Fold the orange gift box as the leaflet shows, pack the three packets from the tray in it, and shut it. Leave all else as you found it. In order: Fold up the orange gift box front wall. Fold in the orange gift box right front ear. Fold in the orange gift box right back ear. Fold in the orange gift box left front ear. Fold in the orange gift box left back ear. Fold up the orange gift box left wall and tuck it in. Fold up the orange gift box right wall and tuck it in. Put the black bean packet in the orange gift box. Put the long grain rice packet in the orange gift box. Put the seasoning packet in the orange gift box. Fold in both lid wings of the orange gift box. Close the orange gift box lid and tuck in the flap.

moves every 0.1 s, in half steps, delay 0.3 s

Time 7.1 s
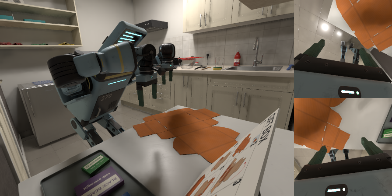C516 R498551407500600500448500414110e431509371 L533547493500600500448499415110e536507569

hold
B500501499
B500503498
B500506496
B501509493
B501511491
B501514489
B502517487
B502520485
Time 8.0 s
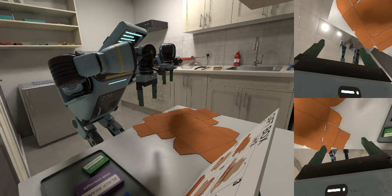C516 R498551407500600500447500415110e430509373 L534547493500600500447500415110e538507569

B502522483
B502524481
B502526479
B503529478
B503531476
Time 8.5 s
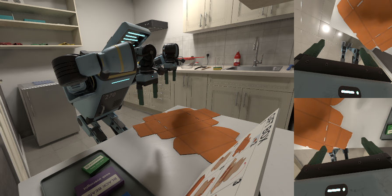C516 R499551411500600500443500418110e429509380 L539547494500600500443500418110e547507570

B503532475
B503533474
B504535473
B504537471
B504538471
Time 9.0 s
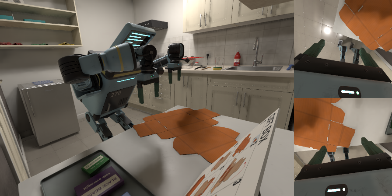C516 R500551416500600500436500423110e428509391 L547547496500600500436500423110e562507571

B504538470
B504539470
B504539469
B504540469
B504540469
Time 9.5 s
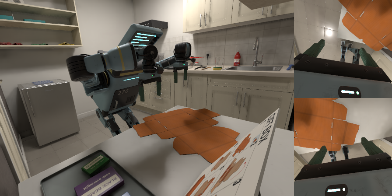C516 R502551422500600500428500430110e427509405 L557547497500600500428500431110e580507569

B504539470
B504539470
B504538470
B504537470
B503536472
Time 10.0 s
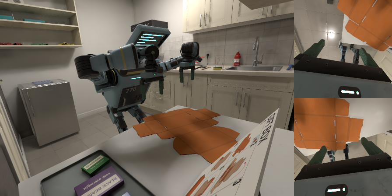C516 R505551429500600500420500439110e429509421 L569547496500600500420499440110e600507566

B503535473
B503534474
B503533475
B503531476
B503528477
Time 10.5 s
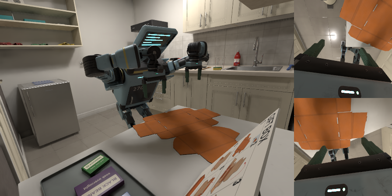C516 R508551435500600500414500448110e432509435 L579547495500600500414500449110e618507560

B503526479
B502524481
B502522483
B502520485
B501517487
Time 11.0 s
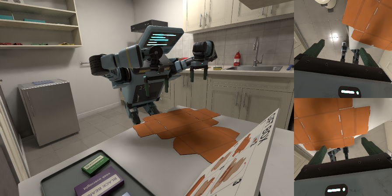C516 R511551439500600500410500456110e435509446 L587547492500600500410500457110e631507554

B501514489
B501511491
B501509494
B500506496
hold
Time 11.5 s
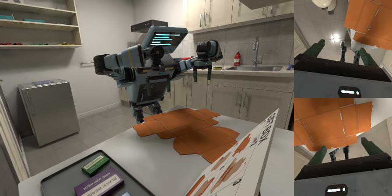C516 R513551442500600500408500461110e438509453 L592547491499600500408499462110e640507550

hold
hold
hold
hold
hold
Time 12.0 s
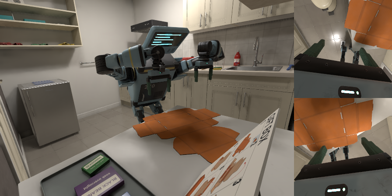C516 R514551443500600500407500463110e439509455 L593547490500600500407499463110e642507549

hold
R516518482498482489484 L474518488500476500500
R534534463495464476469 L447536478500450500500
R539542454493456472500 L434546471500440500500
R539540454493456472468 L434544471499440502500e470494450
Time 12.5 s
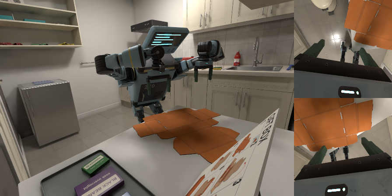C516 R514551442501600499408501461110e439509455 L593547490499600500408499461110e642507549

R540540455494456471500 L437544474497442500500e466488452
R540540455494456471481 L437542474498442499500
R538542456493456472500 L436542473500440500500
R539542457493456472482 L437542471499440502500
R542540456493456472500e519544494 L439542472499440502500
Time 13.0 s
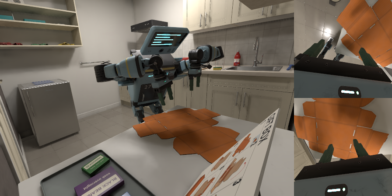C516 R525563430527596500434518427056e437520452 L575560483500600499442499419110e634505537

R540540455494456471483e522542497 L437544474499440502500
R539540457494458471500 L435544474497442500500
R539540457493458472483 L436542473497442500500
R539540457493456472500 L437542474499442502500e445506457
R537538460493460475500 L443540476499446502500
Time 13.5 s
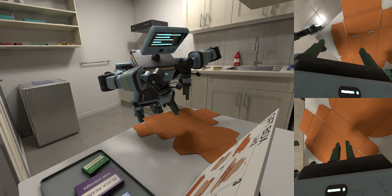C516 R535574418549587510475525407016e441533451 L558571476500600499495499400110e622506522

R523524475495474484500 L463524486500466500500
R509508492 L486508495500486500500
hold
hold
hold
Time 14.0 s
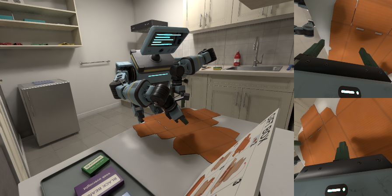C516 R544582408560577524511522403000e457543451 L544581470501600499537499407110e608508511

R500532500 L500548503
R502560501 L498588506
R502556501 L498576503
R500530500 L500536500
R499520502 L499518502
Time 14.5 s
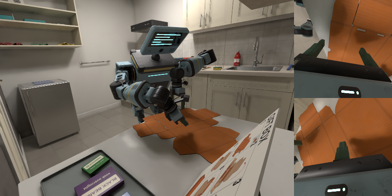C516 R543587409559577524510522403000e457545451 L544587471501600499537499407110e608510511

R500518500 L499516502
R500514500 L500512500
hold
hold
L503508500502500501486
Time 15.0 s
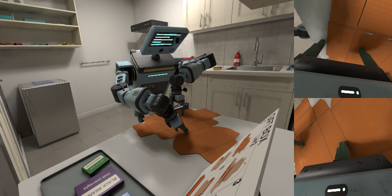C516 R544593409560576523510521403000e458549452 L544596471501600498537498407110e607516509

hold
hold
R500514500 L500508500503500500500
L501508498503500500493
Le498500499
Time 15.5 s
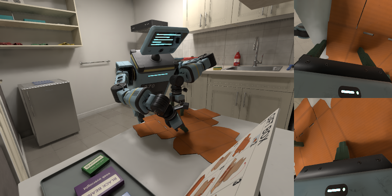C516 R544593409560576523510521403000e458549452 L544596471500600497537497407098e608516509

L502510497
hold
hold
L502508497504500501504
L502508497506500502500
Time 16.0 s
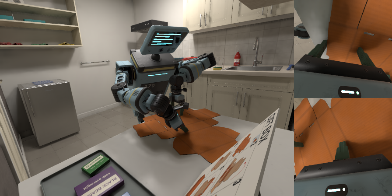C516 R544593409560576523510521403000e458549452 L544596472501600497537497407095e607515509

L502506497508500503504
L502506497509500504500
L504502495517500507504
L502496494526500512500
L504494491532498514500
L506492489535498513504
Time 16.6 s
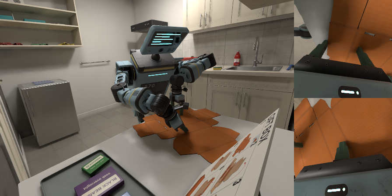C516 R544593409560576523510521403000e458549452 L544595472499600501537501407091e607516509

L506492489535498513504
R500514503503498502500 L506494489532498514504
L506498489526498512504
L507500488523498509504
L507500488520498507504
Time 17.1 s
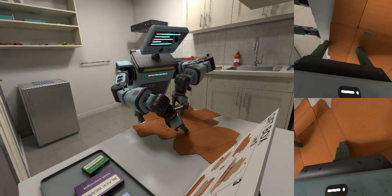C516 R544593408560576523510521403000e458549452 L544591471489595528535530411086e606523507

L507502488518498506504
L507502488515498506504
R500514503 L505502486514498505513
L506500489
L503498492496498499519
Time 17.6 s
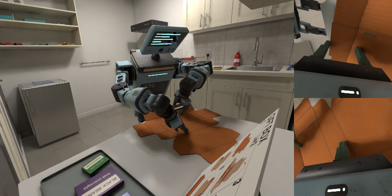C516 R544593408560576523511521403000e458549452 L545589470481586548531552420079e601529504

L498496506488498496500
L494492518485498494500
L495490516
hold
L498500499500500500500
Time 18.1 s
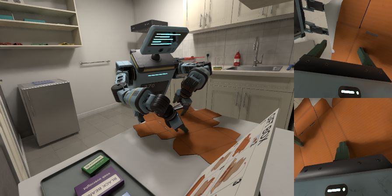C516 R543593408560576524511521403000e458549452 L545587470480584550531554422098e601529504

Le497488500
hold
L501500498
hold
hold
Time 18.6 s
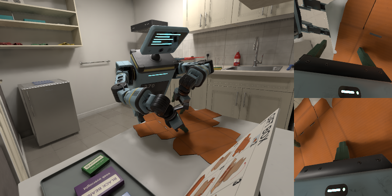C516 R543593408560576524511522403000e458549452 L544586472481586547532550420098e603525505

hold
hold
L501502498
L502502497
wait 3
L495504516479500492479
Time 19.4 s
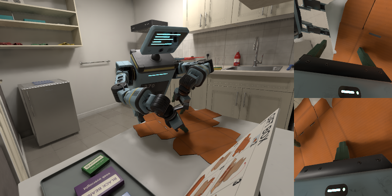C516 R543593408560576524511522403000e458549452 L544586471481586547532550420098e603525505

L490508530456502482461
L492508531447502478500
L493512522447502478477
L494512511445502480500
L498512506444500478494
L500514503444500478500
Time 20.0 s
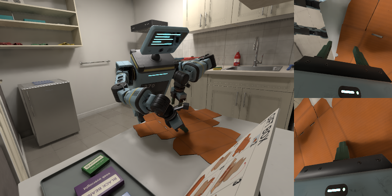C516 R543593408560576524511521403000e458549452 L543587476492597522536524410060e608516509

L498514499445500480500
L500510493461500486500
L506506485480500493500e480486497
L510502480492498497500e493496500
L508500479495500496500e498500499
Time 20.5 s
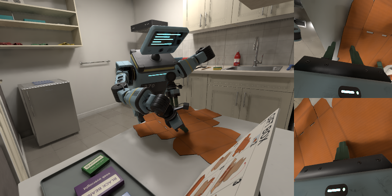C516 R543593408560576524511521403000e458549452 L542591479511595471534469411045e603503510

L506486482497500498500e500494503
L504470488e504482511
L507460483e511478516
L512458474e511480516
L516460462e512484514
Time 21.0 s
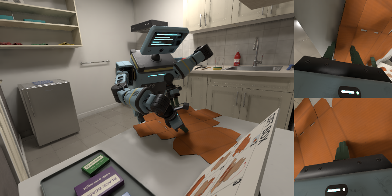C516 R543593408560576524511521403000e458549452 L543590475515591461532458415046e600501510

L517466453500500500484e517502507
L514492468502500501500e516518499
L506524489503500502472
L499538502506500502500
L498540506506498502491
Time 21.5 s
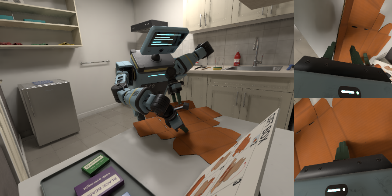C516 R544593408560576523511521403000e458549452 L546580468515591461532458415044e604497514

L500528503508498503500
L501516498512500504495
L502504497515500506495
L500504500517500507500
L502506497523500509500
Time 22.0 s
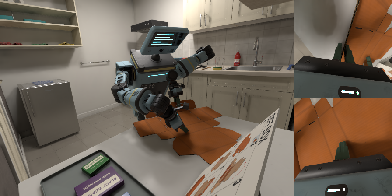C516 R544593408560576523511521403000e458549452 L546587467513593465533463413010e605503511

L504506495532500514500
L505508494537498514490
L504508491537498514500
L504506495524498511500
L501504498509498504500
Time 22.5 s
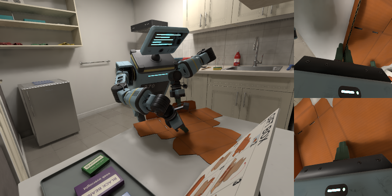C516 R544593408560576524511521403000e458549452 L547588466507598482535481408004e607508511

hold
L500502500502498501500
hold
hold
L508468499502500501500e504480508
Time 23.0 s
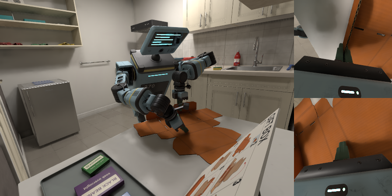C516 R544593408560576524511522403000e458549452 L547589464500600499535499406002e607513509

L514436498502502501500e507464515
L516422489
L513426479
L514426468
L518430459
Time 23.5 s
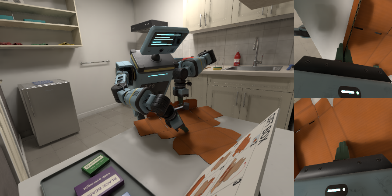C516 R544593409560576524511522403000e458549452 L548582464500600499534499406002e608509511

L521438451
L523444442
L526450435
L526460435
L520476453
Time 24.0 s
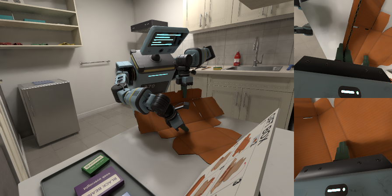C516 R544592409561576524511522403000e458549452 L552563456500600501533501406002e605504511

hold
L496514519
L482536554e537490520
L477554568e539492521
R496512499 L477562565e534506515
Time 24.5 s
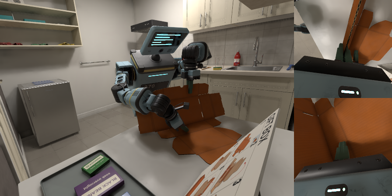C516 R544593409561576524511522403000e458550452 L556555444500600501533501406002e598504508

R498496496500504503500 L479574559e525516506
R496476492500508503500 L480584550e518528499
R488460493 L486588539e510534493
R480460497 L490588527e504540488
R476462499 L495564514e503528492
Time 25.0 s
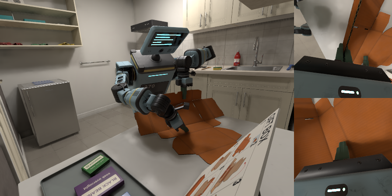C516 R544593409560576524510522403000e458549452 L551569459500600499533499406002e607504512

R476462499 L498536506
R476464499e475476497 L499520502
R478468499 L499518502
R487478498
hold
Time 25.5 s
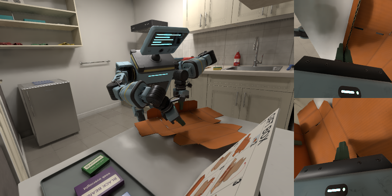C516 R539582408561577522507522403000e452544451 L549587465500600500534500406002e608512510

L500502500
hold
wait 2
R453500517508520513500
R406500533517538525500
R388498541521546528500 L499500502
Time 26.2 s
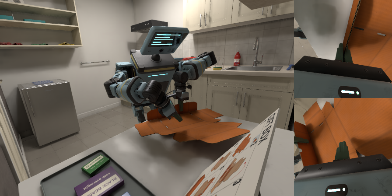C516 R536577408560577522508522403000e449541450 L549590465500600500534500406002e608513510

R393500548523548529500
R403502550523550532500e414474526
R414502553523550532500e428472527
R428504554520552530500e442476525
R438512554519556529500e445482527
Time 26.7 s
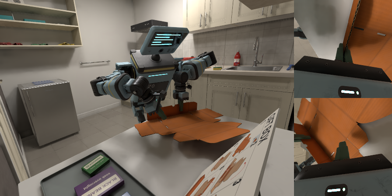C516 R515577416551585516472533410000e426538454 L549590465500600500534500406002e608513510

R444520556516556529500
R450522558513556527500
R460518565510546520500
R468508573508530513500
R487504572506516509500
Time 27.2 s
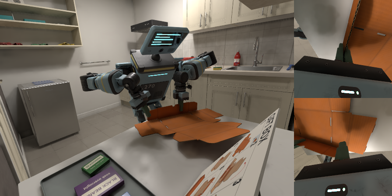C516 R496580431533594510424533444000e410533462 L549590465500600500534500406002e608513510

R509500559
R532502534e523494485
R548504508e539494474
R545504476502500497500e538500476
R535502449502500494500e531504481
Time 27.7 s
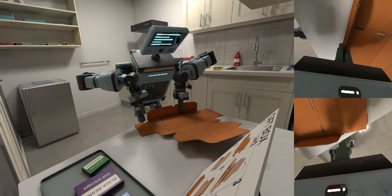C516 R490583449524597508409526467000e403532466 L549590465500600500534500406002e608513510

R542502444503500492500e541506478
R558500448503500490500e551506475
R576500471509500482500
R586500498515500473500
R576502531520498465500
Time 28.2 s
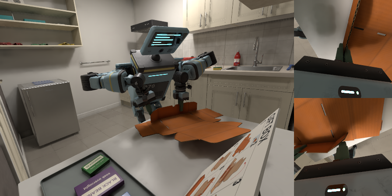C516 R502583442527596511410529467000e414532460 L549590465500600500535500406002e608513510

R561500555524498461500
R536500549519500471500
R513498532511500486500
R503498522506500492500
R503500517505500494500
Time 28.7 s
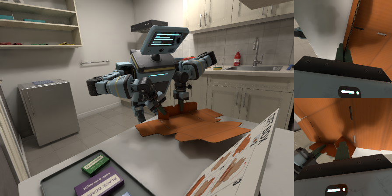C516 R522583444550583525422556473000e421540456 L549590465500600500535500406002e608513510

R512494484e512496494
R523486442501500498510e533490485
R517480430493502500508
R499476440487504501514
R472470444482506501500
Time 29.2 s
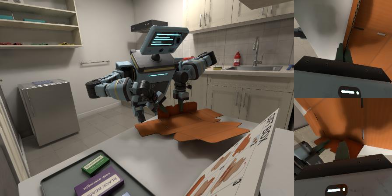C516 R524583448557576530427564477000e420542457 L549590465500600500534500406002e608513510

R447466441477506501511
R439472435476506499500
R444482434478506499507
R457498426483502493500e477498511
R468516415486496485506
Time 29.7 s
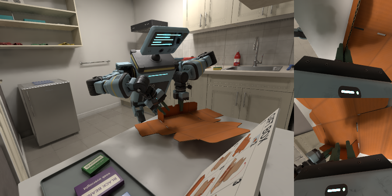C516 R521575431558579517426561471020e420538457 L549590465500600500534500406002e608513510

R480536409489494482500
R491546411490494480500
R506554428492494484500
R518558449
R519540471497500498500
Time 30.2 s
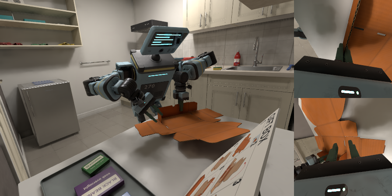C516 R510577410566575506432562462033e417540458 L549590465500600500534500406002e608513510

R510516490
hold
hold
hold
R505508504
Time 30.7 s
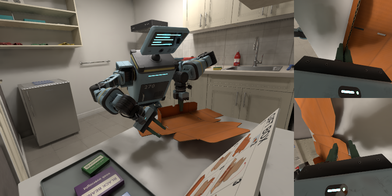C516 R512587397571570504438566457033e425548456 L549590465500600500534500406002e608513510

R512516507
R526514512e511500496
R534502515
R524484518
R513470522
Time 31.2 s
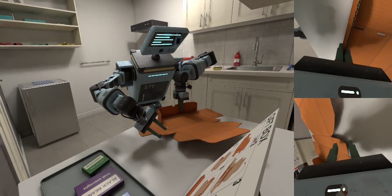C516 R513589398571570504438565457033e426549456 L549590465500600500534500406002e608513510

R516454529
R528446536500500503500
R546452536497502510500
R558468533494504515500e533460485
R567490527493506517500
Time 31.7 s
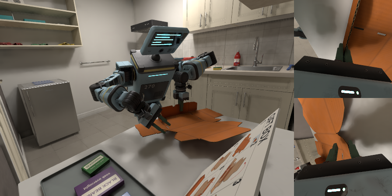C516 R519584403571571504437565457034e425546456 L549590465500600500535500406002e608513510

R569512521494506518500
R565534513495504516500
R555546506495504514500
R533540502
R514524501
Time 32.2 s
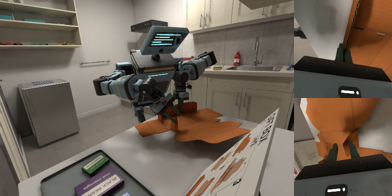C516 R534578411561580498428554457033e435538452 L549590465500600500535500406002e608513510

R504514498500500500500
R504506501
R513472512e507478498
R519436524499496502508
R508428523490478510500
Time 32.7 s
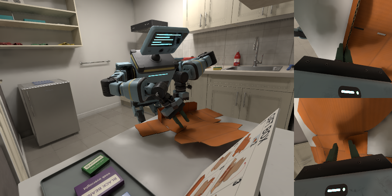C516 R543586412555583495424548457033e444540451 L549590465500600500535500406002e608513510

R491444513485456521514
R475454504480444527500
R467460501479440529507
R462470497479438529500e526462502
R463482493480436527506e522466504
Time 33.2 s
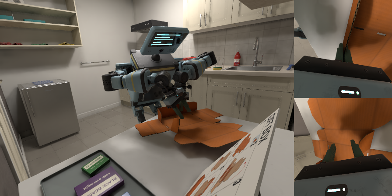C516 R544573416549587498428539442048e448531450 L549590465500600500534500406002e608513510

R465494487487434525500
R467502483495434524505
R469510477499432522500
R470514473499432522506
R470522470498432523500
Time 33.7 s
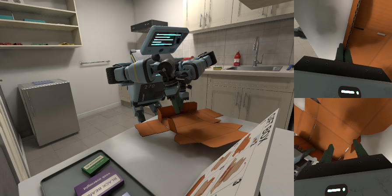C516 R535566415524597503469511406061e455523451 L549590465500600500534500406002e608513510

R473526470497436520500
R483518480499460512500
R494506491499486504500
hold
hold
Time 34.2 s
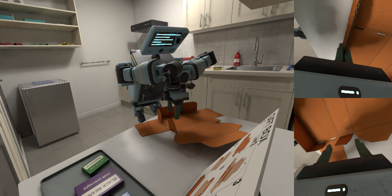C516 R526571408499599510528510405072e468524452 L549590465500600500534500406002e608513510

hold
R500522503500498500500
R500542507e488514496
R497544515
R493526520
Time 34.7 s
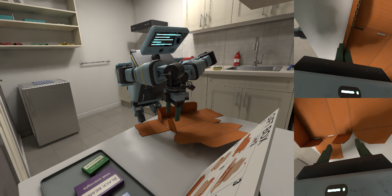C516 R526572407497599510534510407072e470524452 L549590465500600500534500406002e608513510

R491508523496500499500
R491500526491500496500
R490494527491500496500
R489488529492500497500
R487488531
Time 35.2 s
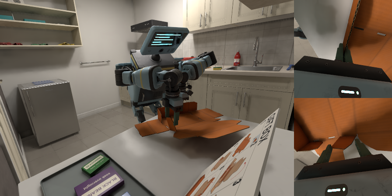C516 R524579411497600509535509407072e464527451 L549590465500600500534500406002e608513510

R487490531
R486494532
R487498535504500501500e480490500
R487502535506500502500e479494502
R487508535508500503500
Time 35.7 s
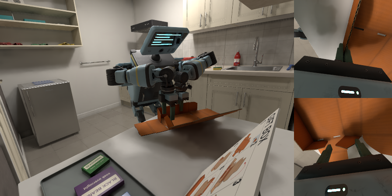C516 R522576419499600502535502406073e453525450 L549590465500600500533500406002e608513510

R487514535506500502500
R485520534502500501500
R487526531500500500500
R488530526500500500494
R493530517
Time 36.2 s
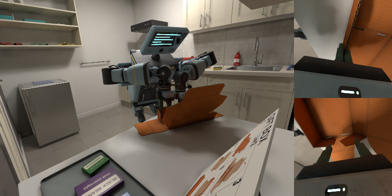C516 R519575427499600503535504406073e446524451 L549590465500600500533500406002e608513510

R495524506
R497522500
hold
hold
R500520497
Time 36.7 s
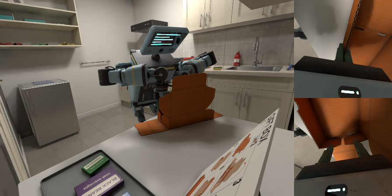C516 R516578433500600500535500406065e442525451 L549590465500600500534500406002e608513510

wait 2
L504496498502498501510
L507490500502500501521
L509486502
L506482502
L503454500500500500500
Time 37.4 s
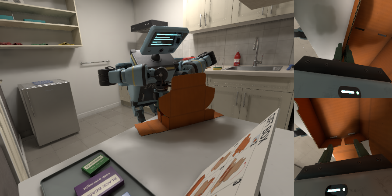C516 R516578433500600500535500406065e442525451 L549589465500600500534500406016e608513510

L501428498500502500497
L503438500499512502500
L506464505498524503493
L515486516496542505500
L527498527494556508495e548506533
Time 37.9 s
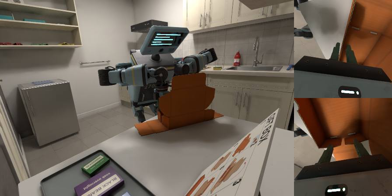C516 R516578433500600501535501406065e442526451 L550577466499600499532500405020e610508513

L537502537493560510500
L544500542492560507493
L543502536492562507500
L540504527494562508500
L537504517492562507500e542520541
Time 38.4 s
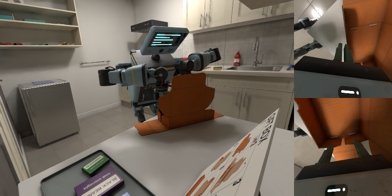C516 R516578433500600501535501406065e442526451 L557574473492600496487495401001e621508520

L535506513488560506500
L533512509485560504500
L531518508485560504500
L525522506486562505500
L520526503488558503500e521528525
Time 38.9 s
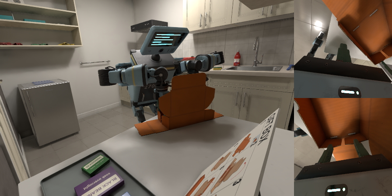C516 R516578433500600501535501406065e442526451 L567574480483598493436483425000e635514533

L516536492490542503500e508524509
Re503504500 L515542479494524501500e501522496
L521530458498510503500
L521512438497502508500
L505504426497500508500
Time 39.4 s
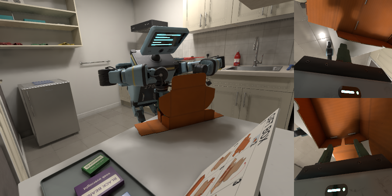C516 R516578433500600501535501406065e442526451 L573582480476597491410474465000e641522540

L484502421497500508500
L455502430499500512500
L432502447502500514500e459506448
L421502476504502515500
L422500502505502514500
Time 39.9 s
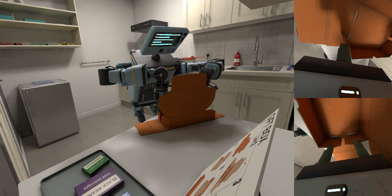C516 R516578433500600501535501406065e442525451 L573584463469595490411467469000e637527532

L445502514503500510500
L473500513501500506500
L487502511
L491500506500500503500
L504490471
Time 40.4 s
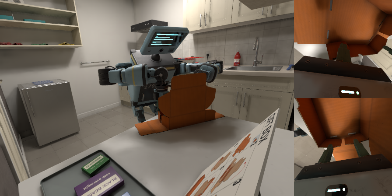C516 R516578433500600501535501406065e442525451 L555584461459591493415459468000e629529523

R500520497502500501500 L522478439
L532468447495498504500
L539464471485496507500
L556460492478496509500
L572466503477496511500e556498566
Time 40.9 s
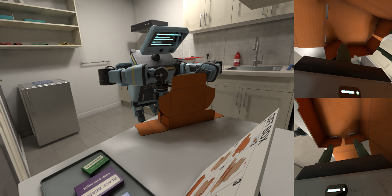C516 R516578433500600501535501406065e442525451 L557581454457590493415457468000e627530521

L585488506477496515500
L586510504481496519500
L556514502491498513500
L521506498
hold
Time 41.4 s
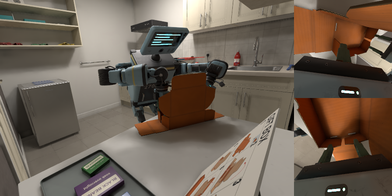C516 R516578433500600501535501406065e442525451 L575574453448581474422442475000e638530534

L500502497500500500500
hold
hold
L536520492493500510500
L572538483485498517500
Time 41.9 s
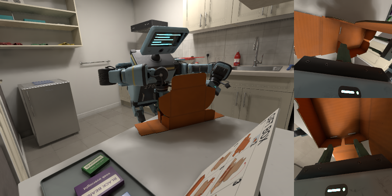C516 R516578433500600501535501406065e442525451 L580575453445578471425439477000e642534540

L581550475484496518500
L563546465487498515500
L542530449490500510500
L525512436e473510455
L501502438499498502500e471498449
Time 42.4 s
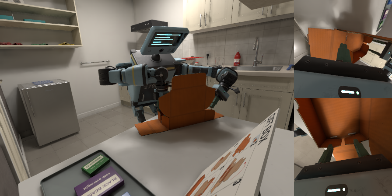C516 R516578433500600501535501406065e442525451 L593582449437569464432429482000e644542545

L481500451e473496455
L466504475
L460504500498498496500
L462504532493496490500
L464500553487490483500
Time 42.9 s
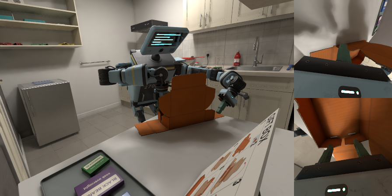C516 R516578433500600501535501406065e442525451 L595585436435565461435426484000e638546535

L450502555484488481500
L428502544484488478500
L415502517489490474500
L417500488494490471500
L431500459499488467500e450462416
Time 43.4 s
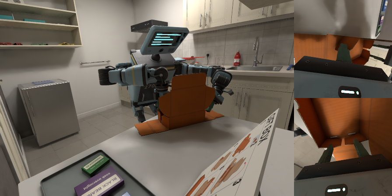C516 R516578433500600501535501406065e442525451 L582585446447569450427433486000e643542543

L448500442499488467500e436466408
L472500450501492478500
L491500468503496490500
L501500478502498494500
L498500486
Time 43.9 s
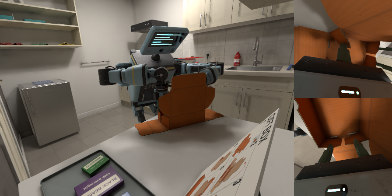C516 R516578433500600501535501406065e442525451 L564585440473577443413455481000e634532528

L486494522501500498500
L478486556503500500514
L487472558514502498500
L502456541526502495531
L516442532538502493500
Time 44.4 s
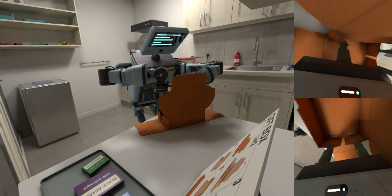C516 R516578433500600501535501406065e442525451 L561584440477579444411459479000e630531523

L533440529543504492527
L547456527542504491500
L557478524538502488536
L571492525533500485500e496478502
L580500526529500484529e504482511
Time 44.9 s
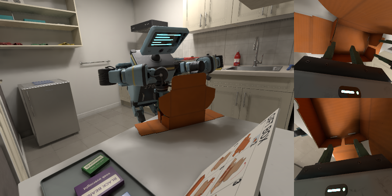C516 R516578433500600501535501406065e442525451 L566570451481593468408472471053e630520525

L577510527523500485500
L568524523518500489514
L562550521512500491500
L556572519510500493500
L534554510
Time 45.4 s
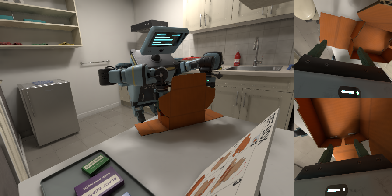C516 R516578433500600501535501406065e442525451 L585570459494600494406492467104e630516526

L512520501
hold
hold
hold
L502548491500502500500
L503588485e493534485
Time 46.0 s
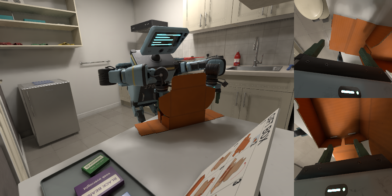C516 R516578433500600501535501406065e442525451 L594581462498600500406498467110e634521529

L504576488e494528488
L502536494
L500522497
L500520497
L500512497
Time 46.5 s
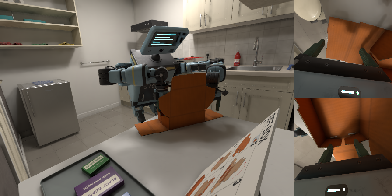C516 R516578433500600501535501406065e442525451 L595594460498600500405498467110e633526527

L501510498501500498487
hold
hold
hold
L500510500501500498492
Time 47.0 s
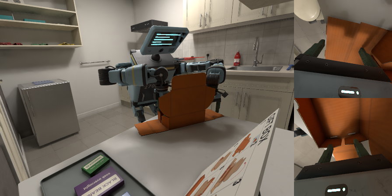C516 R516578433500600501535501406065e442525451 L594596460498600499405497468102e633528527

hold
L497512498
hold
hold
L497510498501500498507
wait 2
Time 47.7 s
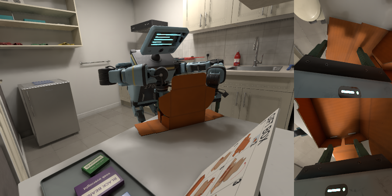C516 R516578433500600501535501406065e442525451 L595596460498600499405497468094e633528527

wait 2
L497510498502500497504
L497508498504500495500
L497508498503500492500
L495506496504500491504
L495502496507500483500
L492498497509500474500
L491496496513500469504
L491494496514500468500
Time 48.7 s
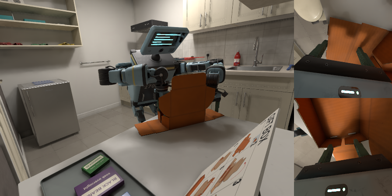C516 R516578433500600501535501406065e442525451 L595595460502600500405502467092e632527526

L489494494512500467504
L489496494510502470500
L486500495511502476504
L486500495508502479500
L488502493509502482504
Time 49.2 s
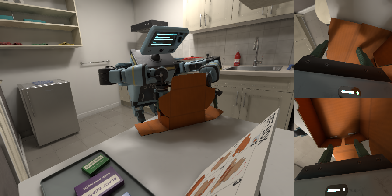C516 R516578433500600501535501406065e442525451 L595591460529595510410531469088e621521516

L488504493507502483500
L486504495505502486504
L486504495506502489510
L488502493502500497500
L491500496498500506514
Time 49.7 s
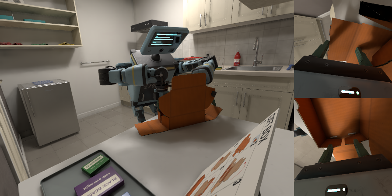C516 R516578433500600501535501406065e442525451 L593589459550585517420552472082e610520509

L506498502495502514500
L516494505495502516500
L518490503496500512500
hold
hold
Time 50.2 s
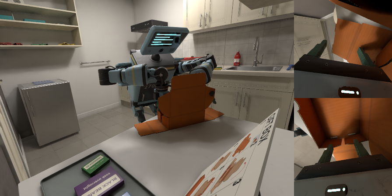C516 R516578433500600501535501406065e442525451 L593587459552584517421555473098e609519509

hold
hold
L513496502495500516466
L527490507489500532460
L536490509487500538460e573494563
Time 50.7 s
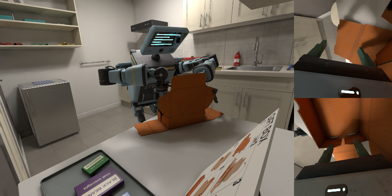C516 R516578433500600501535501406065e442525451 L595586460547587516418550472098e613518512

L536496509486500539460
L536500509486500542500
L539508511486500547500
L539520511482500551460
L536534512481500553460
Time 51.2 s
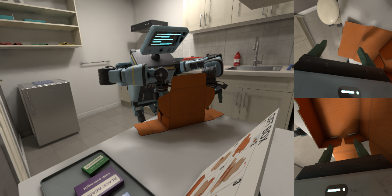C516 R516578433500600501535501406065e442525451 L603584462519598506407520469096e628517524

L522538507486500539460
L506534499493500522460
L494532495497500515469
L494532495497500510500
L488520493498500506500
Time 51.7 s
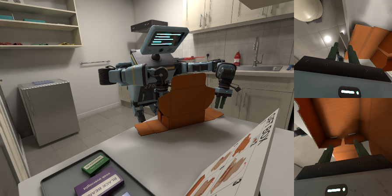C516 R516578433500600501535501406065e442525451 L611590465478597492408477469023e643529543

L479502492498500506500
L479480492494500518500
L482466491490500530500
L468458486489500529500e506500509
L454458481493500520500
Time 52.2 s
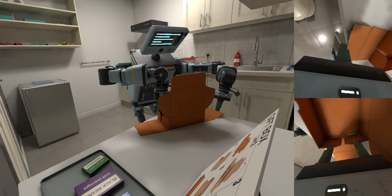C516 R516578433500600501535501406065e442525451 L607594464469595490410467470000e644533543

L445460480
L448462479501500498510
L450460480501500496507
L450460480501500498516
L447468478500500503500
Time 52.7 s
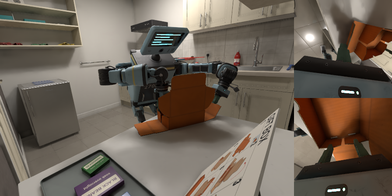C516 R516578433500600501535501406065e442525451 L597583460453587484418450472000e644533544

L444478478498500506540e483486473
L447492478496500509528
R498520499 L450508480497500508540
L451526482502500501500
L450532480506500489503
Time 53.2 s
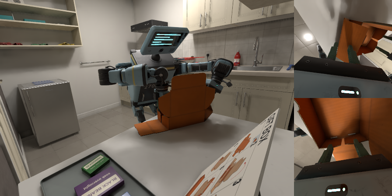C516 R516578433500600501535501406065e442525451 L583574456452586484418449473039e640528536

L459524482508500476500
L469512485511500468487
L477506488513500462500
L480506490514500461497
L483508493514500461500e435460450
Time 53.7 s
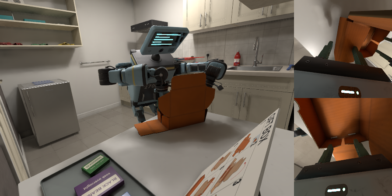C516 R516578433500600501535501406065e442525451 L571578451460591486414458471056e633528527

L489514494511500461493e438466457
L498520493497498468500e462476477
L504524491480498473491
L512526491469498477500
L513524489461500482490
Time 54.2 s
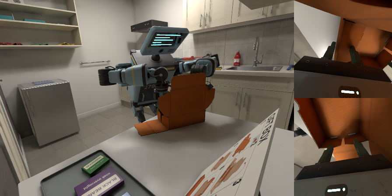C516 R516578433500600501535501406065e442525451 L566580450494600496405493468045e617518514

L514520488459500485491
L511514488459500488492
L514510488461500486500
L514506488462500487486
L513506492477500491500
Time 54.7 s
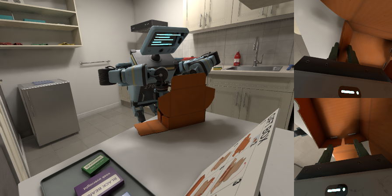C516 R516578433500600501535501406065e442525451 L569586448512593465405500468027e618513516

L511508496492498497491
L512506497498498499492
L512506497501498498492
L512506497501496498493
L510504497501496498493
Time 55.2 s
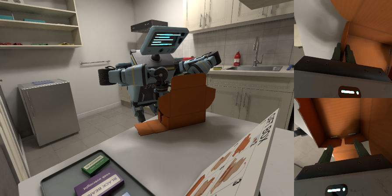C516 R516578433500600501535501406066e442525451 L570586447517582445405499469015e620513518

L510504497501498498494
L510504497502498497494
hold
hold
hold
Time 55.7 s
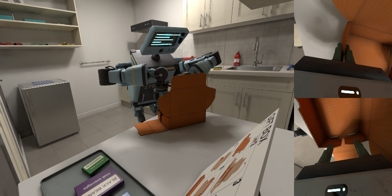C516 R516578433500600501535501406066e442525451 L571586447516582445405498469011e621513518

L507502498
hold
L507502498
hold
hold
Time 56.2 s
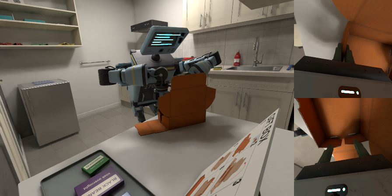C516 R516578433500600501535501406066e442525451 L571586447517582446405499469010e621513518

hold
hold
L507502498498496499521
hold
hold
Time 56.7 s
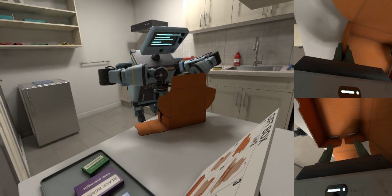C516 R516578433500600501535501406066e442525451 L571586447517582446405499469009e621513518

hold
L502502497501500496500
L507506498503500482500
L511508498504500471500e459480475
L511510498506500465500e454484471
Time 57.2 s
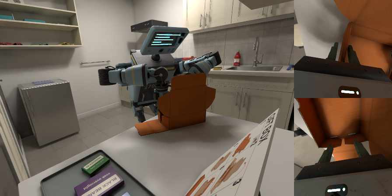C516 R516578433500600501535501406065e442525451 L572586447518582445405500468030e621514518

L514512498507500468500e457492474
L513520499504500481500
L510526500
L507530500502498497500
L507530500
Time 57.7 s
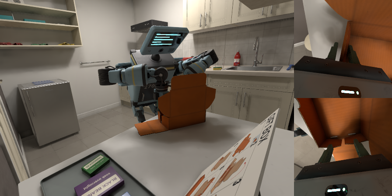C516 R516578433500600501535501406066e442525451 L573588446537576447408524470031e612510513

L507534500
L506536499
L506536499
L507536498
hold
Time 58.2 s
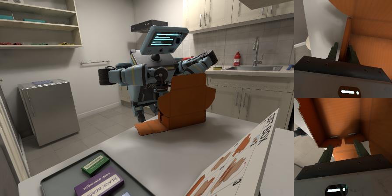C516 R516578433500600501535501406065e442525451 L574591447539577449408525469030e610512511

L505532496496500502500
L501522496493500512500
L496510495489500524496
L492498494489498532500
L494490495490500530500
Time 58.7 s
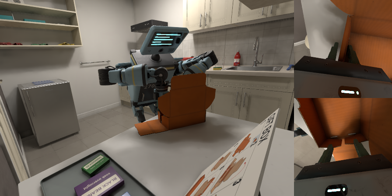C516 R516578433500600501535501406065e442525451 L573592447536579450408523469030e611513511

L494490495491502518500
hold
L497500498499500502500
hold
L501502498
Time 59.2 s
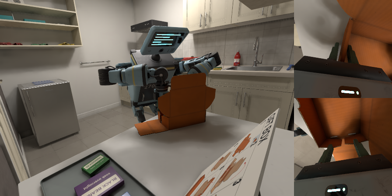C516 R516578433500600501535501406065e442525451 L571590446519582446405500468026e620515517

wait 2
R499488502502502501506 L501508498500500500487
R496460505502508501511 L501512498500500500482
R493454502500524500500 L500512500
R484472498500542500506 L500510500500500500495
R471488486500558500500e474488505 L500514500500500500495
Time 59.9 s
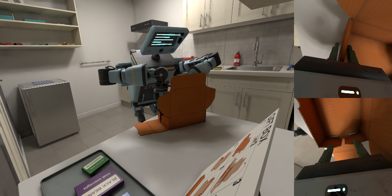C516 R516577433499600501535502406067e442525451 L571591446518582446405500468021e620515517

R457496478498568499507e462492507 L500516500500500500495
R449500475497572500500e453496510
R446504475499574502507e458498509
R453504480500574500500e460498510
R461510486500574500507
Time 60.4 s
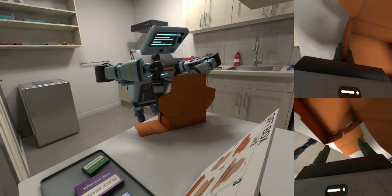C516 R510570432500600501493501400089e436521453 L571591446518582445405500468009e620516517

R465520487501574498500
R469532487501574498507
R472540487501574498500
R476540489503568500500e481510506
R485528494502542501500
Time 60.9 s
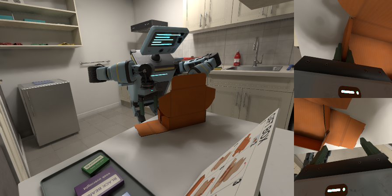C516 R497572427501600500430501429103e426522455 L571591446518582445405500468009e620516517

R495508496500514500500
R501502498500502500500
hold
hold
hold
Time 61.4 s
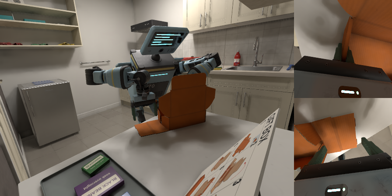C516 R492579425502600501405502468110e421524456 L571591446518582445405500468009e620516517

hold
hold
hold
R501502498
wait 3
R500548493
R501588488
R500576493
R501538496
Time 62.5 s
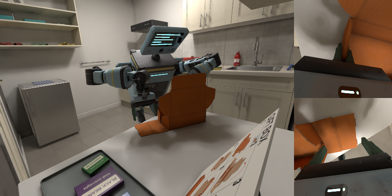C516 R492580425502600500405502468110e422524456 L571591446518582445405500468009e620516517

R501520498
R501518498
R500512500
hold
hold
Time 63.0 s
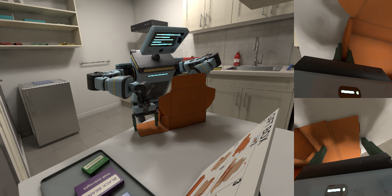C516 R493595424501600500405501468110e423531456 L571591446518582445405500468009e620516517

R498506499499500502486
hold
R498506499500500503500
hold
R503506500502500501493
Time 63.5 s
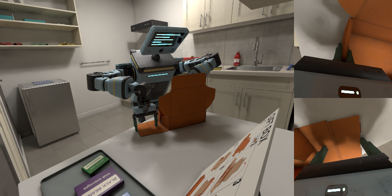C516 R492595424502600500405502468100e422532456 L571591446518582445405500468009e620516517

hold
R506508502
hold
R506508502
R506508502500500500507
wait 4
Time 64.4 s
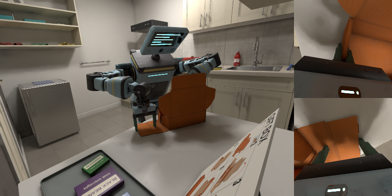C516 R492595423502600500405502468094e422532456 L571591446518582445405500468009e620516517

R504508501500500503504
R504508501499500504500
R504508501498500506500
R504506501498498509504
R506502502494498518500e526484492
R506498502491498526500
R508496503489498532504
R509494504490498534500
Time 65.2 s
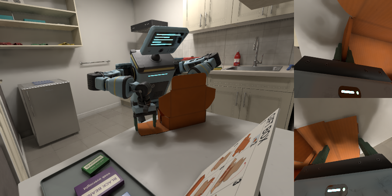C516 R492594423497600499405497468092e423531455 L571591446518582445405500468009e620516517

R512496504491498533504
R512498504490498530500
R512500504493498527504
R512502504493498522500
R512504504496498519504
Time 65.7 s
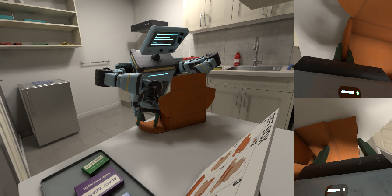C516 R493590424468594489411466471089e436526452 L571591446518582445405500468009e620516517

R512506504497498518504e541494498
R512506504497498515504e540488500
R512506504496498512510e534490500
R508504503499498504510e519488501
R508502503504498495511e500482503
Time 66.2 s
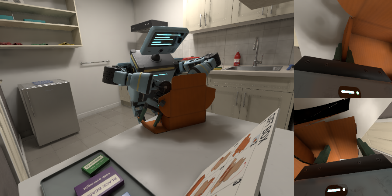C516 R494588424449584483420446474083e449524451 L571591446518582445405500468009e620516517

R496496499507500488500
R484492495507500483500
R483492493
hold
R501500498501500498500
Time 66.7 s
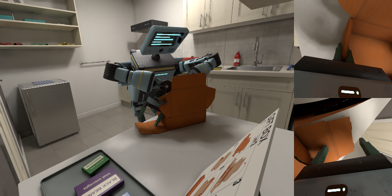C516 R493586424450585483420447473098e451519451 L571591446518582445405500468009e620516517

hold
hold
hold
R486496492506500485466
R472490487511500468460
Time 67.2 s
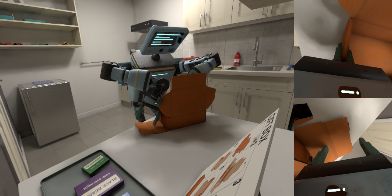C516 R492585424453587484418450473098e446519451 L571591446518582445405500468009e620516517

R465490484513500462460
R466494485514500461460
R466500485515500459460
R463506486516500455460
R462520484518500449462e410528538
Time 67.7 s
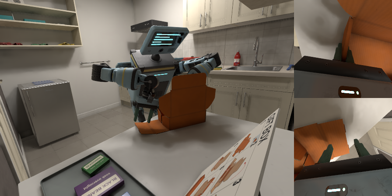C516 R486583421473596491409472469060e432519454 L571591446518582445405500468009e620516517

R463532486520500445500
R479534492516500455500
R497534498512500467500
R507532500509500474500
R509530502508500476500
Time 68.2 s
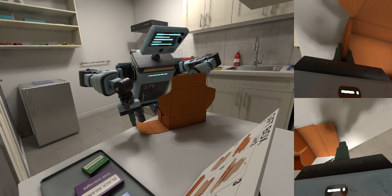C516 R476588418519598506407520469000e409527463 L571591446518582445405500468009e620516517

R515518503506500485500
R521500505503500492500
R527476507503500490500
R528456509506500485500
R542454514506500485500
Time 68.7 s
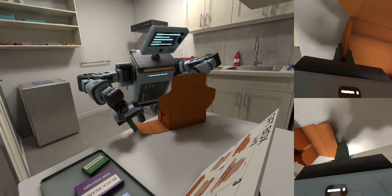C516 R479594419538591513414541470000e404534466 L571591446518582445405500468009e620516517

R551464518
R551464518e519478487
R548460516500500503510e523476485
R548460516499500504508e526480485
R551464515499500502517
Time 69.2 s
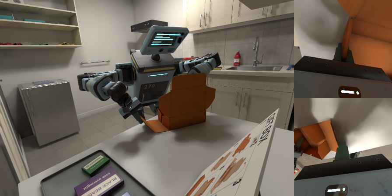C516 R488583422547587516418549472000e405533465 L571591446518582445405500468009e620516517

R553472516501500496500
R554482518503500492536
R551498518504500491500 L498516499
R548510516503500492537
R547524514500500500500e532502484
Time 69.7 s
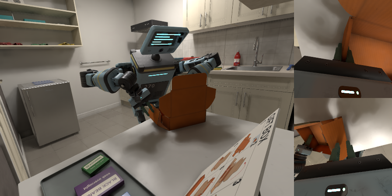C516 R501574426547587515418550472027e411528461 L571591446518582445405500468009e620516517

R548530516496498512500e544490480
R541522512492498524490
R532512511489500532484
R524508508487500538500
R521508505486500539497
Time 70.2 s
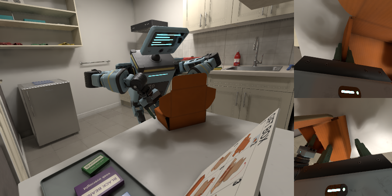C516 R515577431545588515417548472071e419528457 L571591446518582445405500468009e620516517

R518510503486500539500
R513512502486500537492e574464495
R507518498478500523500e548472498
R502524491467500508492
R495526486461502496500
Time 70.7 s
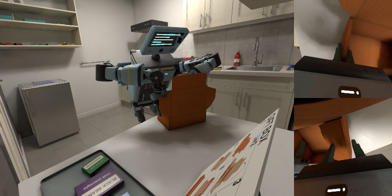C516 R520579433513599504406513468046e438520452 L571591446518582445405500468009e620516517

R496526485460502490490
R496522482461500489500
R497516483461498486492
R496510482462500484500
R497508483463500486490e482506501
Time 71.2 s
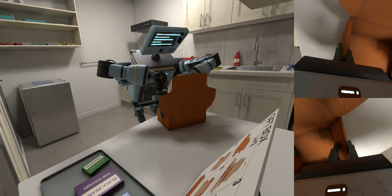C516 R520584430509595471405499468028e441515453 L571591446518582445405500468009e620516517

R493508485476500492490
R494506488492502497490
R493506490500502500491
R493506490499502502492
R493504490499502502492
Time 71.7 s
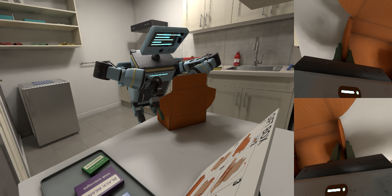C516 R519585428519582446406500467017e436516453 L571591446519582446405500467009e620516517

R494504491499502502492
hold
hold
hold
hold
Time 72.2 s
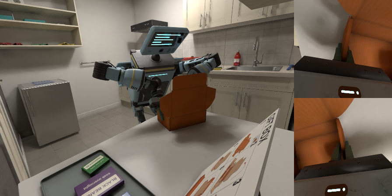C516 R519586428520582446406501467013e435517453 L571591446519582446406500467009e619516516

R495502494499502502518
hold
hold
hold
hold
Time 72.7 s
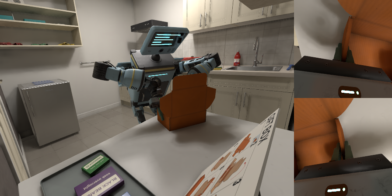C516 R519586427520582446406501467018e435517453 L571591446519582446406500467009e620516516

R498504493496502509500
R494508491488500523500
R490510490483500530500
R487514491482500531500e552486496
R489518492488500523500
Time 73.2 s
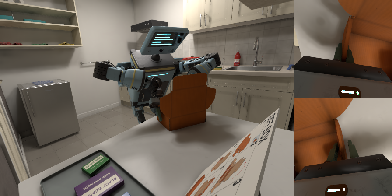C516 R518586427515581444406495468031e436517453 L571591446519582446406500467009e620516516

R490524493
R492526494
R494524495499502504500
R494524495
R495526496
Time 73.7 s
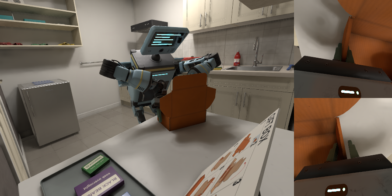C516 R517588426502576435408476468031e446515452 L571591446519582446406500467009e619516516

R495528496
R495526496
R495528496
R496530495
R496530495
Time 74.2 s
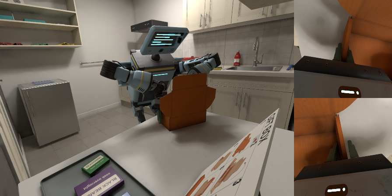C516 R517590426500577436409474469030e447516452 L571591446519582446406500467009e619516516

R496530495
R496532495
R496534495
hold
hold
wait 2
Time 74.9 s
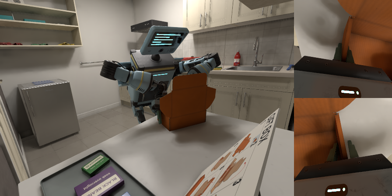C516 R517591426500578437409475468030e447517452 L571591446519582446406500467009e619516516

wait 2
R501526496500500490500
R506514499507502478496
R507502500509502472500e458510504
R509490502511500468500
R507490500508500476500
hold
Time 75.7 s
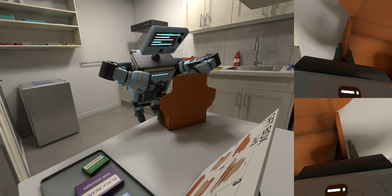C516 R517591427506581441407483468029e444518452 L571591446519582446406500467009e619516516

hold
R503500500
hold
hold
R495478514 L501512498500502500510
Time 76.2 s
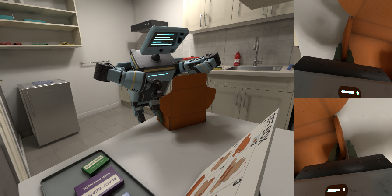C516 R519589427518582446405500468026e437519453 L571591446519582446406500467009e620516517

R489452532 L504508498500502500515
R485430544e475456514 L506502495
R476422547504504498513e470450520 L508494496
R440436531521522495500e438468527 L499470512
R403456510538540493523e411492534 L489444529
R386472496546550492500e402504539 L482424544
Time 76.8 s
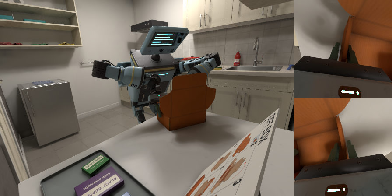C516 R517580433518582445405500468026e433514455 L572591446518582446405500468024e620516517

R385484487546552492510e407526538 L484422548502496501503
R385494480538556493500e417534538 L499438532509476514500
R384502472528558496509e429528539 L512458511516456529503
R385504467524560498500e434534539 L518468503518446536500
R385504467522560497510e443540537 L520466503518446536500
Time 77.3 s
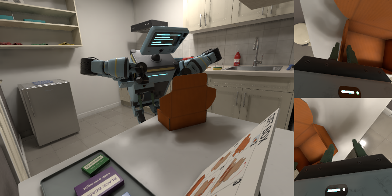C516 R493568436510594468401512503061e412512464 L569576454518582446406499467026e622506522

R386506466522558497500e450530538 L520468503518446536500
R387508464521558498507 L519468501517446537503
R391512462516558499500 L519468501517446535500
R392516461508558499507 L520468503517446535500e512498514
R394524459504558501500 L520468503518446536500
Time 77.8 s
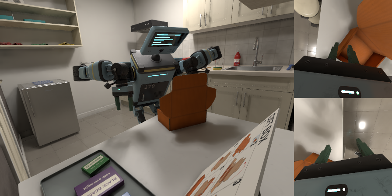C516 R462569428503599488419509557080e394521475 L574566456511594467434482427029e625505525

R394530459506558502507 L519466501518446536500
R396536459506558502500 L519470501518446536500
R402538460504554501500 L520468503517446535504
R439524475502534501500 L519468504517446535500
R480508490 L518468503515450533500
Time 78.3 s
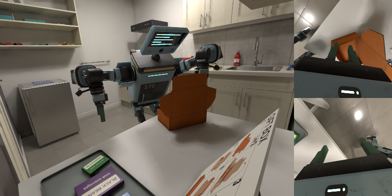C516 R432574418501600498461503592102e387526482 L579557457490598485486483402032e628505529

R501500498499500502500 L512482501509470522500
hold
L498500499
hold
L500500500500500500500
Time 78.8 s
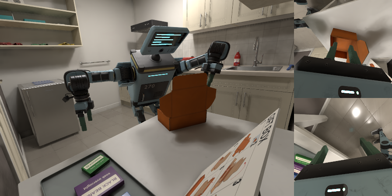C516 R419579413500600500487500599101e386528483 L584549457468594489532500405036e633508533

hold
hold
hold
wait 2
L499500502
hold
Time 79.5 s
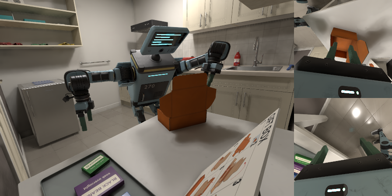C516 R419579413500600500486500599101e386528483 L583549457467594489532500405036e633508533

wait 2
B500499501
B500496504
R500500500 B501492508
B502489512
B502485516
B502481519
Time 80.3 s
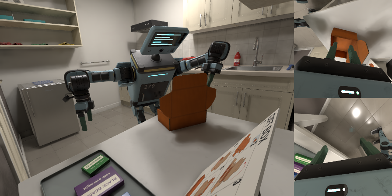C516 R419579412500600500486500599101e386528482 L583549457467594489533500405036e633508534

B502477523
B503474527
B504472530
B504469532
B504467534
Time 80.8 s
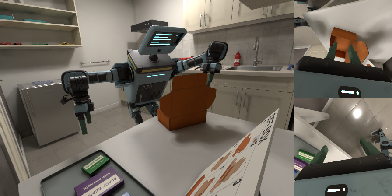C516 R422579403500600500480500598101e385528470 L583549458468594487539500408036e627508538

B505465536
B505464538
B505463539
B505462539
R500500500 B505461540
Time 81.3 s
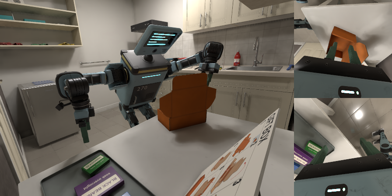C516 R429579385500600500468500595101e384528447 L582549460470594483550500413036e617508544

B505462540
B505463539
B505464537
B505465536
B504467535
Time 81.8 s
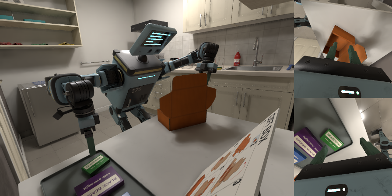C516 R441579365500600500454500589101e387528420 L581549462473594479562500422036e603508551

B504469532
B504472529
B503474526
B503477524
B502481520
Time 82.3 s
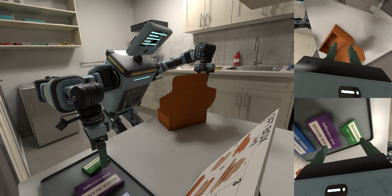C516 R454579349500600500442500582101e394528396 L580549464476594475572500431036e589508555

B502485516
B501489512
B501493508
B500496504
hold
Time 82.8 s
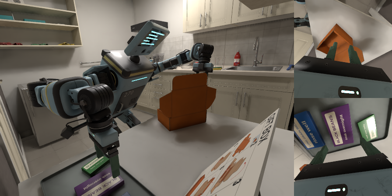C516 R464579340500600500436500576101e399528382 L579549465478594473578500437036e581508556

hold
hold
hold
hold
R487538501
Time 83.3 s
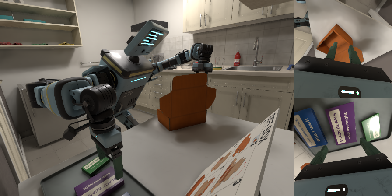C516 R465579338500600500434500575101e400528379 L579549465479594473579500438036e579508556

R477572501500502500500
R480570500
R493546500
R499526502
R500512500500500500473
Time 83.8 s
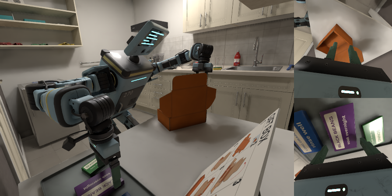C516 R463589338500600500435500576101e398530380 L579549465479594473579500438036e579508556

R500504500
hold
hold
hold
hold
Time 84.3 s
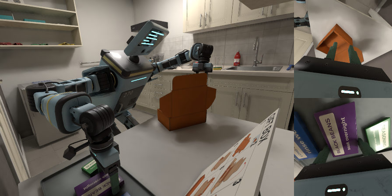C516 R462594338500600500435500576085e398531380 L579549465479594473579500438036e579508556

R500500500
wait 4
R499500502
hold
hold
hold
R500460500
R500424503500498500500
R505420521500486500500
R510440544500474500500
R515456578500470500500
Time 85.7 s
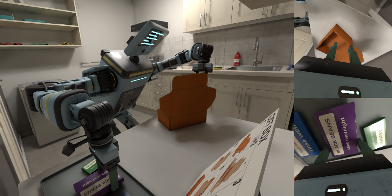C516 R462589339500600500435500576085e397531380 L579549465479594473579500438036e579508556

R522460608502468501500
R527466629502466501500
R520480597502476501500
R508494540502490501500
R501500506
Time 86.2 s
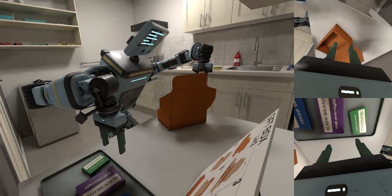C516 R466574358500600499418500557075e394530382 L579549465479594473579500438036e579508556

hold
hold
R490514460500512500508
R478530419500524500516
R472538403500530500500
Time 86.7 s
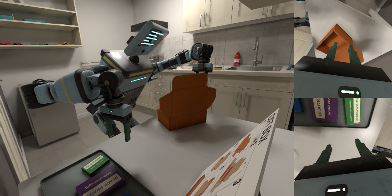C516 R468572367500600500414500551074e394529382 L579549465479594473579500438036e579508556

R474536404500528500508
R474534404498528499500
R475534409498528499500
R484522444498518499500
R495508479
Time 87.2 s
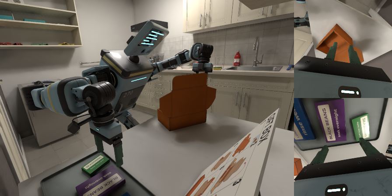C516 R462580346500600501427499568099e394531382 L579549465479594473579500438036e579508556

hold
hold
hold
hold
R502520501
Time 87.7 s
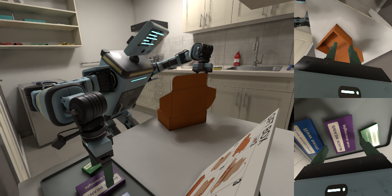C516 R459584336500600500435500576099e396531381 L579549466479594473579500438036e579508556

R504542501
R504548501
R502542501
R499528502
R500514500
hold
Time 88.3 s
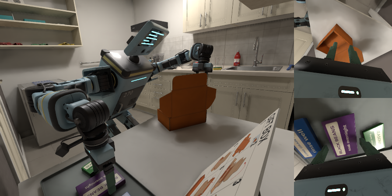C516 R460591336500600500435500576099e397532380 L579549465479594473579500438036e579508556

R500500500
R500500500500500500466
hold
hold
hold
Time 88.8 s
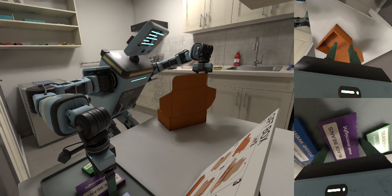C516 R460595336500600500435500576099e397533380 L579549465479594473579500438036e579508556

hold
hold
R500460500
R500422503500496500500
R504420518500486500500
R509440542500476500500
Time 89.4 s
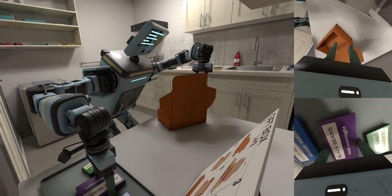C516 R460594336500600500435500576084e397533380 L579549465479594473579500438036e579508556

R518452573500470500500
R527456605502468501500
R532464628502466501500
R536472640502464501500e500488500 Le498500499
R535480638502466501500e511484496
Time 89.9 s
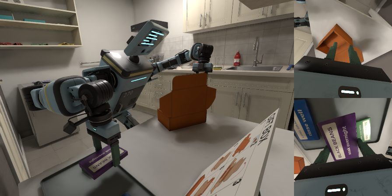C516 R463576348501600499422501562084e394531381 L579549465479594473579500438036e579508556

R536484630501466498500
R530490631503466500500
R528492637502464501500
R527494639502464501500
R531494637503466500500e583470482
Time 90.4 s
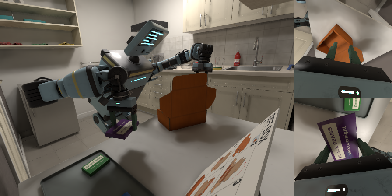C516 R472570384500600499406501534084e396528381 L579549465479594473579500438036e579508556

R539494626503466500500e599458484
R545496610502466501500
R560498587502468501500
R574500565503470500500
R586500548503478500500
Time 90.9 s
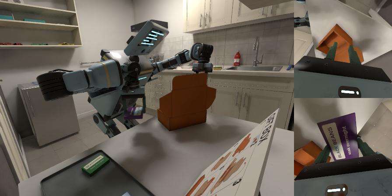C516 R481568419500600499400500501084e415521376 L579549465479594473579500438036e579508556

R595502540501484498500
R606502535501488498500e605486530
R612504533501488498500
R618506532500488500500
R623508531500488500500
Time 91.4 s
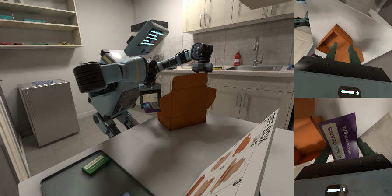C516 R504568434500600500402500479084e447516378 L579549465479594473579500438036e579508556

R633508526500488497500
R629508520500490497500
R581506512500494497500
R529502504
Re499492502
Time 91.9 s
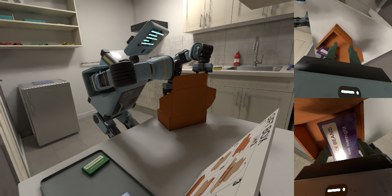C516 R537570441499600500405499469084e475516391 L579549465479594473579500438036e579508556

hold
hold
hold
hold
hold
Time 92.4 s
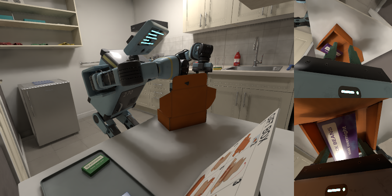C516 R544570442500600500406500467084e482516396 L579549465479594473579500438036e579507556

R499526502497500500500
R498552503496500499500
R500564503494500498500
R500562500
R501562498497500498500
R501558496e504522501
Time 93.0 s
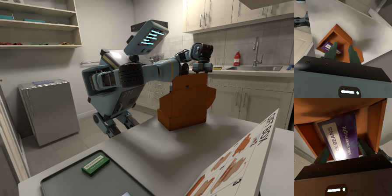C516 R543576442500600498406500467084e482519396 L579549465479594473579500438036e579507556

R501542498
R500522500
R500512500
R500512500500500500513
R500510500
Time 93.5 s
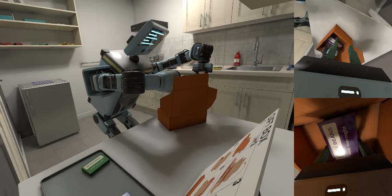C516 R544592442502600496406500467084e484526396 L579549465479594473579500438036e579508556

hold
R500502500
hold
hold
hold
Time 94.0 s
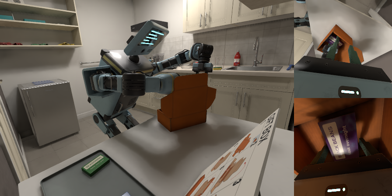C516 R544595442502600496406500467097e484528396 L579549465479594473579500438036e579507556

R499442502496498499500
R499388504492496497500
R498386506491496496500e498430509
R493418502491500498500e494444508
R477446491497508500500
R454466481503518500500
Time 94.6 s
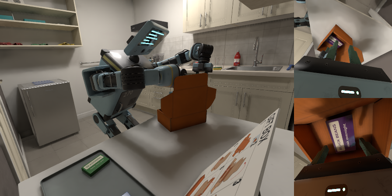C516 R544580442504600492406501465097e483522397 L579549465479594473579500438036e579508556

R420478466506524502500
R393480456506524502500
R370484447506524502500e379496431
R357488442508526503500e359500436
R362492445508526503500e353510447
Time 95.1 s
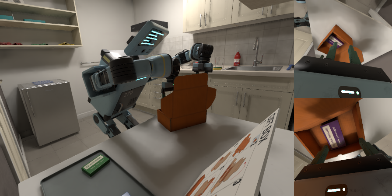C516 R530568438502600492402501478097e475513392 L579549465479594473579500438036e579508556

R381494449506526502500e364514465
R407498444503526502500
R428502432499526504500
R448504412498526503500
R463504391496526502500
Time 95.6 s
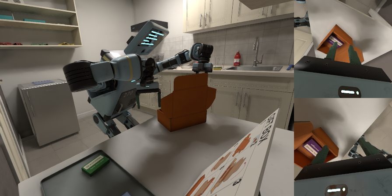C516 R496565423501600497400501502097e439514377 L579549465479594473579500438036e579508556

R474506374496526502500
R482508363496526502500e442518507
R487510356493526502500e458512506
R491510354493526502500e478510503
R490510358494526501500e489508502
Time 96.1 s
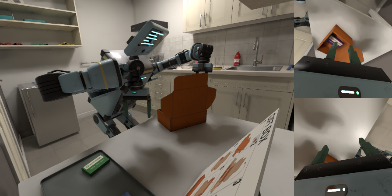C516 R484566396499600496404500526097e413522376 L579549465479594473579500438036e579508556

R486512363494526501500
R483516371494524501500
R484518377495524504500
R485522379495524504500
R485528379493524502500
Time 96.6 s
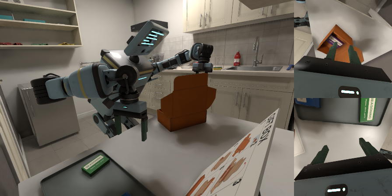C516 R480569358496600493413500549097e407525377 L579549465479594473579500438036e579508556

R486534381493524502500e544500490
R488536385495524504500e559498494
R490532398495520504500
R493528415493516502500
R495526426494514501500
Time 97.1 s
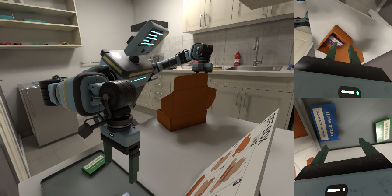C516 R475576326491599492426499568097e415526376 L579549465479594473579500438036e579508556

R497518450496510502500
hold
R504500495
hold
hold
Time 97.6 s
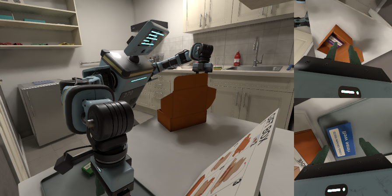C516 R472583308488599491436499577097e432528375 L579549465479594473579500438036e579508556

R505522504
R505540506500498500500
R504542505
R502532501
R500518500
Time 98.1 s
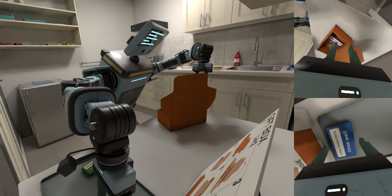C516 R473586308488599490436500577097e433529375 L579549465479594473579500438036e579508556

R500508500
R496502505
R492502511
R489500512
R490500510
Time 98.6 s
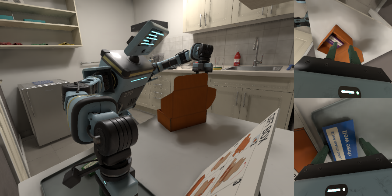C516 R473591309488599490435500576098e433532374 L579549465479594473579500438036e579508556

R496506505
R501512498
R504512495
R505510496500500500468
R504506498
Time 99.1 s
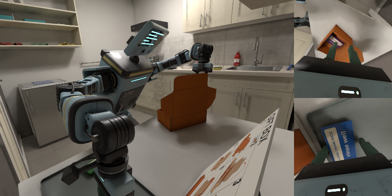C516 R471592311488599490435500576097e428532374 L579549465479594473579500438036e579508556

R502502497
hold
hold
hold
hold
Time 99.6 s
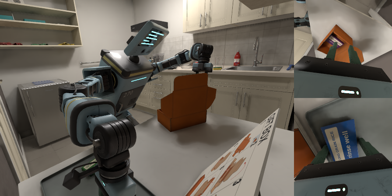C516 R472594310488599490435500576097e430533374 L579549466479594473579500438036e579508556

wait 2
R499462502e496476502
R499426504500498500500
R503420520501488498500
R504440538504480498500
R505454564504476498500
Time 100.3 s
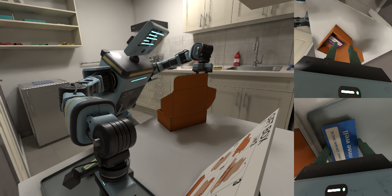C516 R472592310488599490435500576084e429531374 L579549465479594473579500438036e579508556

R509462589501476498500
R513466611501476498500
R514470627504474498500
R515476635506474499500e454496511
R516480636506474499500e468492509
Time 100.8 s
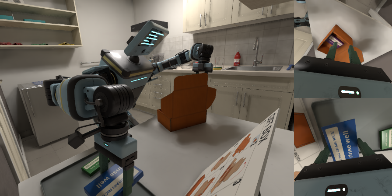C516 R474576323491599489423500564084e417526375 L579549465479594473579500438036e579508556

R517484632506472499500
R515488625506472499500
R512488625506472499500
R509490633506470499500
R508490638506470499500
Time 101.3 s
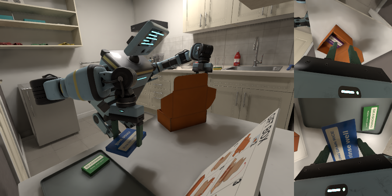C516 R478569358495599489410500543084e406525378 L579549465479594473579500438036e579508556

R508492638506470499500e528482496
R512492633507470500500e542472494
R516494626507470500500
R526496613504470501500
R536496599504468501500
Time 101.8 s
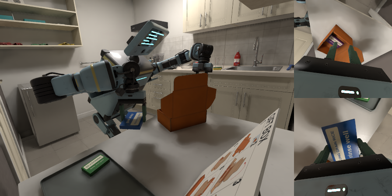C516 R481567393499600492401500516084e408523377 L579549465479594473579500438036e579508556

R550498577504470501500
R563500559504476498500e591480508
R577502544500480497500e597476517
R586502538497484498500
R594504537494488498500
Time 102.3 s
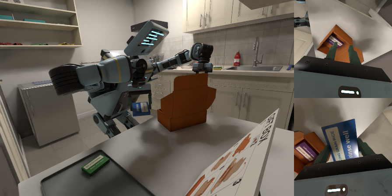C516 R489566421500600494401499488084e429516376 L579549465479594473579500438036e579508556

R601508535492488497500
R610512533492488497500
R617512534494488495500e601498552
R623514531494488495500e596500558
R627514526492488497500e595504567
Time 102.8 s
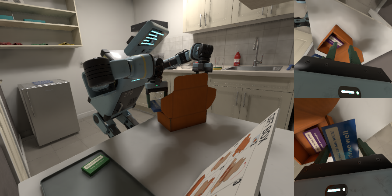C516 R513567432502600491404500474084e457512382 L579549465479594473579500438036e579508556

R593512516
R540506507
R506500499500498497500
R498498499
hold
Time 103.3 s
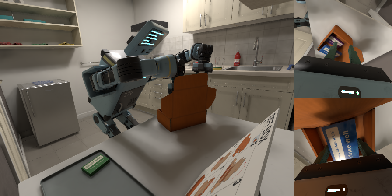C516 R544570439504599485407499464084e482513397 L579549466479594473579500438036e579508556

hold
hold
hold
R500530500
R503562500
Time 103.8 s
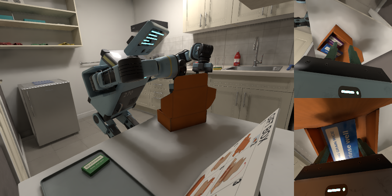C516 R544571439506599485407500463084e482513398 L579549465479594473579500438036e579508556

R502576497
R502570494
R501548496e501522496
R501524498e502504501
R500512500
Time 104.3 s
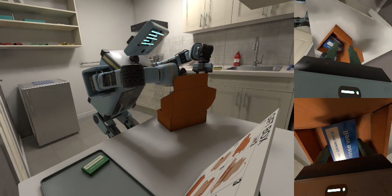C516 R545583438505599485407500463084e483519397 L579549465479594473579500438036e579508556

R500512500500500500513
R497514500
hold
R500500500
hold
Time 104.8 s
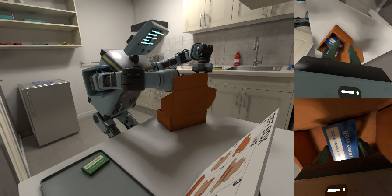C516 R545590438505599485407500463096e484523397 L579549465479594473579500438036e579507556

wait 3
R499448502503500500500
R498400503504502501500
R495402504506504502500
R488434503506506502500e488466499
R465458494506512502500
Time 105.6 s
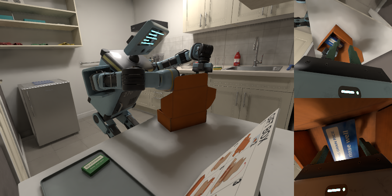C516 R545586438506599486407500463097e483522397 L579549465479594473579500438036e579507556

R433472483506516502500
R398478470508518503500
R372482461508520503500e392490438
R358486453508520503500
R354490449508522503500
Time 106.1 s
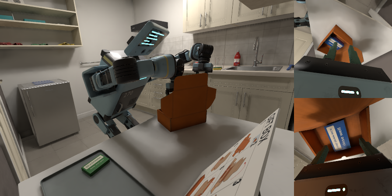C516 R537569437504600491404501472097e476513392 L579549466479594473579500438036e579508556

R364496449505522504500
R379498448502524504500
R397502434499526502500
R410506419496528502500e368530497
R420508404495528504500e374528509
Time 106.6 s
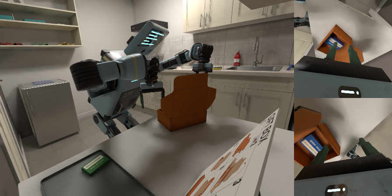C516 R500565425501600497400501491097e440515377 L579549465479594473579500438036e579508556

R427510394495528504500
R430514389494528501500
R431516387493530502493
R431518392493530502500
R433524399493528502489
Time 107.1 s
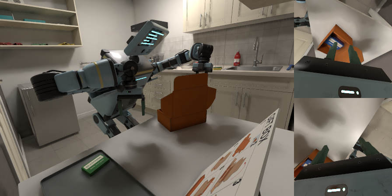C516 R476567403499600494401500516097e405523378 L579549465479594473579500438036e579508556

R435534400492528504500
R435544400492528504492
R436552401492528504500
R442554407492526504500e474514518
R464536441495516504500e491510508
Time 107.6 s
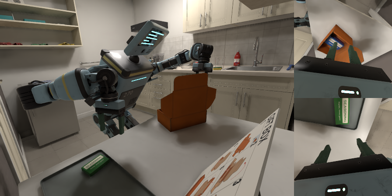C516 R457573375496599490409500542083e384532387 L579549465479594473579500438036e579508556

Re500504503
R499500494
hold
hold
hold
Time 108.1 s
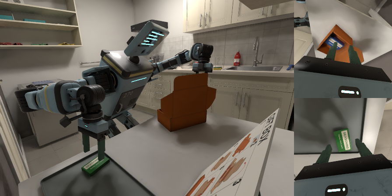C516 R446583357491599487418500557075e378535391 L579549465479594473579500438036e579508556

hold
R501528498
R501552498
R498556499
R500542500
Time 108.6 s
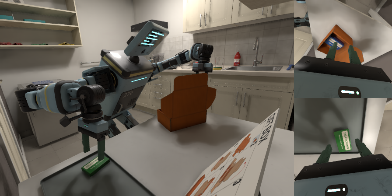C516 R446583357491599487418500557075e378535391 L579549465479594473579500438036e579508556

R500526500
R500512500
hold
hold
R500502500500500500460
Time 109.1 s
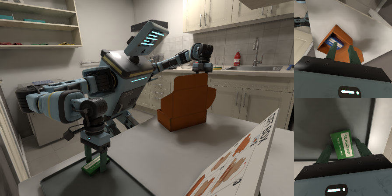C516 R446594357491599487418500557075e379535390 L579549465479594473579500438036e579508556

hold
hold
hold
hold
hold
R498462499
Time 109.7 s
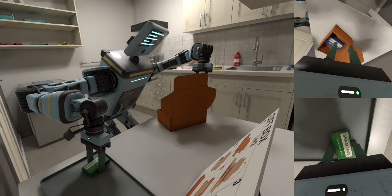C516 R446594357491599487418500557054e379535390 L579549465479594473579500438036e579508556

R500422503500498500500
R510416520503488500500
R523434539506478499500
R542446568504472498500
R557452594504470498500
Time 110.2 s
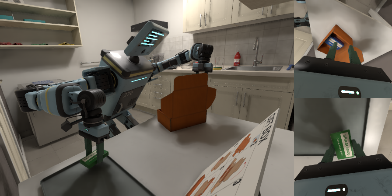C516 R446584357492599487417501556053e378535391 L579549465479594473579500438036e579508556

R565460610506470499500
R569468613506470499500
R568478610506468499500e568470465 Le499500502
R562484608507466500500e575462469
R562486608506466499500e586456471
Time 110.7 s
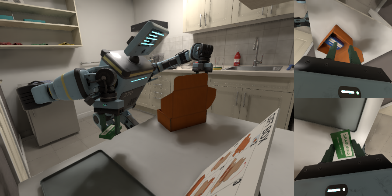C516 R460570380496599489405500532053e385532386 L579549465479594473579500438036e579508556

R563492611507466500500
R569492605508466499500
R573494596508466499500
R582496580506468499500
R591498565503472500500e624468507
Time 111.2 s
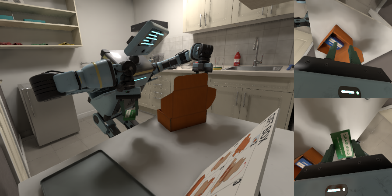C516 R477566409499600492400499500053e407522378 L579549465479594473579500438036e579508556

R598502552500480497500
R604504544495486496500
R608506539494490495500
R612510537494490495500
R616512535494490495500e604496547
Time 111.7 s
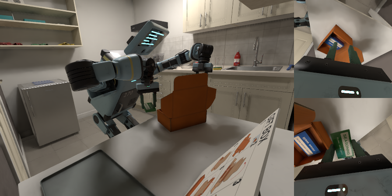C516 R501566427501600494403500476053e440514378 L579549465479594473579500438036e579508556

R618514532492490497500e602494558
R623518526492490497500e595504560
R616518521494492495500e582510558
R574512510
R528506503
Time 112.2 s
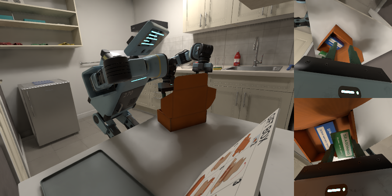C516 R531569436504599488406499466053e470512389 L579549465479594473579500438036e579508556

hold
R498500499500498500500
hold
R501500498
hold
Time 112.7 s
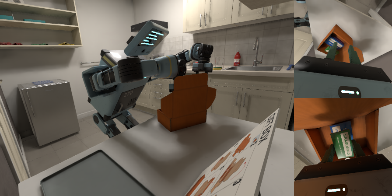C516 R544570438506599486407500464053e482513397 L579549465479594473579500438036e579508556

R500500500
R500504500
R503524500
R504546498
R504556495
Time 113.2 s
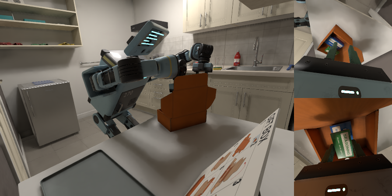C516 R544571438506599486407500463053e482513397 L579549465479594473579500438036e579508556

R501554496
R500540497
R501522498
R500514500e500500500
R500514500500500500514
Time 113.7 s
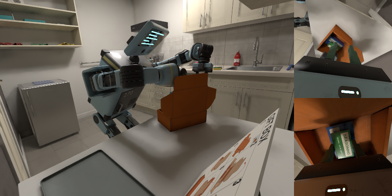C516 R545583437505599485407500463053e483520396 L579549465479594473579500438036e579508556

hold
R500508500
hold
hold
hold
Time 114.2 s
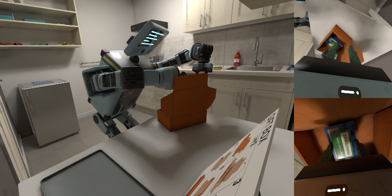C516 R545586437506599485407500463067e483521396 L579549465479594473579500438036e579508556

hold
R500458503
R499416504500498500496
R495408504500486500500
R489424502501468498494e480464493
R477434501503452500500e467466483
R462442497503440500494
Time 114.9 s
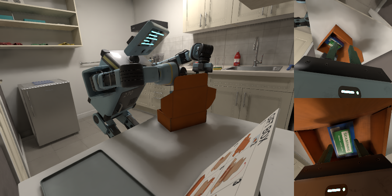C516 R545577438506599486407500463063e482517397 L579549465479594473579500438036e579508556

R448450494504436498500
R434454491504436498494
R421466489503436500500
R418476487503440500500e425506460
R447488491503464500500e449504475
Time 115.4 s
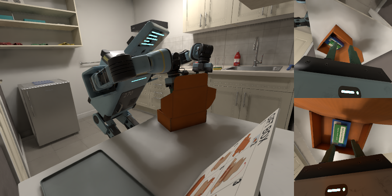C516 R537560438513599492433503425051e472511391 L579549465479594473579500438036e579508556

R481496499502488501500e483500493
R499502502
hold
hold
hold
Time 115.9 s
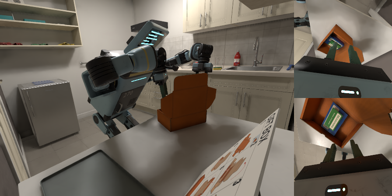C516 R521554435516599500469505405045e458511383 L579549465479594473579500438036e579508556

B500501499
B499504496
B499508492
B498512487
B498515483
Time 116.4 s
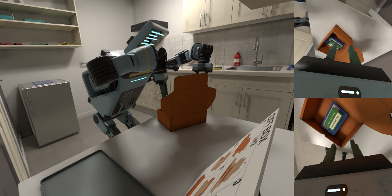C516 R521554435515599500468505405045e458511383 L579549465479594473579500438036e579508556

B497519478
B496523475
B496526471
B496529468
B496532465
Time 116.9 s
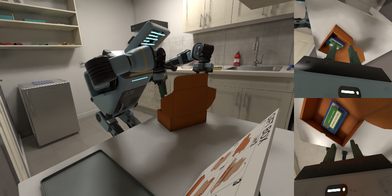C516 R520554438515599499463505407045e454511389 L579549464477594474575500434036e584508555

B496534463
B495535462
B495537460
B495538458
B495538458
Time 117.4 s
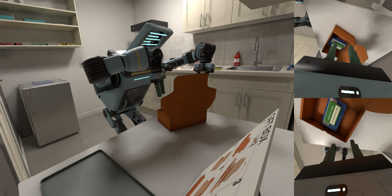C516 R517554444515599497452505412045e445511403 L579549463474594477566500425036e595508552

B495538458
B495538458
B495538459
B495537461
B495534462
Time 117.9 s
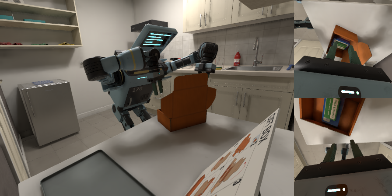C516 R514554452514599495439505421045e437511423 L578549461471594482554500416036e608508547

B496532464
B496530467
B496527470
B496524474
B497521477
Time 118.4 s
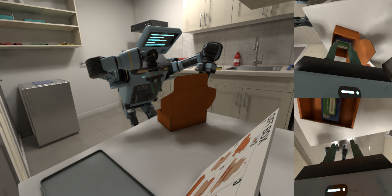C516 R512554459513599493428505431045e432511443 L577549459468594486541500409036e620508539

B498517481
B498513485
B498509490
B499505494
hold
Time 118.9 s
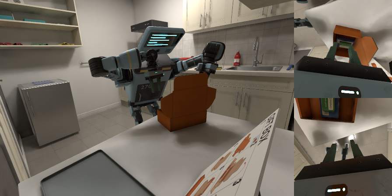C516 R512554465512599492422505438045e430511455 L577549458467594489532500405036e626508534

hold
hold
hold
R493484462498476496497 L508480486500494500500
R484470424496452492500 L518464469500490500500
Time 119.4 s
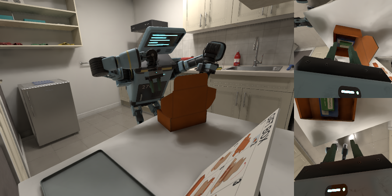C516 R512554465512599492420505440045e430511458 L576549458467594490530500405036e628508532

R482468407496442492500 L524468451500492500500
R486472411494442491496 L532484439
R494476414494446491500 L541494431500498500500
R498478419494448491500e504504498 L543498425500496500500
R502482420494446491500 L530500445
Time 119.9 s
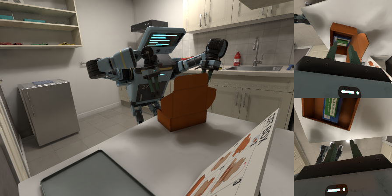C516 R509549453519598494441506420042e424515459 L579543451467594488535500406036e624506529

R507484416494444491500 L512500477
R511488414493444492500
R517490413493444492497
R520494418496450492497
R522496427496456492500
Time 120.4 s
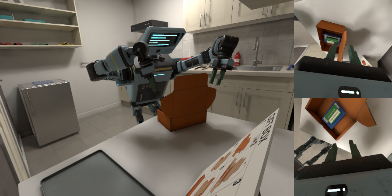C516 R508543430528596502489506401038e427518457 L587542437467594488536501407036e614508519

R521498438495462494500
R513500462495476496500
hold
R501498498
hold
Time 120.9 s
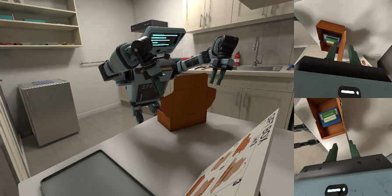C516 R513542409532594513533502406035e446517455 L587542437468594487537500407036e614508519

hold
hold
hold
R510528503502500501500 L492528494503500500500
R522556504503500502500e508520496 L485556487504500501500
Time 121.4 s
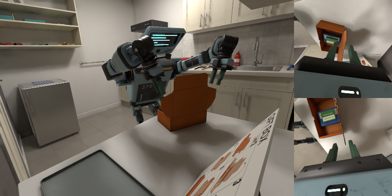C516 R513542407532594513537500407035e449517455 L587542437468594487537500407036e614508519

R529570504506500502500 L483568483506500502500
R526560505506500502483 L483562485506500502482
R516538505 L486538492
R506516502500500500468 L495516496500500500464
R502504501 L498504499
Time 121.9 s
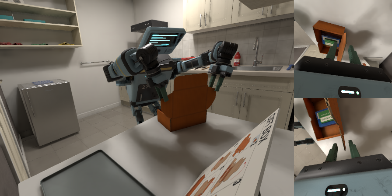C516 R517551408531594515536503407035e451521454 L585552435467594490537503407036e612513516

R502504501500504500500 L499504502500496500500
R500504507500522500500 L495502506500478500500
R498504513499542502500 L494500511498458499500e535478533
R498504516499552502500 L491500513500448497500
R498504516499554502500 L491500513500446497500
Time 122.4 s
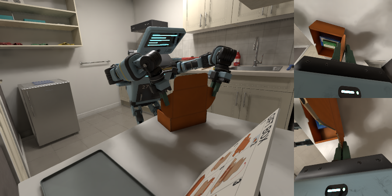C516 R519556408530594516535504407002e452524454 L583557434467594491537504407007e611516514

R501504516499554502500e456496505 L490500510498446499500
R503504517497556500500e465490504 L488500509498446499500
R503504517497554500500e472494504 L488500509498446499500
R504504518497554500500e479490505 L486500509497446498500
R507504518497554498500 L484500508497446498500
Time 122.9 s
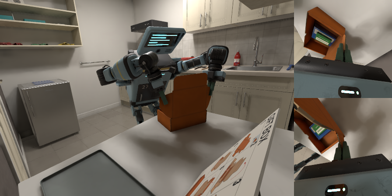C516 R519556412533594499491502400002e439524454 L581557437476594477574502433002e619510523

R507504518495552496500 L484502508494446498500
R507506518494552495500 L484502508491446498500
R509506519492552494500 L484504508491446498500
R510506517493552492500 L484504505490448500500e483486493
R511506516492552491500 L483504503487448501500e488504486
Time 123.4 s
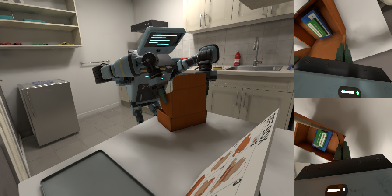C516 R520556417529593479444499417002e434521455 L577558439493593464597499477002e619501526

R514508515491552488500 L482504501486448502500e483506480
R514508515489550487500 L482504501484450501500e474494481
R508510516488544486500 L482506504482454501500e477496483
R504512518482536484500 L486508509476462499500e489512484
R497520520469522482500 L488516516464478491500e499508494
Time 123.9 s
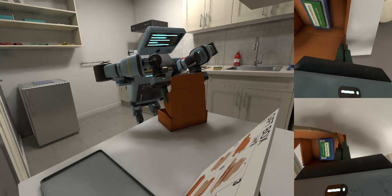C516 R522558421520589458411499454002e436520455 L572559441513588455596499526002e615498524

R491528526457508481500 L489524524455492484500e501504498
R487534528453500480500 L490528527453498480500
R488536523451498482500e488534499 L491530523454500478500
R488536516451496486500 L494532518455506477500
R488534513454492491500 L495530516461510476500
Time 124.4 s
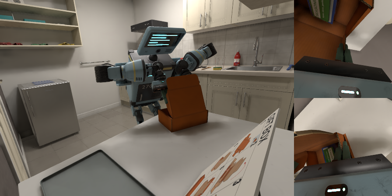C516 R523561426520571433403507479002e435522455 L569563445531571437586507550002e612499522

R491524508472494494500 L497518510476506485500
R495510504 L498504503491502496500
R499504502
hold
hold
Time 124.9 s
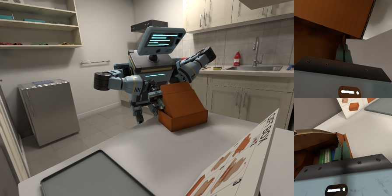C516 R520569431531536412405508470002e433532455 L567570450537536415590508543002e608506515

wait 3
L500496500
Le499494502
hold
hold
L503498502500498500534
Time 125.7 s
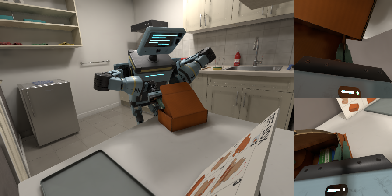C516 R520569431531536412405508470002e433532455 L567570450537536415590508543002e608506515

L504496505
L498494516
L490488530502500504517
L487478548516502512500e521472528
L491470560532506521503e551468555
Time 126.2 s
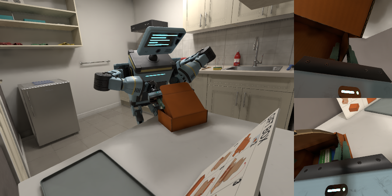C516 R520569431531536412405508470002e433532455 L568569451538536415590507544030e607505515

L509470559537512537500
L529472551535518550500
L532472541531522560500e619534642
L524472528529522566504e602574627
L516470512524518572500e576582606
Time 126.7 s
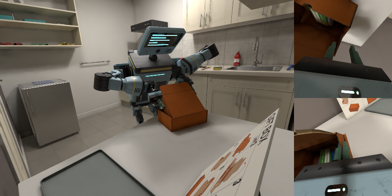C516 R520569431531536412405508470002e433532455 L567563464523561424590517541043e619500527

L509470502517514577500e549564586
L504470495514512579500
L503472492512510578500
L503476492513508577503
L503482492516508576500
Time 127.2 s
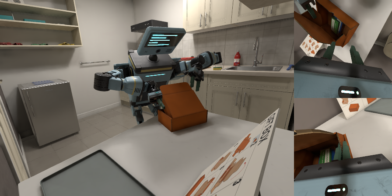C516 R520569431531536412405508470002e433532455 L572555469466572440570563535047e643515558

L499486492517508577500
L493488490522508578500
L486490489526510579500
L479494487527512577500
L472496484524510565500
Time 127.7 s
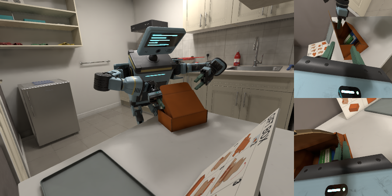C516 R520569431531536412405508470002e433532455 L573549467421538452515588544050e647532565

L461498482513506537500
L453500480
L448500479
L456502482500500500475
L474502491
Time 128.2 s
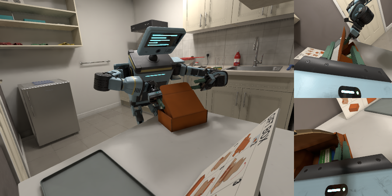C516 R520569431531536412405508470002e433532455 L565547463407500462475576560050e643549557

L490500497500500500460
L497500498500500500466
L497500498
hold
hold
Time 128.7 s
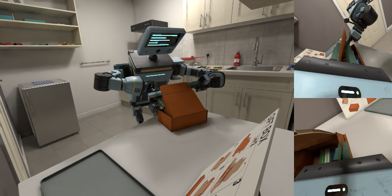C516 R520569431531536412405508470002e433532455 L558548460407500463475576561012e641550551

hold
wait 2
R501502498500498500534
R502500501
R496494512
R490486527502500501515e502488501
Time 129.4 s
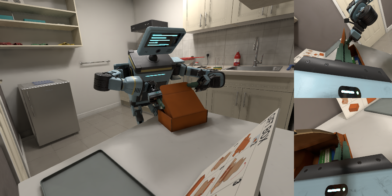C516 R520569431531536412405508470003e433532455 L557548460407500463476576561002e641550551

R480480540511500506500e493476502
R474478543522498511490e481468506
R463476520521486515500
R456474492516472519484
R449476475510464520500
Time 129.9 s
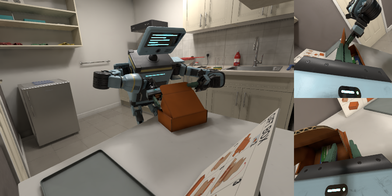C516 R517566438531541414405507469040e432530455 L557548460407500463475576560002e641550551

R453480470507460520493
R474486468509454522500e418478547 Le502500501
R500490466509446524497e459464532
R521492458509446524500e496458512
R530492450508450523500e524464495
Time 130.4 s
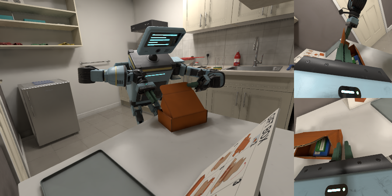C516 R506560435544558431417496444011e407522464 L557548460407500463475576560002e641550551

R535494446508454523493e543474482
R538496446508454523500e556484474 L499504502491500496500
R539498447507454520500e568496468 L498510506474500488500
R540500450507454520500e573516465 L497514508460500483500
R545502459508452523500 L497518508453500480500
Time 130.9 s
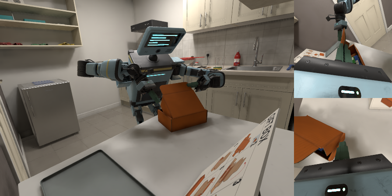C516 R512558422555574461454488412000e407513466 L557548460407500463476576560002e641550551

R555510469508450523500 L496524509443500476500
R571518481506452522500 L497526508437500474500
R585530493507456520500 L498526506437500474500
R589534504506460519500 L498526506442500477500
R577534510504468515500 L499522502453500480500
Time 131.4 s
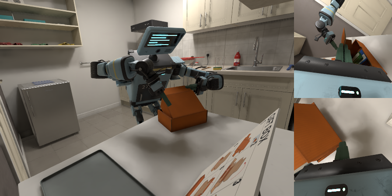C516 R525559411549587491499491400000e430516457 L556552462407500463491597522002e640555553

R565532513502476511500 L500516500462500484500
R561532512503480510500 L501514498466500485500
R555532516501482508500 L501516498462498484500e494514501
R537538520 L501520498448500479500
R519544519499498502500e504512501 L501524496439500475500
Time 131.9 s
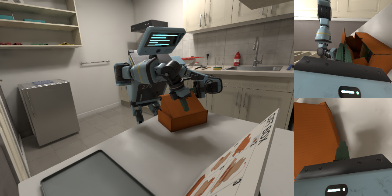C516 R546568413535593510531498405000e465522456 L556558463407500463509597477002e638564554

R511546518 L500522493436500473500
R513538519 L502522491433500473500
R507520510 L504518488433500473500
L503512490453500480500
L499498502502500501500
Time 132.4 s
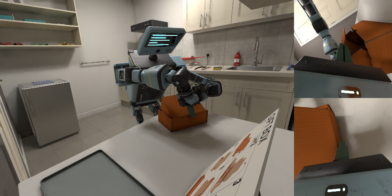C516 R554579418532594513538500407000e477527459 L557563462407500463527570433002e635570555

L494488511544500518510
L494480511561500525506
L497478508564500525519
R500502500 L498478506564500525500e520460500
L513478509555500523525e521462508
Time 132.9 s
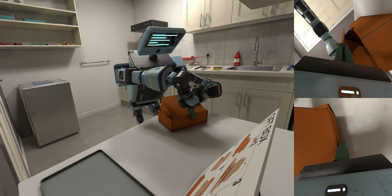C516 R555580419532594513537500407000e477528459 L556564462407500463528566431012e633573555

L546486522537500514500
L566486529514504501509
L555470526495510484500
L533454519482520467508
L517442510476526455500
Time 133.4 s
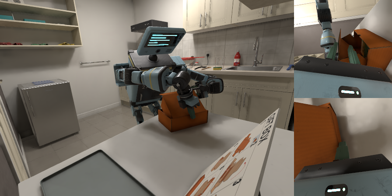C516 R555580418532594513537500407000e477528459 L562559466407501463513594469040e639564558

L504438495471528449504
L487446471468530446500
L473460445466532445505
L457470426465532442500
L447480424465532442500
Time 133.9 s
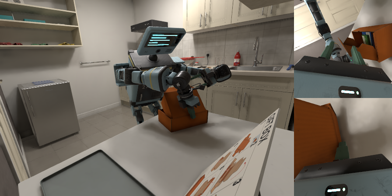C516 R555580419532594513537500407000e477528459 L569545468407529479536576446054e642550554

L438492432469530445500e426424405
L431506442471526449500
L423518446470526453500
L430522456474522461500
L459514478487512478500
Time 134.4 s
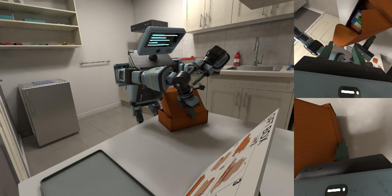C516 R555580419532594513537500407000e477528459 L555539450428569489543532416059e626531524

hold
hold
hold
hold
hold
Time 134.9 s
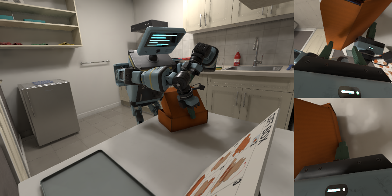C516 R555580419532594513537500407000e477528459 L544542443444582487537510408059e612523513

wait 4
L500502500
hold
hold
hold
L499516502500502500500
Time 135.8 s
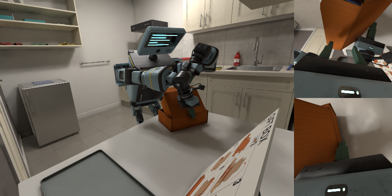C516 R555580419532594513537500407000e477528459 L544543443444582487537510408059e612523513

L499532504500504500500
R500500500 L496540512500504500500
L494542518498502499497
L493540517
L495538514496500499495
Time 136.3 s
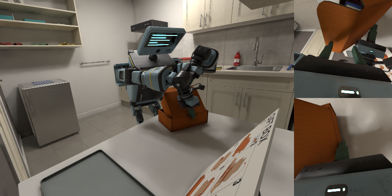C516 R555580419532594513537500407000e477528459 L543547444443582488535510407059e613525513

L496530509482500494500
L498528506468500486493
L499524504460500483500
L500524503456500482493e530500527
L501520498454500481500e529496529
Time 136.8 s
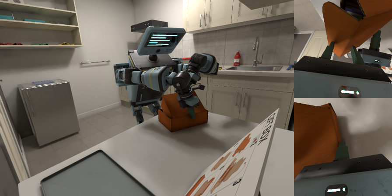C516 R555580419532594513537500407000e477528459 L542556448446582480535500406047e618531517

L502520497454500481494
L504520495454500481500
L504522495454500481495
L505520496454498481500
L504524498456498482500
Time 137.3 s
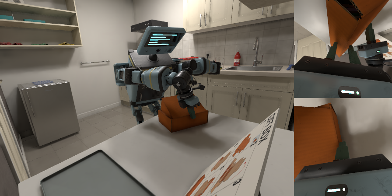C516 R555580418532594512537499407000e477528459 L541561449458574448531458415035e625531524

L503528500461498486500
L502532501467498488500
L503520500480498493500
L502510497
hold
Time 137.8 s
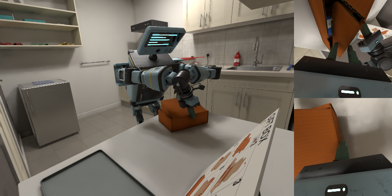C516 R555580418532594512537499407000e477528459 L541567450467554422523425438030e628540527

hold
hold
L500506500527500507510e499470492
L496510505551500518515
L495510506565500523500e490476483
L494514511570500527500e483496480
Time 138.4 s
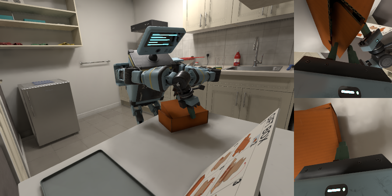C516 R555580418532594512537499407000e477528459 L541569450468550419522421442030e628544528

L494520511571500528500
L495522506568500525500
L496520505549502518500
L499514502521502508500
L499514502508500503500
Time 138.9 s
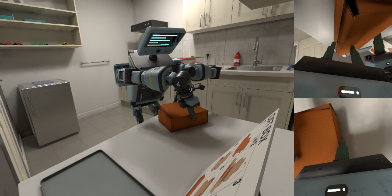C516 R555580419532594512537500407000e477528459 L540572453454578458533471410046e625539524

L499514502504500501500
L500510500503500500500
hold
hold
R494456498 L504460501
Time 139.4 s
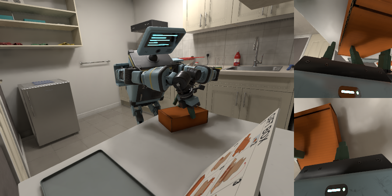C516 R555580419532594513537500407000e477528459 L539576453447582477534496406046e622542521

R486414495500500500515 L512422504500500500506
R476410492 L520416507
R468434493500500500537 L528440509500500500509
R450448490e454466491 L542456506e510488510
R434454491502500501530e432464487 L558466508500500500510e525484526
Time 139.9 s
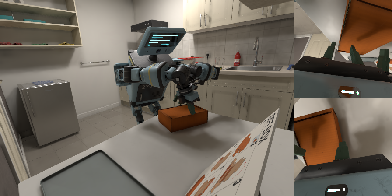C516 R554571418532594512537500407000e476523459 L541569453447582477534496406051e622538521

R414460492 L577472510e534482538
R400468494500500500529 L594474510500500500509e537490544
R383476493 L607482509e538498550
R380484494 L609490511
R422494497 L570496507
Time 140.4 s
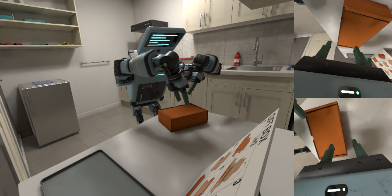C516 R538557416532594513537500407058e461515457 L554556456447582477534496406070e629533528

R474498498 L526500502
hold
hold
hold
L497498500
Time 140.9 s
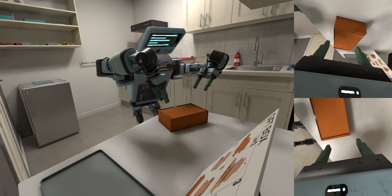C516 R516553415532594512537499407080e439513456 L575553458447582477534496406080e636533537

hold
R500500500
hold
hold
hold
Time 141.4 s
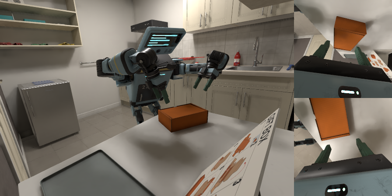C516 R516553415532594512537500407080e439513456 L575554457447582477534496406080e635533537

hold
hold
hold
hold
hold
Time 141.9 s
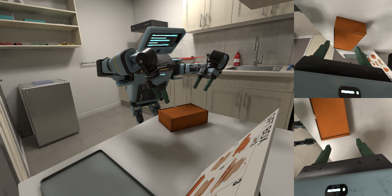C516 R516553415532594512537500407080e439513456 L575553457447582477534496406080e635533537

hold
hold
hold
hold
hold
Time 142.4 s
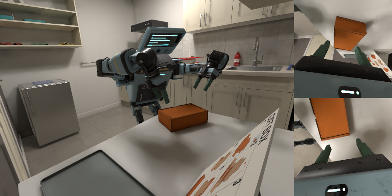C516 R516553415532594512537500407080e439513456 L575553457447582477534496406080e635533537

done
